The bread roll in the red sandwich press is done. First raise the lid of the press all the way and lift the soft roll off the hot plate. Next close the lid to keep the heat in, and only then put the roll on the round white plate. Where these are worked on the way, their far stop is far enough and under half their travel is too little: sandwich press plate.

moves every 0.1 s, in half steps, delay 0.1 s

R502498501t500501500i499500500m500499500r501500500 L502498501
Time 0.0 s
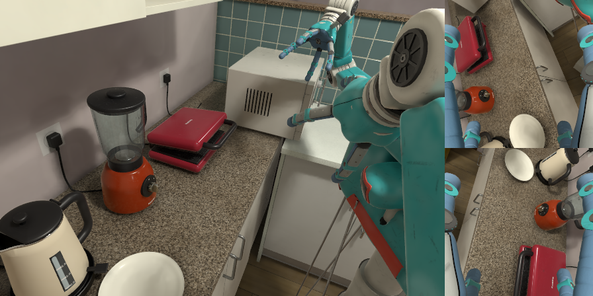C533 R561554448448563442428504569126t500427623i572500623m500572623r428500623e618577510 L547549341509568573599501487126t500573623i573500623m500427623r427500623e548566255

R497510512502502501500t500509500i491500500m500491500r509500500
R494528531504504505500t500512500i488500500m500488500r512500500
R486548547507506508500t500511500i489500500m500489500r511500500
R482564559509508508500t500508499i490500499m500490499r510500499
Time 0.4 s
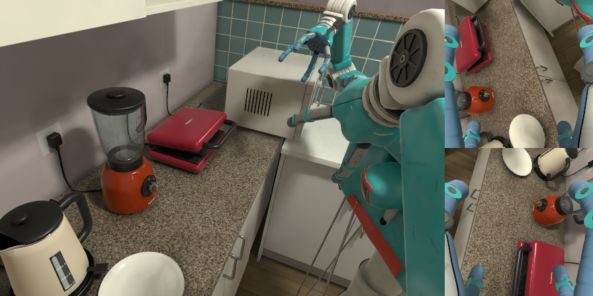C533 R559560454444563445430500571110t500438623i561500624m500561624r439500624e620585509 L547549341509568573599501487126t500573623i573500623m500427623r427500623e548566255

R476574560510512506500t500506500i490500500m500490500r510500500
R470582559512514507500t500505500i489500500m500489500r511500500e537570476
R466586554515514506500t500506500i488500500m500488500r512500500 L501498498
R465586549515514502500t500507500i489500500m500489500r511500500
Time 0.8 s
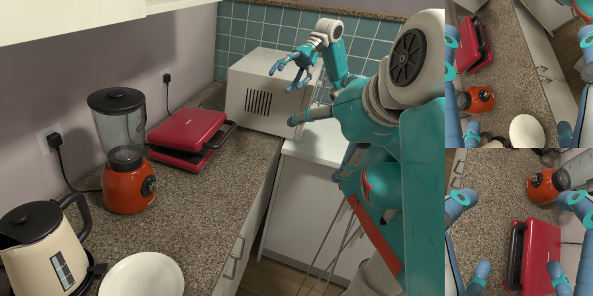C533 R553578467437564456437491577091t500445623i550500623m500550623r450500623e627601504 L547549341509568573599501487126t500573623i573500623m500427623r427500623e548566255

R460588541516516500500t500508500i489500500m500489500r511500500
R457590535516518500500t500508500i489500500m500489500r511500500
R453590528517520498500t500508500i495500500m500495500r505500500
R450590522518520497500t500508500i495500500m500495500r505500500
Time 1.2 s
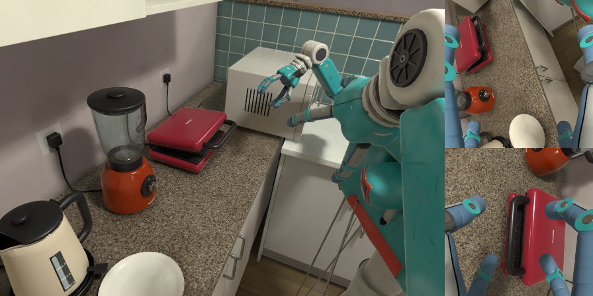C533 R543598475433569472447482583070t500455623i538500623m500538623r462500623e631610499 L547549341509568573599501487126t500573623i573500623m500427623r427500623e548566255

R447590515519520495500t500504500i498500500m500498500r502500500
R445588512520522493500t500509498i483500496m500483496r517500496
R443582506520524493500t500504500i499500500m500499500r501500500
R444576504518524492500t500506499i493500498m500493498r507500498
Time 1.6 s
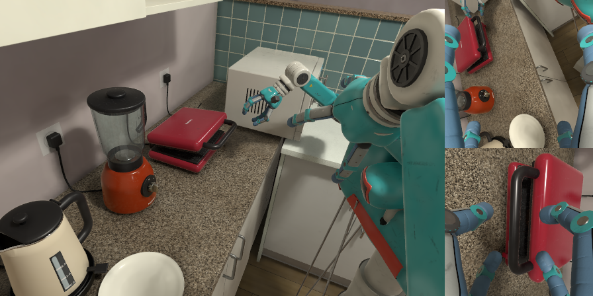C533 R530618478434575494460472587053t500463622i529500622m500529622r471500622e627612498 L547549341509568573599501487126t500573623i573500623m500427623r427500623e548566255

R449566505516520493500t500501501i507500501m500507501r493500501e451516497
R456556504510514494500
R466546503506508497500i505500501m500505501r495500501
R472536504
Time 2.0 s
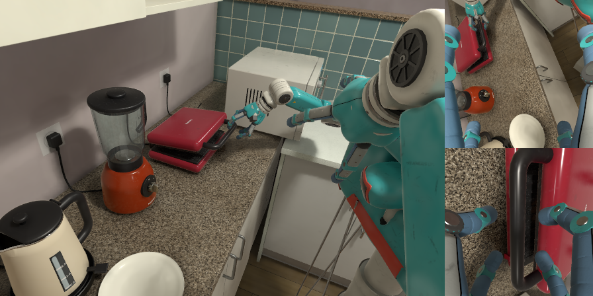C533 R520632479437578507468466588057t500464623i535500623m500535623r465500623e618616497 L547549341509568573599501487126t500573623i573500623m500427623r427500623e548566255

R484522504
R495506501500500500500
hold
hold
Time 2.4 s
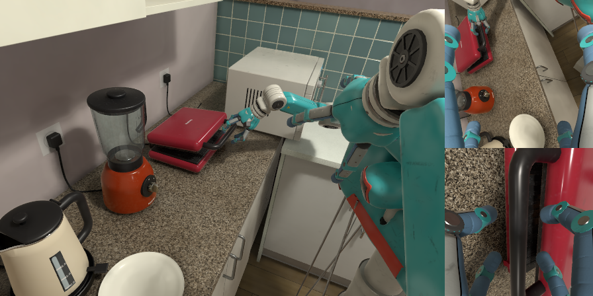C533 R518635479438578508468466588058t500464623i535500623m500535623r465500623e616617497 L547549341509568573599501487126t500573623i573500623m500427623r427500623e548566255

hold
hold
hold
R502494501
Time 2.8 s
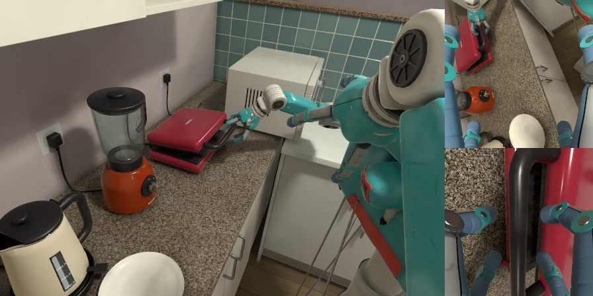C533 R518635479438578508468466588058t500464623i535500623m500535623r465500623e616617497 L547549341509568573599501487126t500573623i573500623m500427623r427500623e548566255

hold
R503496499
hold
hold
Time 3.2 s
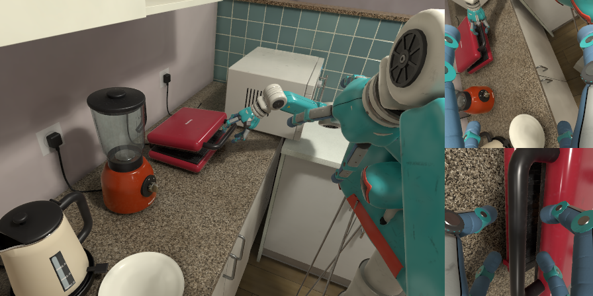C533 R518634479438578508468466588058t500464623i535500623m500535623r465500623e616616497 L547549341509568573599501487126t500573623i573500623m500427623r427500623e548566255

R489514503
R479532504
R474536505
R473534503t500505500i496500500m500496500r504500500
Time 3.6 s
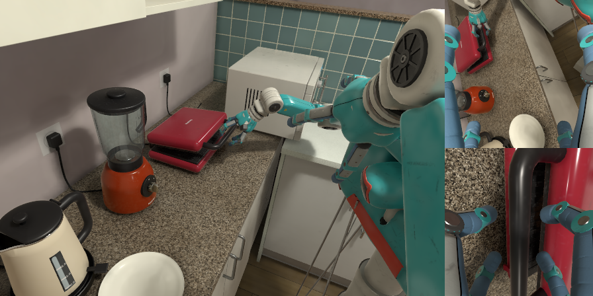C533 R514640480438578508468466588058t500464623i535500623m500535623r465500623e614618496 L547549341509568573599501487126t500573623i573500623m500427623r427500623e548566255

R477528503t500512500i488500500m500488500r512500500
R482522503t500512500
R490512501t500513500i488500500m500488500r512500500
R497504501t500504500i493500500m500493500r507500500
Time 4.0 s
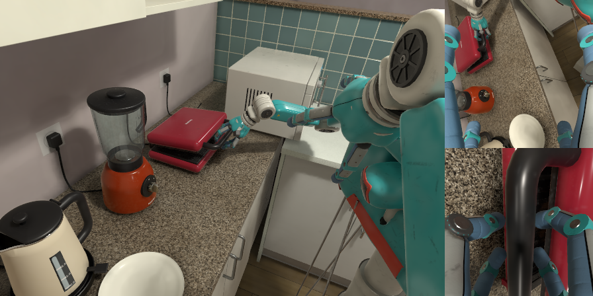C533 R510646480438578508468466588035t500476623i525500623m500525623r475500623e611620494 L547549341509568573599501487126t500573623i573500623m500427623r427500623e548566255

R500498500t500505498i493500498m500493498r507500498
R498496499t500504500i497500500m500497500r503500500
R495480501502500504500t500504499i496500499m500496499r504500499e495504497
R493460505503502506500t500507497i490500496m500490496r510500496
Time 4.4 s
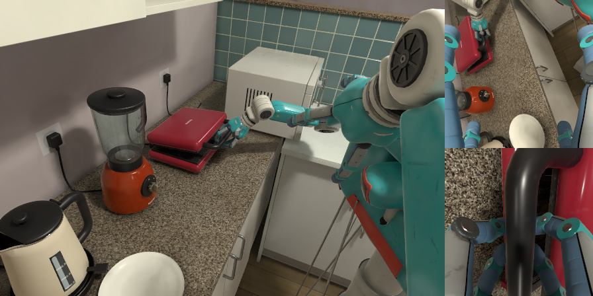C533 R509644480437577508469465588024t500482623i519500623m500519623r481500623e611621494 L547549341509568573599501487126t500573623i573500623m500427623r427500623e548566255

R487438506505502512500t500501500i499500500m500499500r501500500
R479420508507500516500t500506497i493500497m500493497r507500497
R470408512508500518500t500510496i490500495m500490495r510500495
R460404516508502518500t500514493i486500492m500486492r514500492e461478512
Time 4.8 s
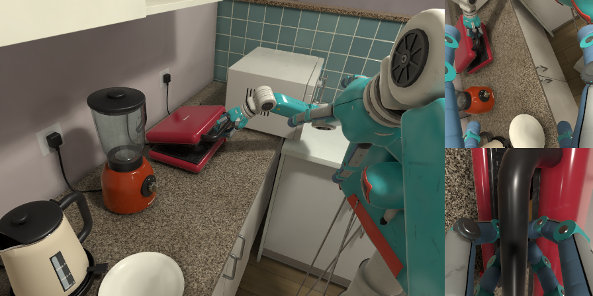C533 R505629482429570512473458586015t500484622i512500620m500512620r488500620e607617497 L547549341509568573599501487126t500573623i573500623m500427623r427500623e548566255

R453406521508502518500t500511495i489500494m500489494r511500494e456478509
R449408524508502518500t500509496e454474508
R446410524508502518500t500506498m500493497e450472506
R444416525508500518500t500505498i495500498r505500498e450476503
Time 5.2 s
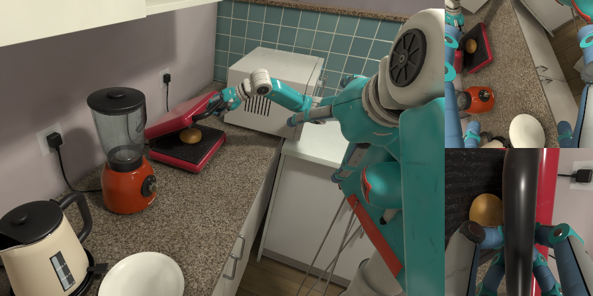C533 R494610487421559517480450584003t500491619i506500617m500507617r494500617e597611498 L547549341509568573599501487126t500573623i573500623m500427623r427500623e548566255

R437424528508500518500t500504499i496500499m500495498r504500499
R432428530508502518500t500502500i499500501m500498500r501500501
R431434531507502516500t500500501i501500502m500500501r499500502
R428438532507500516500t500491504i510500505m500509505r490500505
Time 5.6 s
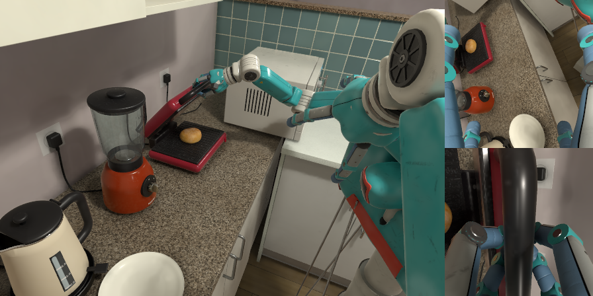C533 R478595493414547520487443581005t500490621i507500619m500508619r493500619e585605498 L547549341509568573599501487126t500573623i573500623m500427623r427500623e548566255

R425446533508500518500t500490503
R422452535508502518500t500491503e441486477
R419460536507502516500e436484472
R416464537507502516500e437480470
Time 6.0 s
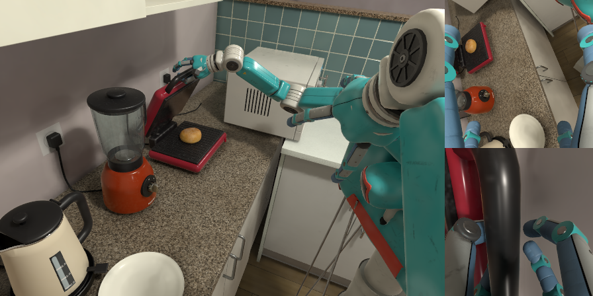C533 R460585501409535523495437578023t500479624i516500623m500516623r484500623e572601494 L547549341509568573599501487126t500573623i573500623m500427623r427500623e548566255

R415472538507502516500e436476467
R414482540507500516500t500503499r499500500e434474462
R417488539507500516500t500504499
R424496535505502515500
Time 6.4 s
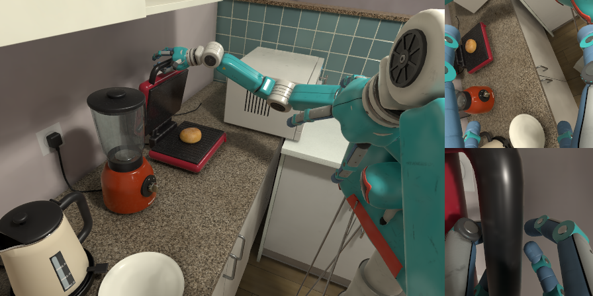C533 R441580509406523525503433574022t500481624i516500623m500516623r483500623e558594486 L547549341509568573599501487126t500573623i573500623m500427623r427500623e548566255

R436500530505502512500t500502499
R447504527504500509500
R459506522503500506500r501500500
R472506521501502505500
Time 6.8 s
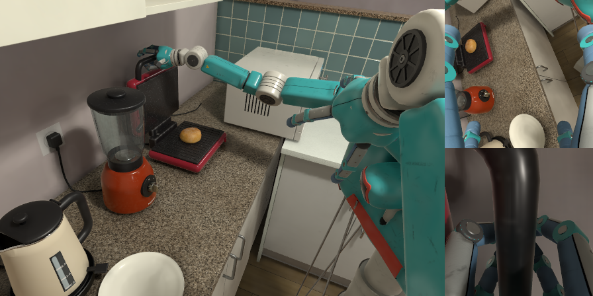C533 R427581514404515525509431572020t500483623i516500623m500516623r483500623e547583477 L547549341509568573599501487126t500573623i573500623m500427623r427500623e548566255

R487502514501504503500
hold
Rt500502500
hold
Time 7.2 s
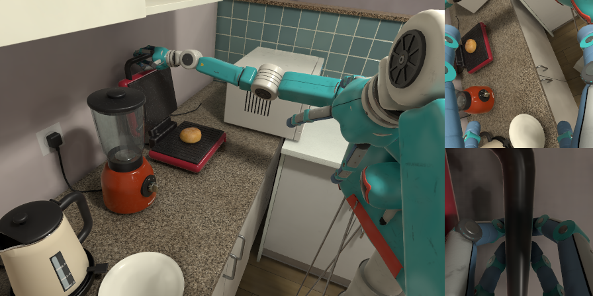C533 R425581516405513527511431572021t500482624i517500623m500516623r483500623e543579473 L547549341509568573599501487126t500573623i573500623m500427623r427500623e548566255

Rt500498499i504500500m500505500r495500500
Rt500487499i513500500m500513500r487500500
Rt500476498i520500500m500521500r479500500
Rt500480499
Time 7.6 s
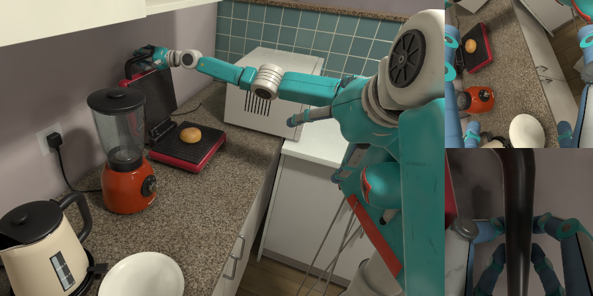C533 R425581516405513527510431572041t500472623i526500623m500526623r474500623e543579473 L547549341509568573599501487126t500573623i573500623m500427623r427500623e548566255

Rt500490500
hold
Rt500501501
R505496499i501500500
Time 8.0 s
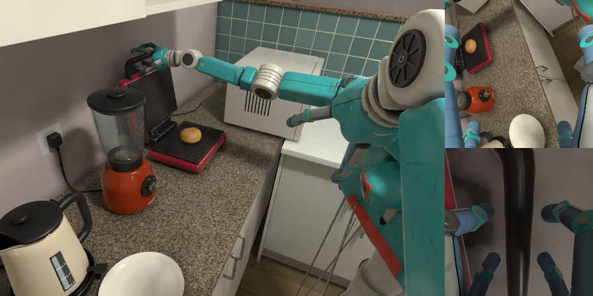C533 R425581516405513527510431572063t500461623i537500623m500538623r462500623e543579473 L547549341509568573599501487126t500573623i573500623m500427623r427500623e548566255

R511496497
R526496492500498500500
R540494486
R556494484499498497500
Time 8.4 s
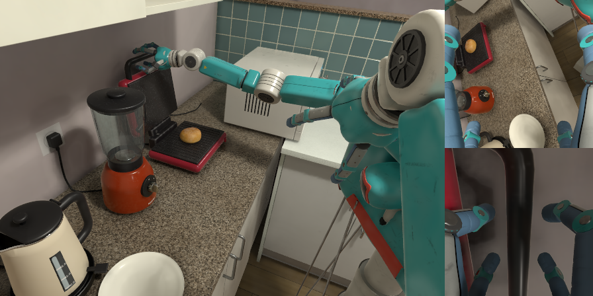C533 R430581514405514526510431572063t500462623i537500623m500538623r462500623e550587480 L547549341509568573599501487126t500573623i573500623m500427623r427500623e548566255

R572496480495500485500
R586502476493500473500t500494500i507500500m500507500r493500500
R589510475491500467500t500485500i516500500m500515500r485500500e559512546
R588520477488502465500t500478500i523500500m500523500r477500500e552506537
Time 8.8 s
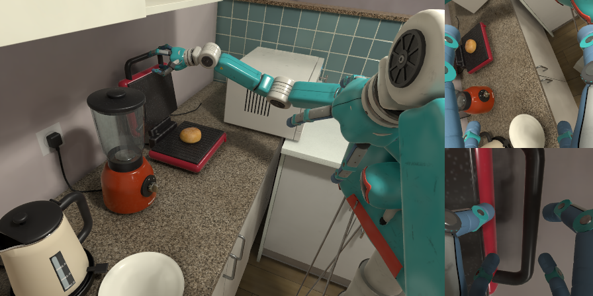C533 R448583510409531526499434575073t500457623i542500624m500543624r457500623e564594491 L547549341509568573599501487126t500573623i573500623m500427623r427500623e548566255

R584528479488502465500t500479500i522500500m500521500r479500500e547496534
R579536479489500463500e543494530
R576542482487500462500i507500499
R572552484487500462500
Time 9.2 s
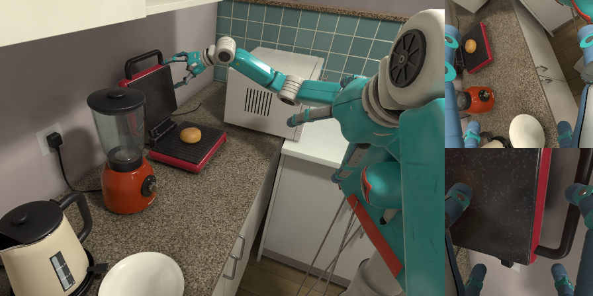C533 R466592506421557523483443580113t500436623i563500624m500563624r437500623e574593497 L547549341509568573599501487126t500573623i573500623m500427623r427500623e548566255

R565558484489500463500
R556566487489502463500
R548574489489502463500e509510501
R538580490489502463500e500514496
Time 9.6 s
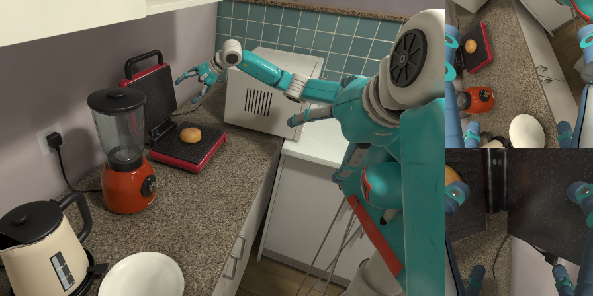C533 R479607503440578518469456585114t500436623i564500623m500563624r437500623e578594500 L547549341509568573599501487126t500573623i573500623m500427623r427500623e548566255

R527584490488502465500e490516489
R516586493490502466500e477514484
R505582496491502467500e466512478
R498576496490502469500e459512471
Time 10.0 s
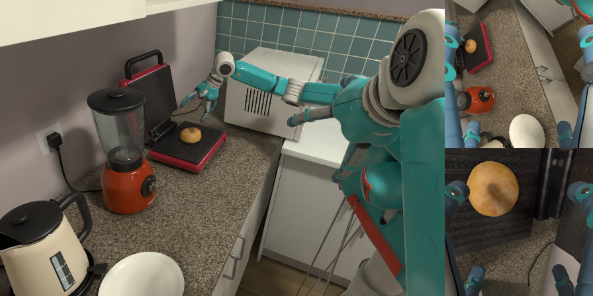C533 R484627501462592512461472588114t500436623i564500623m500563624r437500623e574597496 L547549341509568573599501487126t500573623i573500623m500427623r427500623e548566255

R492564498492500474500e455510469
R491546499495500481500
R496520500
hold
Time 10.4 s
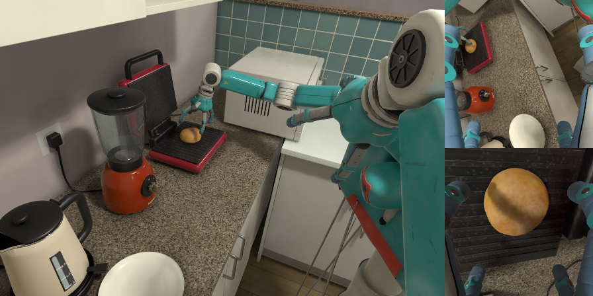C533 R482637500476597508458482589114t500436623i564500623m500563624r437500623e566598491 L547549341509568573599501487126t500573623i573500623m500427623r427500623e548566255

hold
R502496501500500500500
hold
hold
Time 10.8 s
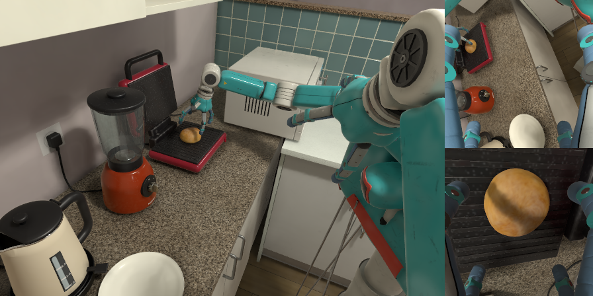C533 R482637500476597508458482589114t500436623i564500623m500563624r437500623e566598491 L547549341509568573599501487126t500573623i573500623m500427623r427500623e548566255

R493518500t500506500i495500500m500496500r504500500
R486538501500498500500
R486546501500496500500r504500500
R490544501t500499500i497500500
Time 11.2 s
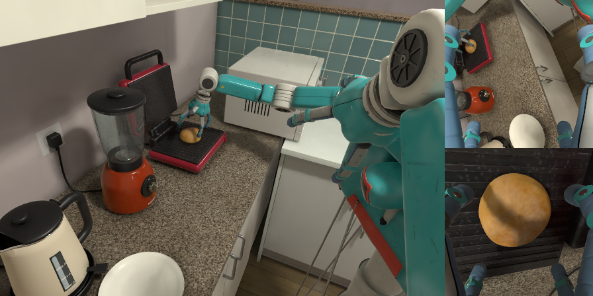C533 R479644500476597508456482588106t500441623i560500623m500560624r440500623e564599489 L547549341509568573599501487126t500573623i573500623m500427623r427500623e548566255

R495536501500498500500t500502501i494500501m500496501r505500501
R497526501t500502500i494500500m500496500r505500500
R500512500t500503500i495500500
Rt500503499r503500499
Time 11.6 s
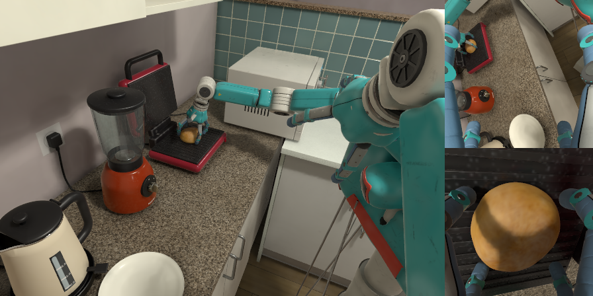C533 R478651500476597507455483588100t500443624i554500623m500556624r445500624e563601487 L547549341509568573599501487126t500573623i573500623m500427623r427500623e548566255

Rt500503499m500497499r503500499
Rt500507500i495500500m500493500r506500500
R502498501t500510500i488500500m500489500r512500500
Rt500510500i488500500m500488500r513500500
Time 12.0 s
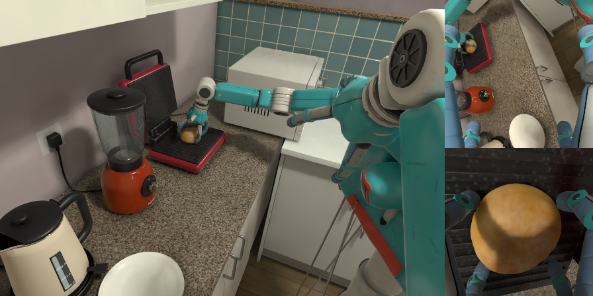C533 R478651500476597507456483588088t500449623i550500623m500551623r450500623e563601487 L547549341509568573599501487126t500573623i573500623m500427623r427500623e548566255

Rt500508500i488500500m500489500r512500500
Rt500506500i495500500m500496500r505500500
Rt500506500i495500500m500495500r505500500
Rt500504500i495500500m500495500
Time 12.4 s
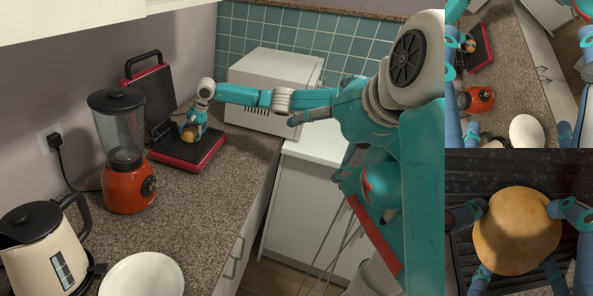C533 R478651501476597507456483588074t500456623i542500623m500543624r458500623e563601487 L547549341509568573599501487126t500573623i573500623m500427623r427500623e548566255

Rt500505500
Rt500502500i499500500m500499500r501500500
Rt500505499i494500499m500494499r506500499
Rr507500499
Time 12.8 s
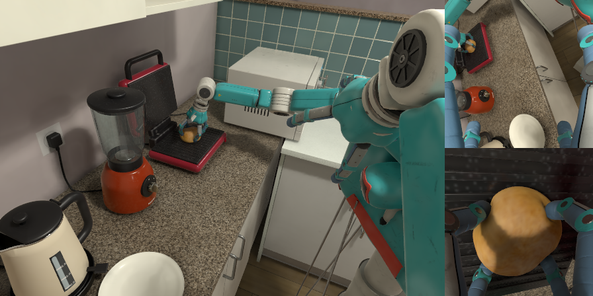C533 R478651500476597507456483588070t500458623i541500623m500541624r459500623e563601487 L547549341509568573599501487126t500573623i573500623m500427623r427500623e548566255

hold
Rt500504499i494500499m500494499r506500499
hold
Rt500504500i494500499
R503494499m500495499r505500499
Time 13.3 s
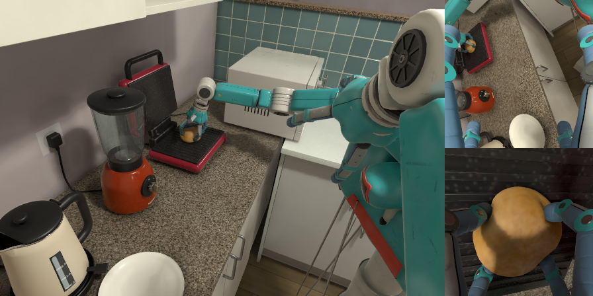C533 R478651501476597507456483588063t500461623i538500623m500538623r463500623e563601487 L547549341509568573599501487126t500573623i573500623m500427623r427500623e548566255

R502478497
R502458492t500504500
R505440480496498502500i495500500m500495500
R509432466492496502500t500503500i496500500m500496500r503500500e506490510 L500500500501500498500t500496500i496500500m500504500r504500500
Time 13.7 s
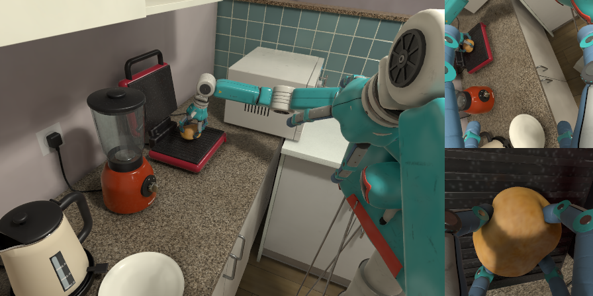C533 R478643498476597506455483588061t500463623i537500623m500537623r465500622e564599489 L547549341509568573599501487126t500573623i573500623m500427623r427500623e548566255

R513432450482494503500m500497500e505496507 L484516495504496489500t500491503i486500504m500514504r514500504
R515432435470492503500i497500500e506498506 L467536490510492476500t500497500i497500500m500503500r503500500
R517438424466490503500 L456546488511490469500t500490502i484500503m500516503r516500503
R515446419466488503500t500502500i498500500m500498500r502500500 L453550489512488468500t500478503i467500502m500533502r533500502
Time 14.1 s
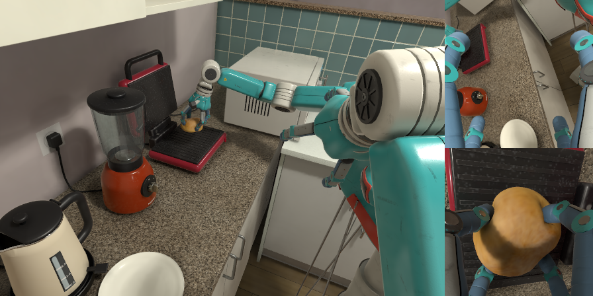C533 R481629484474595487450498587060t500463623i536500623m500536623r464500623e565599490 L540556340515562577599487491117t500566624i564500625m500436625r436500625e550575253

R516454417465488505500 L453550489513488466500t500498501i496500501m500504501r504500501
R518458413465490505500 L453550489511488465500t500509498i513500497m500487497r487500497
R517462411465490505500e499528486 L454550492512488468500t500515496
R516466410465488505500e496534479 L453550493512490468500i515500496m500485496r485500496
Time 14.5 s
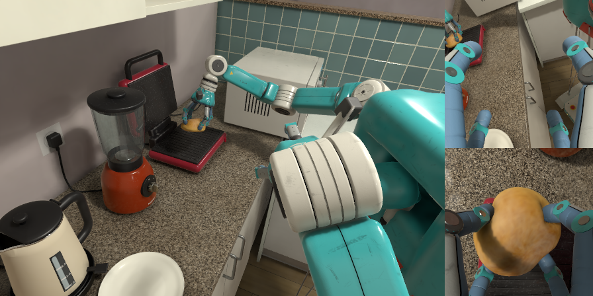C533 R485620465472588460443518580061t500463624i537500624m500537623r464500623e566602489 L530567338522549584592462498115t500566625i562500626m500438626r438500626e553588251

R517470408465488505500e495534476 L453550493512490468500
R517470408465488505500e496534475 L452550495512488468500
R517472408465488505500e495538469 L454552496512488468500t500501500
R517476408466488503500 L454552499510488467500
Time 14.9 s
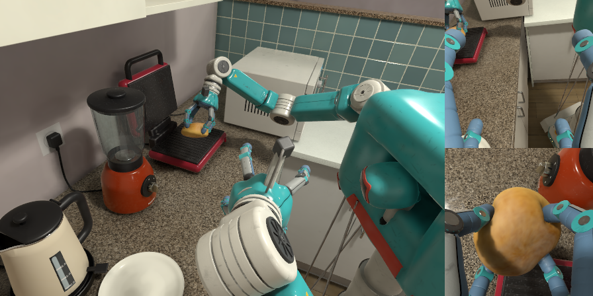C533 R488613445474573437435536567061t500463624i537500624m500537623r464500623e565610483 L519579337526535590580440500123t500568623i569500623m500431623r431500623e555598253

R515480407464490502500 L452550502510488467500
R513480406463490504500 L453550505513488466500
R514482404465488505500 L456550509513488466500
R514484404466488506500e497544445 L456550511512488468500
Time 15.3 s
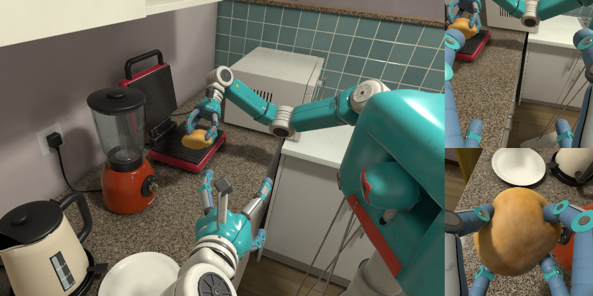C533 R491609423479553418429550550061t500463624i537500624m500537623r464500623e564619474 L509590338525520595562421500124t500569623i569500623m500431623r431500623e556605258

R513488403465490505500e499546439 L455548518512488468500
R513488403465490505500e500544437 L457546526512488468500
R510490404465488505500e499540434 L461542535512488468500
R510492404466488506500e499536430 L466538543512490468500
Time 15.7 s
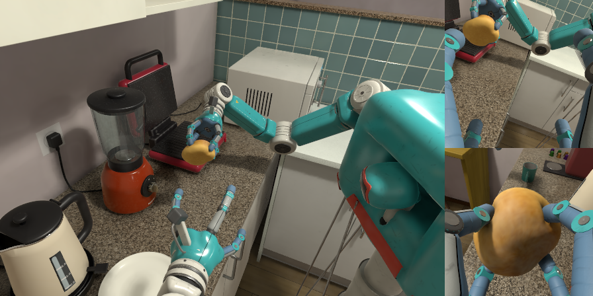C533 R494606402485528405424558530061t500463624i537500624m500537623r464500623e564628461 L499600343520505598540408497124t500569623i569500623m500431623r431500623e555611267

R508494407469490505500e502530429 L472530551512490468500
R507496413473492503500 L481522561512488468500
R505498424483496502500 L489514570509490473500
R503498435 L495506576508492479500
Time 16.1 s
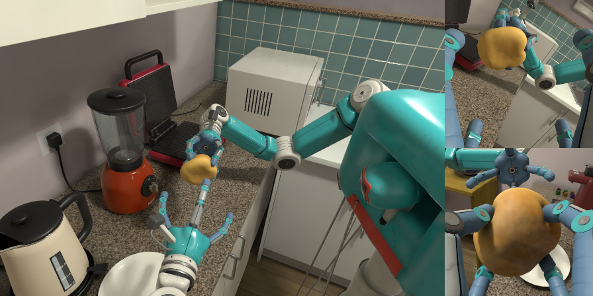C533 R495605383490509401421560514061t500463624i537500624m500537623r464500623e564633447 L494606356512493599518402491124t500569623i569500623m500431623r431500623e554614278

R500498449499500502500 L500498572
R499498462 L504496565t500495500i496500500m500504500r504500500
R500498479 L505494554500500500500t500494500i495500500m500505500r505500500
R502498492 L505494542
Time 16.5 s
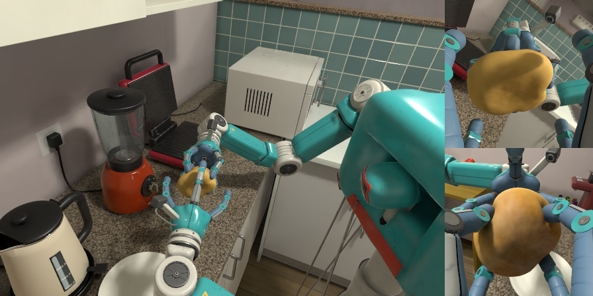C533 R494605374490509401421560513061t500463624i537500624m500537623r464500623e563633443 L494606371510490599513401489117t500565623i566500623m500434623r434500623e553615286

L505494524t500497500i497500500m500503500r503500500
L503496506t500498501i493500501m500507501r507500501
Lt500485502i474500502m500526502r526500502
Lt500498501i495500501m500505501r505500501
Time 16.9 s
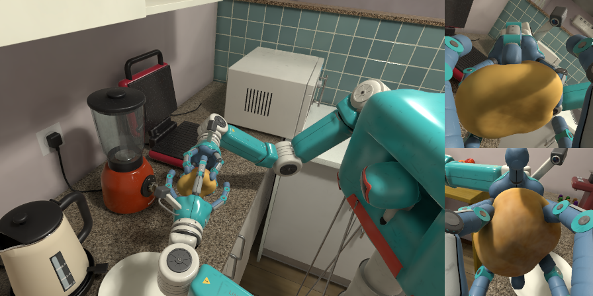C533 R494605374490509401421560513061t500463624i537500624m500537623r464500623e563633442 L494606374510491599513401489104t500560624i557500624m500443624r443500624e553614288

Lt500486501i479500500m500521500r521500500
Lt500508498i513500498m500486498r487500498
L504494500m500486497
Lm500480496
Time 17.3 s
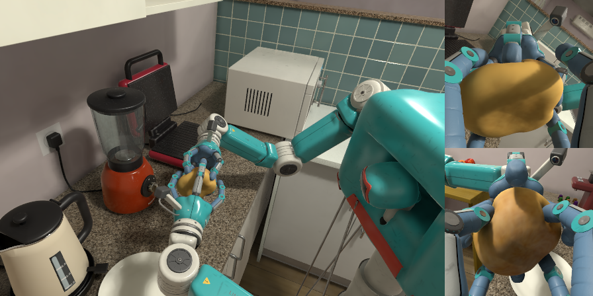C533 R494605374490509401421560513061t500463624i537500624m500537623r464500623e563633442 L494605374510491599513401489101t500558624i554500625m500444625r446500625e553614288

L504496500t500504499m500491498
L503496499m500499500
hold
hold
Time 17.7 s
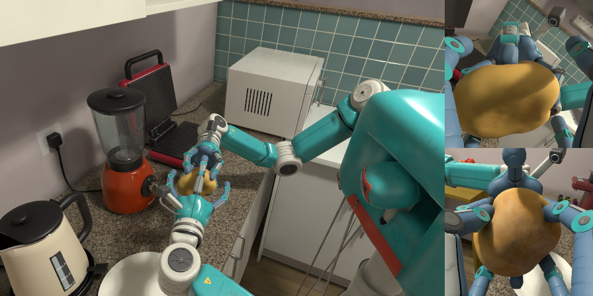C533 R494605374490509401421560513061t500463624i537500624m500537623r464500623e563633442 L494605374510491599513401489112t500562623i561500623m500436623r439500623e553614288

L499506502
L495512504t500494500i497500500m500504500r503500500
L497508505t500487500i489500500m500512500r511500500
Li489500500r511500500
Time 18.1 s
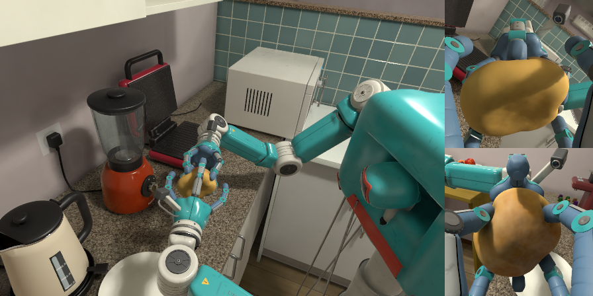C533 R494605374490509401421560513061t500463624i537500624m500537623r464500623e563633442 L493607374510491599513401489103t500557623i559500623m500441623r441500623e553614290

Li489500500m500512500r511500500
Lt500496500i489500500m500512500r511500500
Lt500497500i489500500m500512500r511500500
Lt500496500i489500500m500510500r510500500
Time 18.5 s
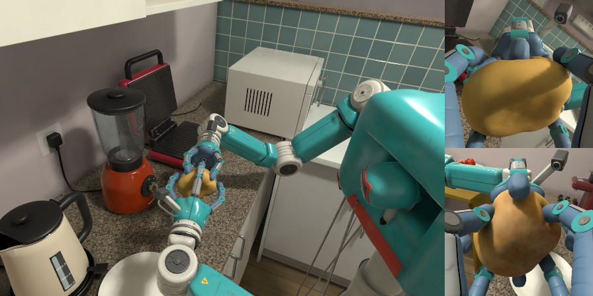C533 R494605374490509401421560513061t500463624i537500624m500537623r464500623e563633442 L493607374510491599513401489080t500548623i545500623m500455623r455500623e553614290

Lt500494500i495500500m500505500r505500500
Lt500492500i496500500m500504500r505500500
Lt500501500i496500500
Lt500498500i491500499m500509499r509500499
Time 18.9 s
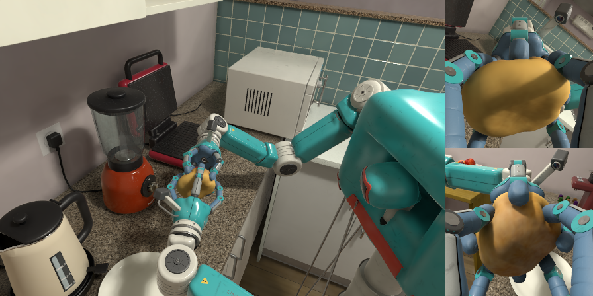C533 R494605374490509401421560513060t500463624i537500624m500537623r464500623e563633442 L493607374510491599513401489071t500543623i540500624m500459623r459500624e553614290

Lm500509499
hold
Lt500496499i494500499m500507499r507500499
Lt500496499
Rt500501499r502500500 Li495500499m500506499r506500499
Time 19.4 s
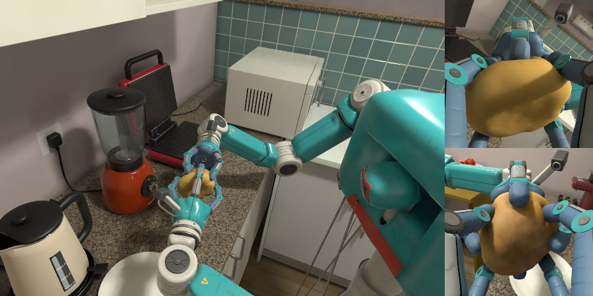C533 R494605374490509401421560513060t500463624i537500624m500537623r464500623e563633442 L493607374510491599513401489063t500542623i533500623m500465623r465500623e553614290

Rt500496500i503500500m500503500r497500501 Lt500496500i495500499m500506499r506500499
R502496504t500487500i513500500m500513500r486500501
Rt500481500i519500500m500519500r480500500 Lt500498500m500504499r504500499
Ri518500499m500517499r482500499 Lt500498500i497500500m500503500
R503498499i511500499m500511499 Lt500499500i498500500r503500500
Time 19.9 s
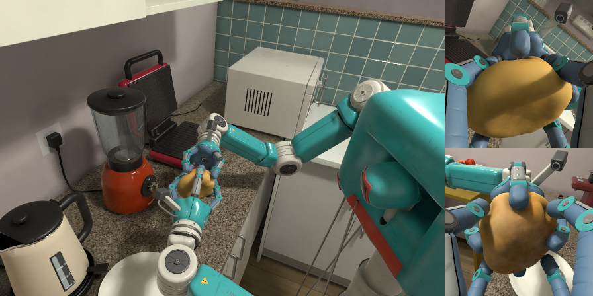C533 R494605374490509401421560513087t500449624i549500624m500549624r451500624e563633443 L493607374510491599513401489061t500541623i531500622m500467623r466500623e553614290

Li499500500m500502500r502500500
hold
Lt500499500i499500500
hold
Lm500502500
R503496502 Lr502500500
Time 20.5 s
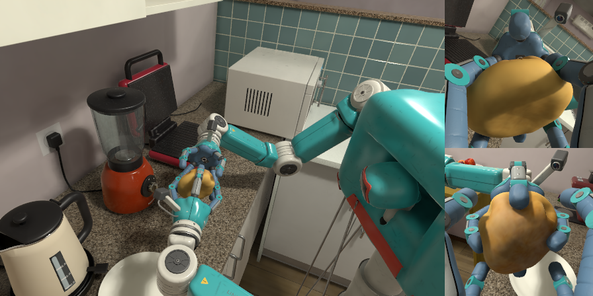C533 R494605374490509401421560513100t500443623i556500623m500556623r443500623e563633443 L493607374510491599513401489062t500541623i532500623m500466623r466500623e553614290

R502496508
R503492534 Li499500500
R504486560502500501500e504498528
R503482578509508505500
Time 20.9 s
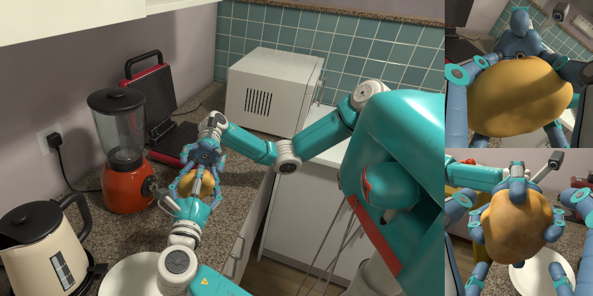C533 R495604381490509401421560514100t500443623i557500623m500556623r443500623e563633446 L493607374510491599513401489062t500541623i532500623m500466624r465500624e553614290

R502476584516516509500
R500472588520520514500
R497472589523520516500t500505500i495500500m500495500r505500500
R494472589525522517500t500513500i488500500m500487500r513500500e509480556
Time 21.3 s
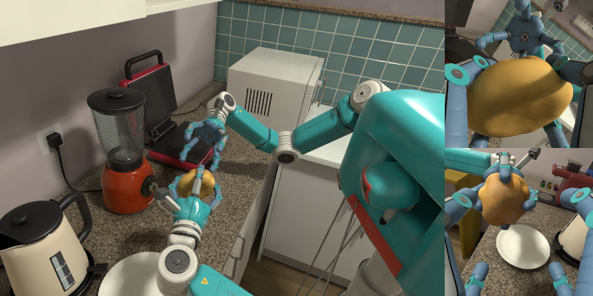C533 R494600400475522406419549533099t500444623i556500623m500556623r444500623e565630460 L493607374510491599513401489062t500541623i532500623m500466624r465500624e553614290

R492470588525524517500i488500500e510480550
R492470586523524516500i488500500m500488500r512500500
R490468585523522516500t500504500i488500500m500488500r512500500
R487470585523522516500t500502500i489500500m500490500r510500500
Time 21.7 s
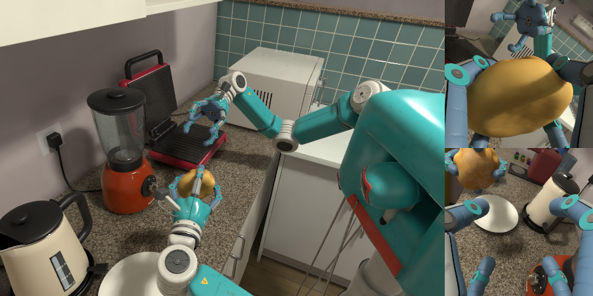C533 R491594420455534417422531555073t500456623i542500623m500542623r458500623e568625471 L493607374510491599513401489062t500541623i532500623m500466624r465500624e553614290

R486470587523522516500t500504500i495500500m500495500r505500500
R486472584523524516500t500504500i496500500m500496500r504500500e510474538
R483472585525524517500t500505500e509476533
R481472584525524517500t500505500e510474531
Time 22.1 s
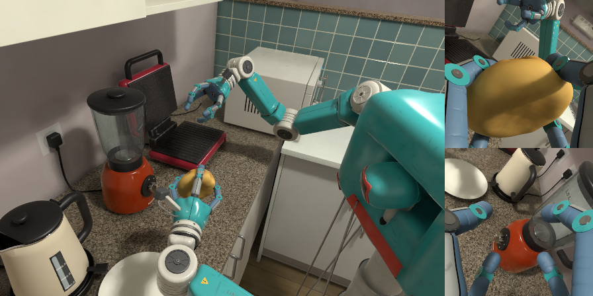C533 R486589439437541434431511572062t500460623i536500623m500536623r464500623e570619480 L493607374510491599513401489062t500541623i532500623m500466624r465500624e553614290

R479472583523524516500t500501500e508474530
R477472584523522516500t500505499i492500499m500493499r507500499e507474527
R475474583526522515500t500503500i499500500m500499500r501500500e506476525
R473474582525524517500t500506499i493500499m500493499r507500499e507478520
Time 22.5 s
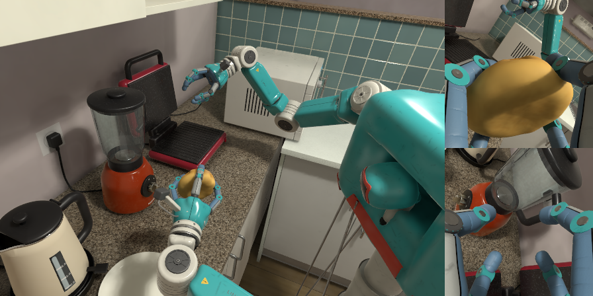C533 R480584458423543454444489582053t500465623i532500623m500532623r468500623e572613486 L493607374510491599513401489062t500541623i532500623m500466624r466500624e553614290

R471476581523524516500t500501500i503500500m500503500r497500500e506482517
R469478581523524516500t500499500e502482513
R465480579525524517500e499484509
R462482577525524517500e496486507
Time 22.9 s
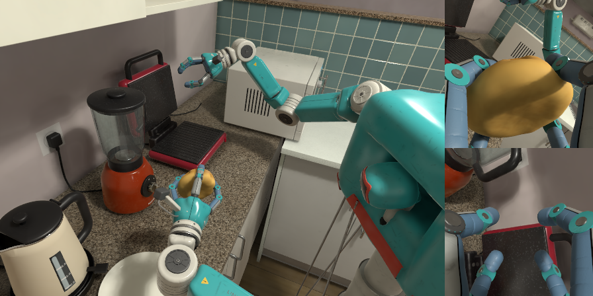C533 R472580476411539476462468587055t500466623i533500623m500534623r466500623e572609489 L493607374510491599513401489062t500541623i532500623m500466624r466500624e553614290

R460486576523524516500e492488502
R456486576523524516500e486490496
R450488573525524517500
R445494567526524515500
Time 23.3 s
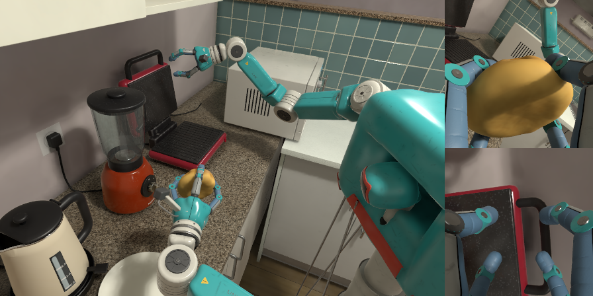C533 R462578493405530499483449584056t500465623i534500623m500534623r465500623e569606489 L493607374510491599513401489062t500541623i532500623m500466624r466500624e553614290

R440496562523524516500
R434500557523524516500
R430504552523522516500
R425508544515514511500e446474462
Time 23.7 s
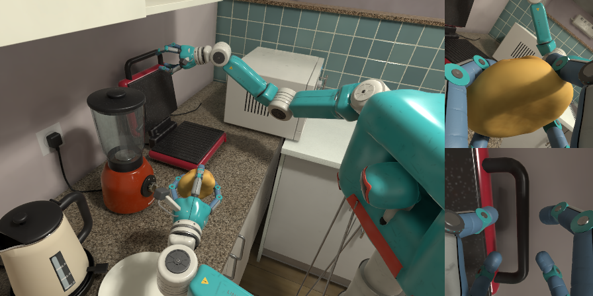C533 R447578507404518520503434575056t500465623i534500623m500534623r465500623e561602484 L493607374510491599513401489062t500541623i532500623m500466624r466500624e553614290

R427510538507506504500e441454463
R433510528502502501500
R442508524t500504500i497500500m500497500r503500500
R453506517t500512500i489500500m500489500r511500500
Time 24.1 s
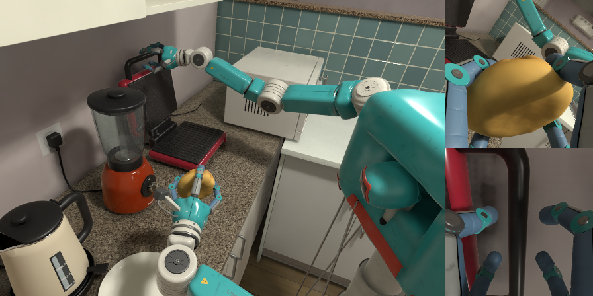C533 R431581513404515523506432573055t500466623i534500623m500534623r465500623e549590477 L493607374510491599513401489062t500541623i532500623m500466623r466500624e553614290

R467504513500502500500
R484502507t500512500i489500500m500489500r511500500
Rt500505500i489500500m500489500r511500500
R502498501t500505500i496500500m500496500r504500500
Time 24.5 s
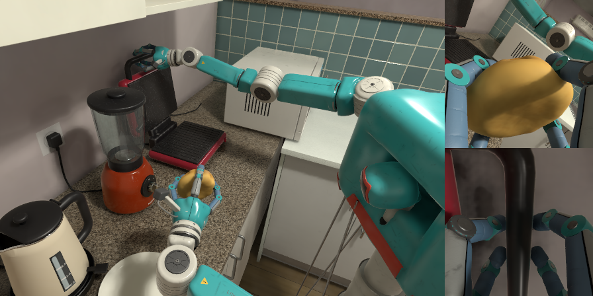C533 R426581515404515523507431572030t500479623i522500623m500522623r477500623e543581473 L493607374510491599513401489062t500541623i532500623m500466624r466500624e553614290

Rt500504500i495500500m500496500r504500500
Rt500503499i497500499m500497499r503500499
R505496499t500506497i490500496m500490496r510500496
R520492493m500492496r508500496
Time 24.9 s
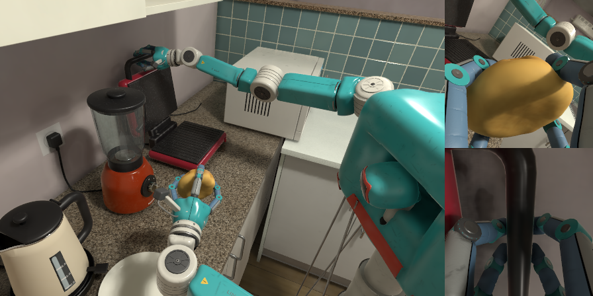C533 R426582515404515523507431572022t500482623i518500623m500517622r483500622e543581473 L493607374510491599513401489062t500541623i532500623m500466624r466500624e553614290

R538488483498498499500t500505498m500493497r507500497
R557488473498498496500t500506498i492500496m500495498r505500498
R570488467498498496500t500507497i490500495m500493497r507500497
R583494461496498495500i491500496
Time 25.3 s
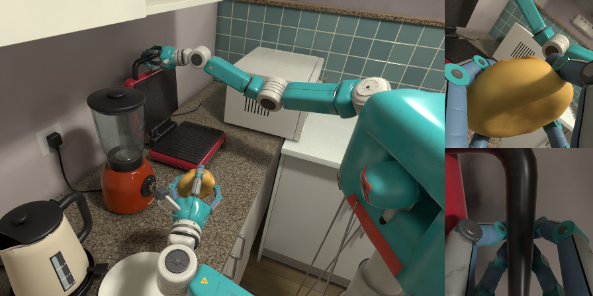C533 R437580510404518523505432573010t500487621i512500620m500510619r490500619e554595481 L493607374510491599513401489062t500541623i532500623m500466624r466500624e553614290

R590500457497496494500t500503499i495500498m500497499r503500499e568562535
R592506457495496493500i496500499m500498500e567556528
R592512457495496493500t500501500m500498500r502500500e566548525
R590520457496496491500t500502500i496500499m500497499e567542520
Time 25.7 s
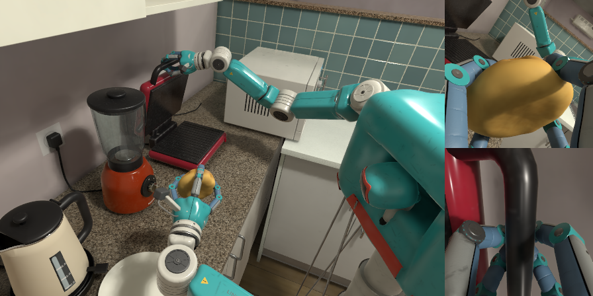C533 R457583502405525521500435576006t500489620i508500619m500508619r492500618e569608488 L493607375510491599513401489062t500541623i532500623m500466624r466500624e553614290

R585528457496496491500t500494503i509500504m500509504r491500504
R583534458494496490500t500492504r491500504
R582542460493496489500t500492504m500508504r492500504
R578550462493498489500t500495502
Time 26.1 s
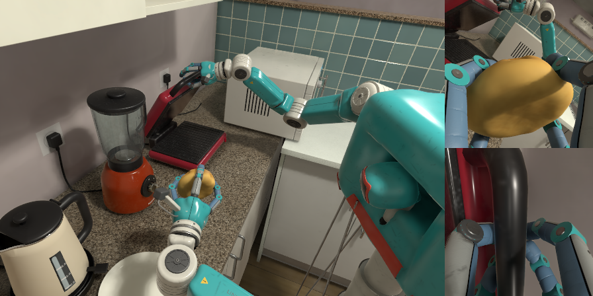C533 R476593494407533518493438578020t500482624i515500622m500515622r485500622e584616491 L493607374510491599513401489062t500541623i532500623m500466624r466500624e553614290

R574554464493498489500e560538496
R569558466494496487500t500500499e560536493
R566560467492496486500t500502499e561530491
R564566470492498486500t500504499e562528490
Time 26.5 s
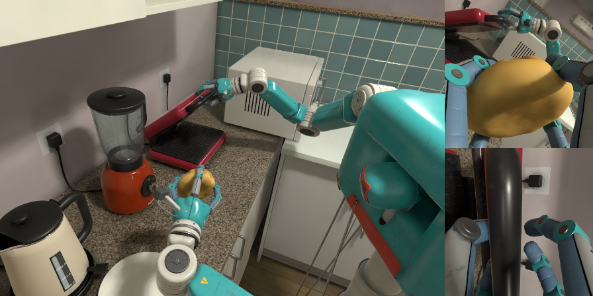C533 R491607487411543515486443581025t500478625i517500623m500517623r484500623e598623490 L493607375510491599513401489062t500541623i532500623m500466624r466500624e553614290

R561572475492498486500t500505499e561528487
R554580478491498483500t500506498e556526484
R548582482491498483500t500506498e551520484
R541586485492498482500t500506497e547518483
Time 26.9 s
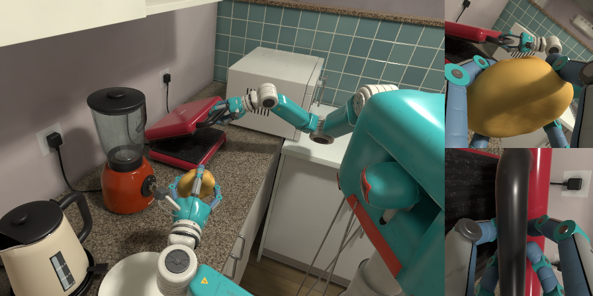C533 R502625482416553511479449584023t500481624i517500623m500517623r483500623e611629486 L493607375510491599513401489062t500541623i532500623m500466624r466500624e553614290

R536586486491498481500
R528582488491498483500t500505498
R521576492493498484500
R515564495492500486500
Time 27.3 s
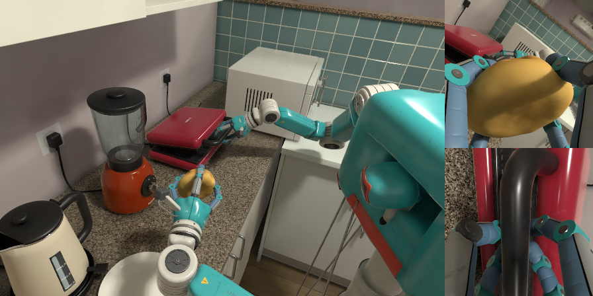C533 R508644480424564507472457586020t500483623i517500623m500517623r483500623e618632483 L493607375510491599513401489062t500541623i532500623m500466624r466500624e553614290

R511552497493500489500e504510489
R507538500496500491500e501508491
R504526500497500494500e499502495
R503512499498500496500e498500499
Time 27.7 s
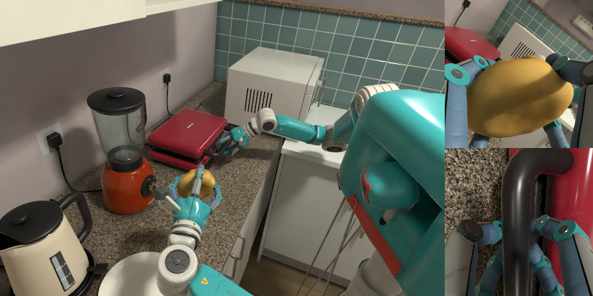C533 R510654479428569504469462587018t500485622i517500623m500517623r483500623e618633482 L493607374510491599513401489062t500541623i532500623m500466624r466500624e553614290

Rt500501500
Rt500498501
Rt500497501
Rt500494501i503500501m500503500r497500500
Rt500487500i511500500m500511500r488500500
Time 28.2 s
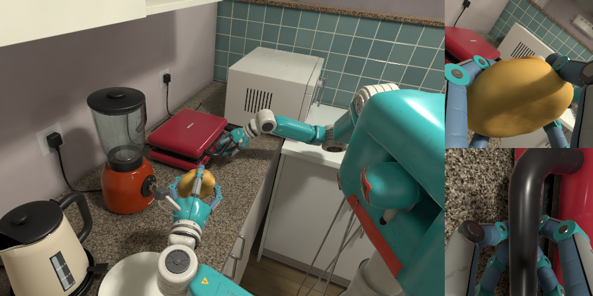C533 R510655479429570504469463588019t500484623i517500623m500517623r483500623e618633482 L493607374510491599513401489062t500541623i532500623m500466624r466500624e553614290

Rt500480500i520500500m500520500r480500500
Rt500482500i519500500m500519500r481500500
Rr487500500
hold
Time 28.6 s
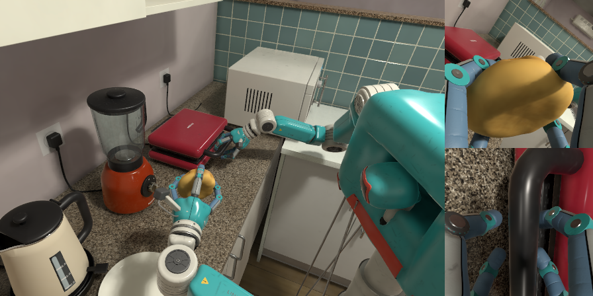C533 R510655479429570504469463588055t500465623i534500623m500534623r466500623e618633482 L493607374510491599513401489062t500541623i532500623m500466624r466500624e553614290

hold
Ri501500500
hold
R504496500
R505492499
R516474488
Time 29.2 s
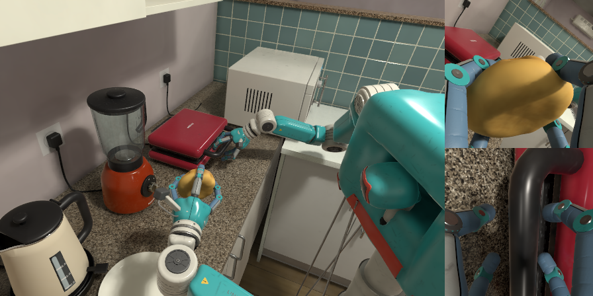C533 R510655479429570504469463588062t500462623i538500623m500538623r462500623e619633482 L493607374510491599513401489062t500541623i532500623m500466624r466500624e553614290

R525454477498498499500
R522442462489492498500
R514438448479486497500t500497500i503500500m500503500r497500500e485488514
R503440439472484493500t500489500i512500500m500511500r488500500e470492512
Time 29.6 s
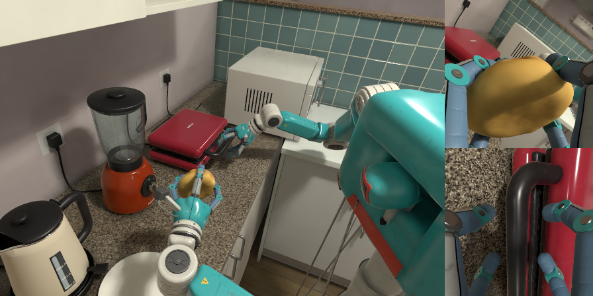C533 R514645472429571497465468588063t500462623i538500623m500538623r462500623e619631485 L494607374510491599513401489062t500541623i532500623m500466624r466500624e553614290

R496444435470482492500t500480500i520500500m500520500r480500500e459490511
R492446435469480494500t500481500i520500500m500520500r480500500e454492508
R490448434466478494500e451496504
R488452433467480492500e447498499
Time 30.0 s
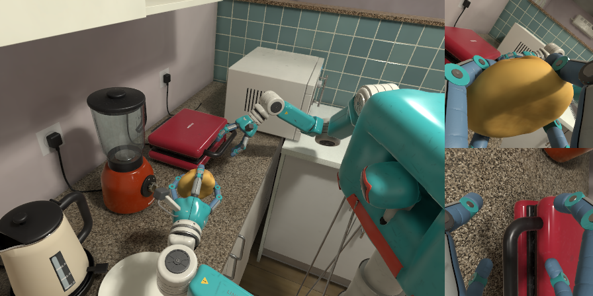C533 R513633458435571471451491587100t500443624i556500624m500556624r444500624e609629486 L493607374510491599513401489062t500541623i532500623m500466624r466500624e553614290

R485454431469480494500e444500493
R483456430469480494500e444502486
R481458429467480492500e442504480
R481460429467480492500e442506476
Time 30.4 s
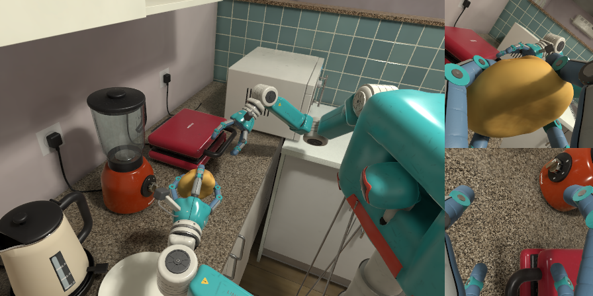C533 R510623442445564445438513577106t500440623i560500623m500560623r440500623e596629484 L493607374510491599513401489062t500541623i532500623m500466624r466500624e553614290

R481462429469480494500
R480464428468480495500
R479466425468480495500
R479468425469480494500
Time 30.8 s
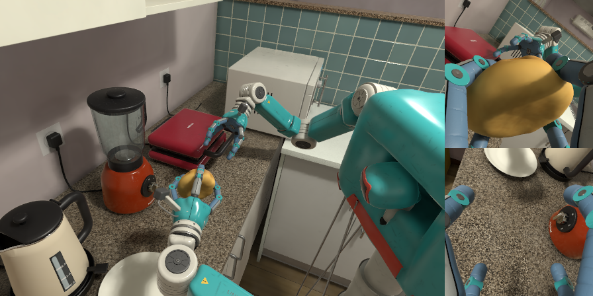C533 R506615425459550424428534561107t500440623i560500623m500560623r440500623e584631477 L493607374510491599513401489062t500541623i532500623m500466623r466500624e553614290

R479470425469480494500e447510448
R478472422469480494500
R479474421467480492500
R479478421467480492500
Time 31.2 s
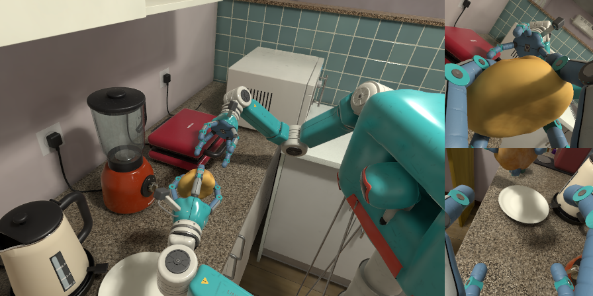C533 R501609408474532409423550539107t500440623i560500623m500560623r440500623e573632465 L493607374510491599513401489062t500541623i532500623m500466624r466500624e553614290

R481484422468480495500
R482488420474484497500
R483492418481488496500e473504435
R488496421489494498500
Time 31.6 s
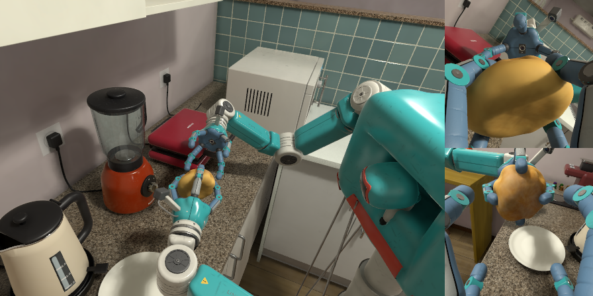C533 R497605390489512401421559516107t500440623i560500623m500560623r440500623e565633452 L493607374510491599513401489062t500541623i532500623m500466624r466500624e553614290

R492498430
R495500446
R496500459
R500500477
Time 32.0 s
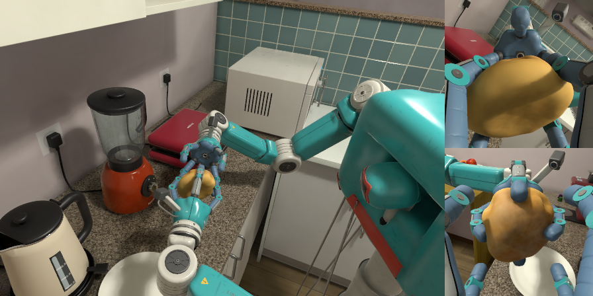C533 R495605376490509401421560513107t500440623i560500623m500560623r440500623e562633444 L493607374510491599513401489062t500541623i532500623m500466624r466500624e553614290

R502498492
hold
Rt500505500i497500500m500497500r503500500
Rt500513500i489500500m500489500r511500500
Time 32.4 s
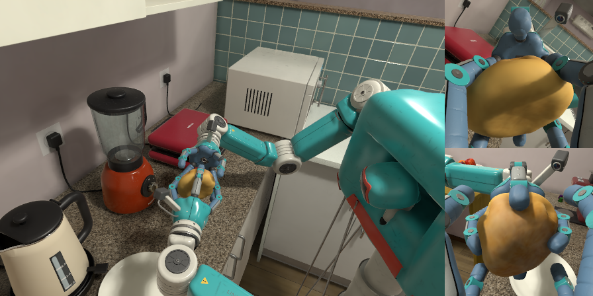C533 R494605374490509401421560513106t500441623i560500623m500560623r440500623e562633444 L493607374510491599513401489062t500541623i532500623m500466624r466500624e553614290

Ri488500500m500489500r511500500
Ri488500500m500489500r511500500
Ri488500500m500489500r511500500
Rt500502500i488500500m500488500r512500500
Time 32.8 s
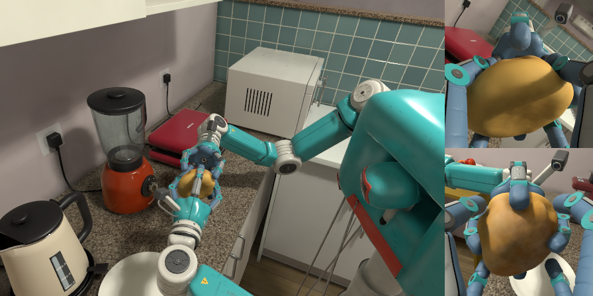C533 R494605374490509401421560513081t500453623i546500623m500547623r453500623e562633444 L493607374510491599513401489062t500541623i532500623m500466624r466500624e553614290

Rt500504500i494500500m500489500r510500500
Rt500506500i495500500m500495500r505500500
Rt500509500i496500500m500496500r504500500
Rt500502500i493500499m500494499r506500499
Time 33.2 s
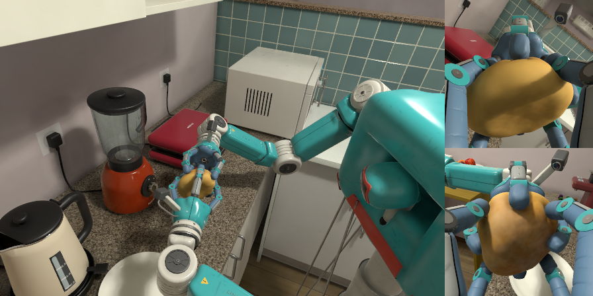C533 R494605374490509401421560513069t500458624i540500623m500540624r460500624e562633444 L493607374510491599513401489062t500541623i532500623m500466623r466500624e553614290

Rt500502500i491500499m500491499r508500499
Rt500502499i491500499m500491499r509500499
Rm500492499
Rt500504499i493500499r507500499
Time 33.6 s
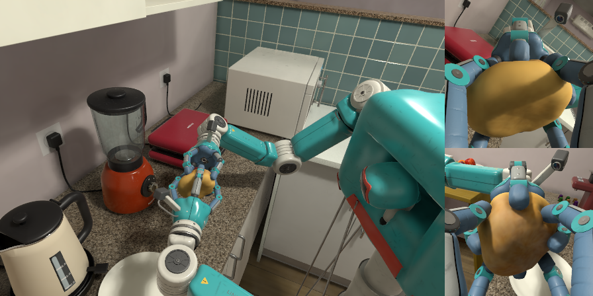C533 R494605374490509401421560513061t500460623i534500623m500535623r465500623e562633444 L493607374510491599513401489062t500541623i532500623m500466623r466500624e553614290

Rm500493499r507500499
Rt500504500i494500499
Ri494500499 Lt500503500i504500501m500497500r497500500
Ri495500499 L501496498t500511501i516500502m500485501r485500501
Rr504500499 Lt500517500i525500500m500477500r477500500
Ri496500499m500496499 Lt500515500i523500499m500478499r478500499
Ri497500499r503500499 Lr486500498
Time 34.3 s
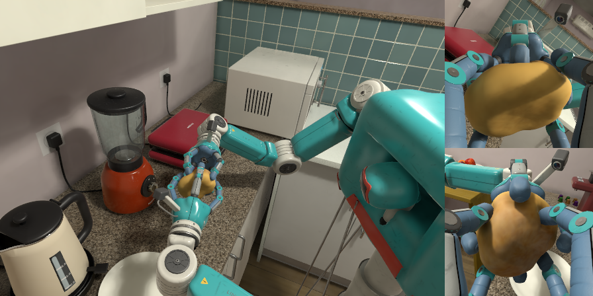C533 R494605374490509401421560513058t500461623i533500623m500533623r467500623e562633444 L493607374510491599513401489089t500553624i548500625m500451625r451500625e553614289

Rt500501500
Rm500497500
Ri498500500r503500500 Lr499500500
hold
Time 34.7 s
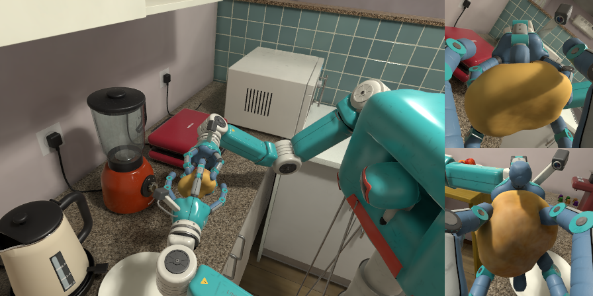C533 R494605374490509401421560513059t500461623i533500623m500534624r466500623e562633444 L493607374510491599513401489105t500559623i558500623m500441623r441500623e553614289

Rm500497499
Rr503500500 L503498499
L502498492
L501498463
R501498498502500501500r503500499 L500498428
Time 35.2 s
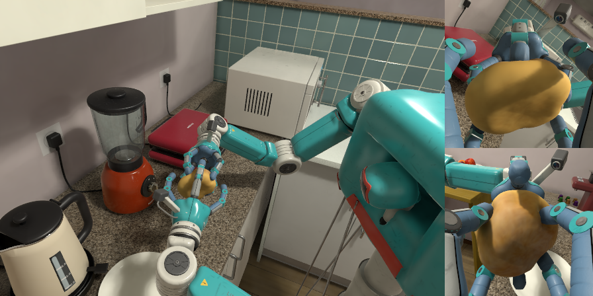C533 R494605374490509401421560513059t500461623i534500623m500534623r466500624e562633444 L493607371510491599513401489105t500559623i559500623m500441623r441500623e553614287

R493508489512498507500 L503494404
R480520479522496513500 L506488395
R474528473529494517500 L514480392
R473530470530494520500 L520474394
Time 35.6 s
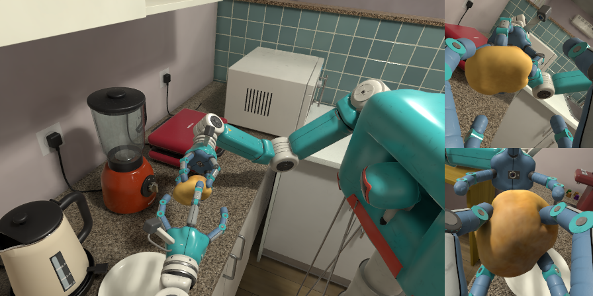C533 R490610370492522403416551519059t500461623i534500623m500533623r466500623e557629444 L494606349510491599513401490105t500559623i559500623m500441623r441500623e557616272

R475530471532494521500 L526468397
R475532471532494521500e470472485 L530462404
R474534473532494521500e473472479 L532460414
R475534471533496519500e473472479 L530460425
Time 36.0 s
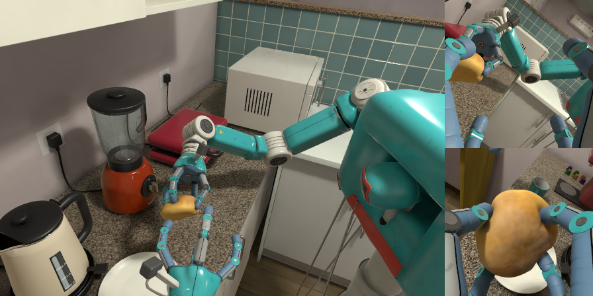C533 R484619364491543410408532524059t500461623i534500623m500533623r466500623e550622441 L500598328510491599513401490105t500559623i559500623m500441623r441500623e563616257

R477534472533496519500 L529464438
R477536472532494521500 L526468452
R476536474532494521500 L516478472
R477536475533494519500
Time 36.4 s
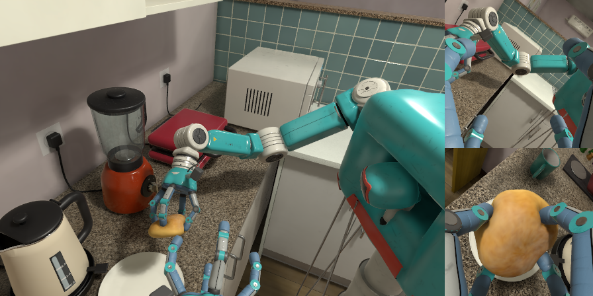C533 R479628358486562423404511526059t500461623i534500623m500533623r466500623e545616436 L504592317510491599513401490105t500559623i559500623m500441623r441500623e568614250

R479538476533494519500
R479538476532494521500
R481540477532494521500
R484542477530496520500
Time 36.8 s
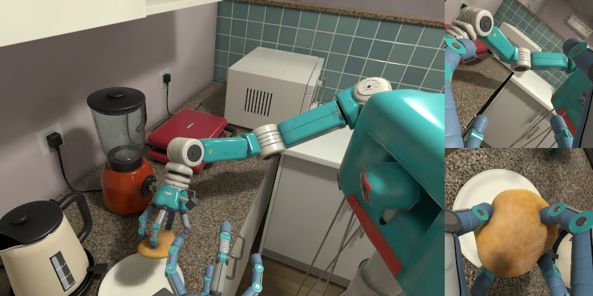C533 R473638352479576439403490521059t500461623i534500623m500533623r466500623e541610429 L504592317510491599513401489105t500559623i559500623m500441623r441500623e568614250

R486542480530496520500
R486544480532494521500
R487546483533494519500
R490546485531494518500
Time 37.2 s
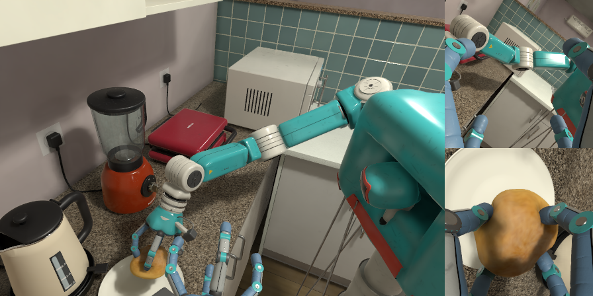C533 R470649348469585457405472513059t500461623i534500623m500533623r466500623e540607421 L504592317510491599513401489105t500559623i559500623m500441623r441500623e567614250

R493548489520496514500e509502461
R495550493509498508500e511508465
R499544497e509508477
R499530497 L503498499
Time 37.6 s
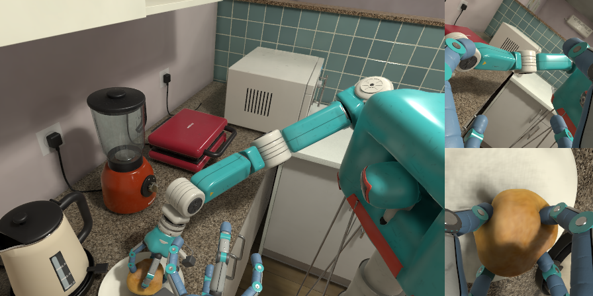C533 R468660347464587465407464507059t500461623i534500623m500533623r466500623e542607414 L504592317510491599513401489105t500559623i559500623m500441623r441500623e567614250

R501516498
hold
hold
hold
R502494501t500501500m500498500
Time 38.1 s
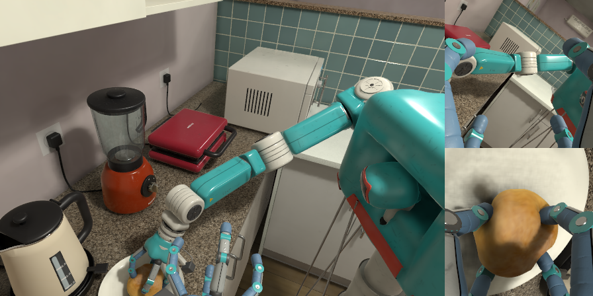C533 R468662346464586465407464508059t500461623i534500623m500533623r466500623e542607413 L504592317510491599513401489105t500559623i559500623m500441623r441500623e568614250

R502488501t500497500i503500500m500503500r497500500
R502482501t500489500i514500501m500514501r486500501
R503474499t500484500i522500500m500522500r479500500
R504462500t500485499i520500499m500521499r480500499
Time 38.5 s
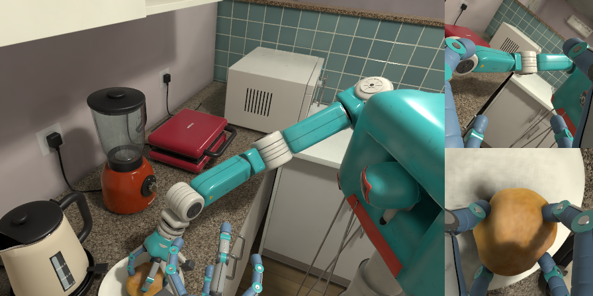C533 R468659346464586465407464508078t500452624i544500624m500544624r456500624e541607414 L504592317510491599513401489105t500559623i559500623m500441623r441500623e568614250

R507454504m500514499r487500499
R515444511t500496500m500506499
R525436517t500499500
R537436528i501500500e500514551
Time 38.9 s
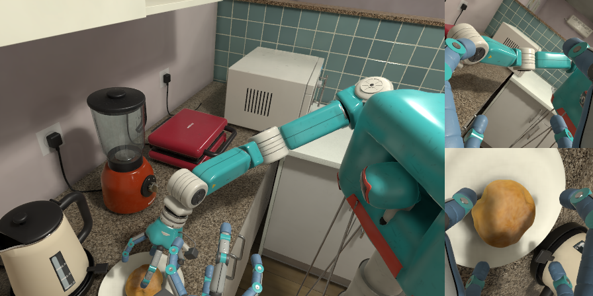C533 R471648349464586465407464508101t500443623i556500623m500557623r443500623e540606421 L504592317510491599513401489105t500559623i559500623m500441623r441500623e568614250

R546440536
R551450539
R551458539499500497500
R546468536
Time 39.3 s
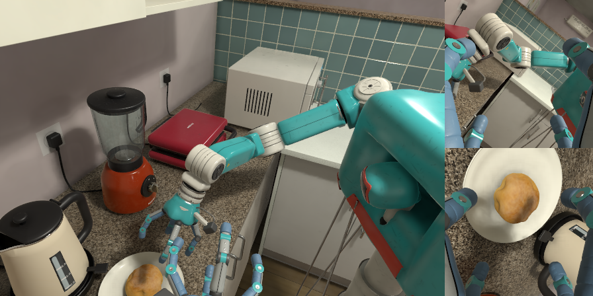C533 R481637357464587465407464508100t500443623i557500623m500557623r443500623e541610433 L504592317510491599513401489105t500559623i559500623m500441623r441500623e568614250

R540476530
R525486517500500500500
R510494506
hold
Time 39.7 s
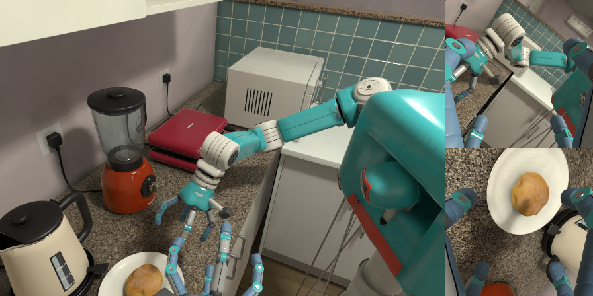C533 R486634362464587465407465508100t500443623i557500623m500557623r443500623e542611439 L504592317510491599513401489105t500559623i559500623m500441623r441500623e568614250

hold
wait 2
R501496498
hold
hold
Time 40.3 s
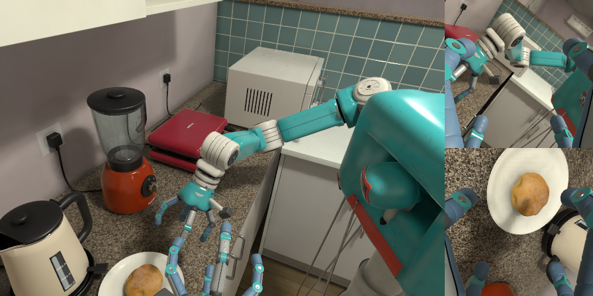C533 R486634362464587465407465508100t500443623i557500623m500557623r443500623e542611439 L504592317510491599513401489105t500559623i559500623m500441623r441500623e568614250

hold
hold
hold
hold
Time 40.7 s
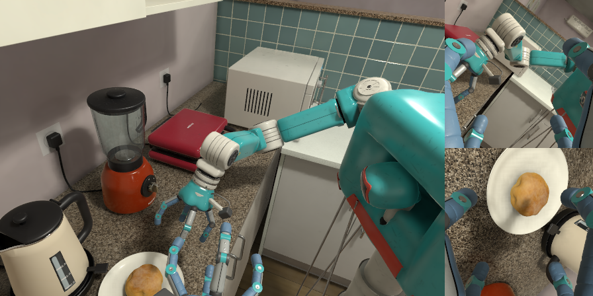C533 R486634362464587465407465508100t500443623i557500623m500557623r443500623e542611439 L504592317510491599513401489105t500559623i559500623m500441623r441500623e568614250

hold
hold
hold
hold
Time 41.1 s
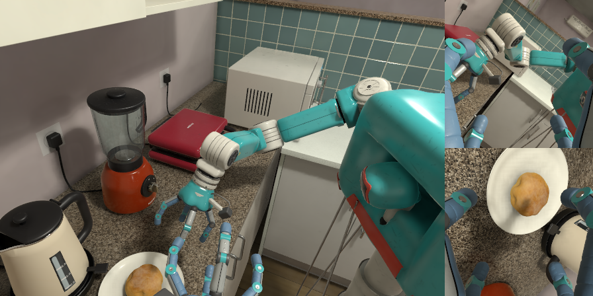C533 R486634362464587465407465508100t500443623i557500623m500557623r443500623e542611439 L504592317510491599513401489105t500559623i559500623m500441623r441500623e568614250

done
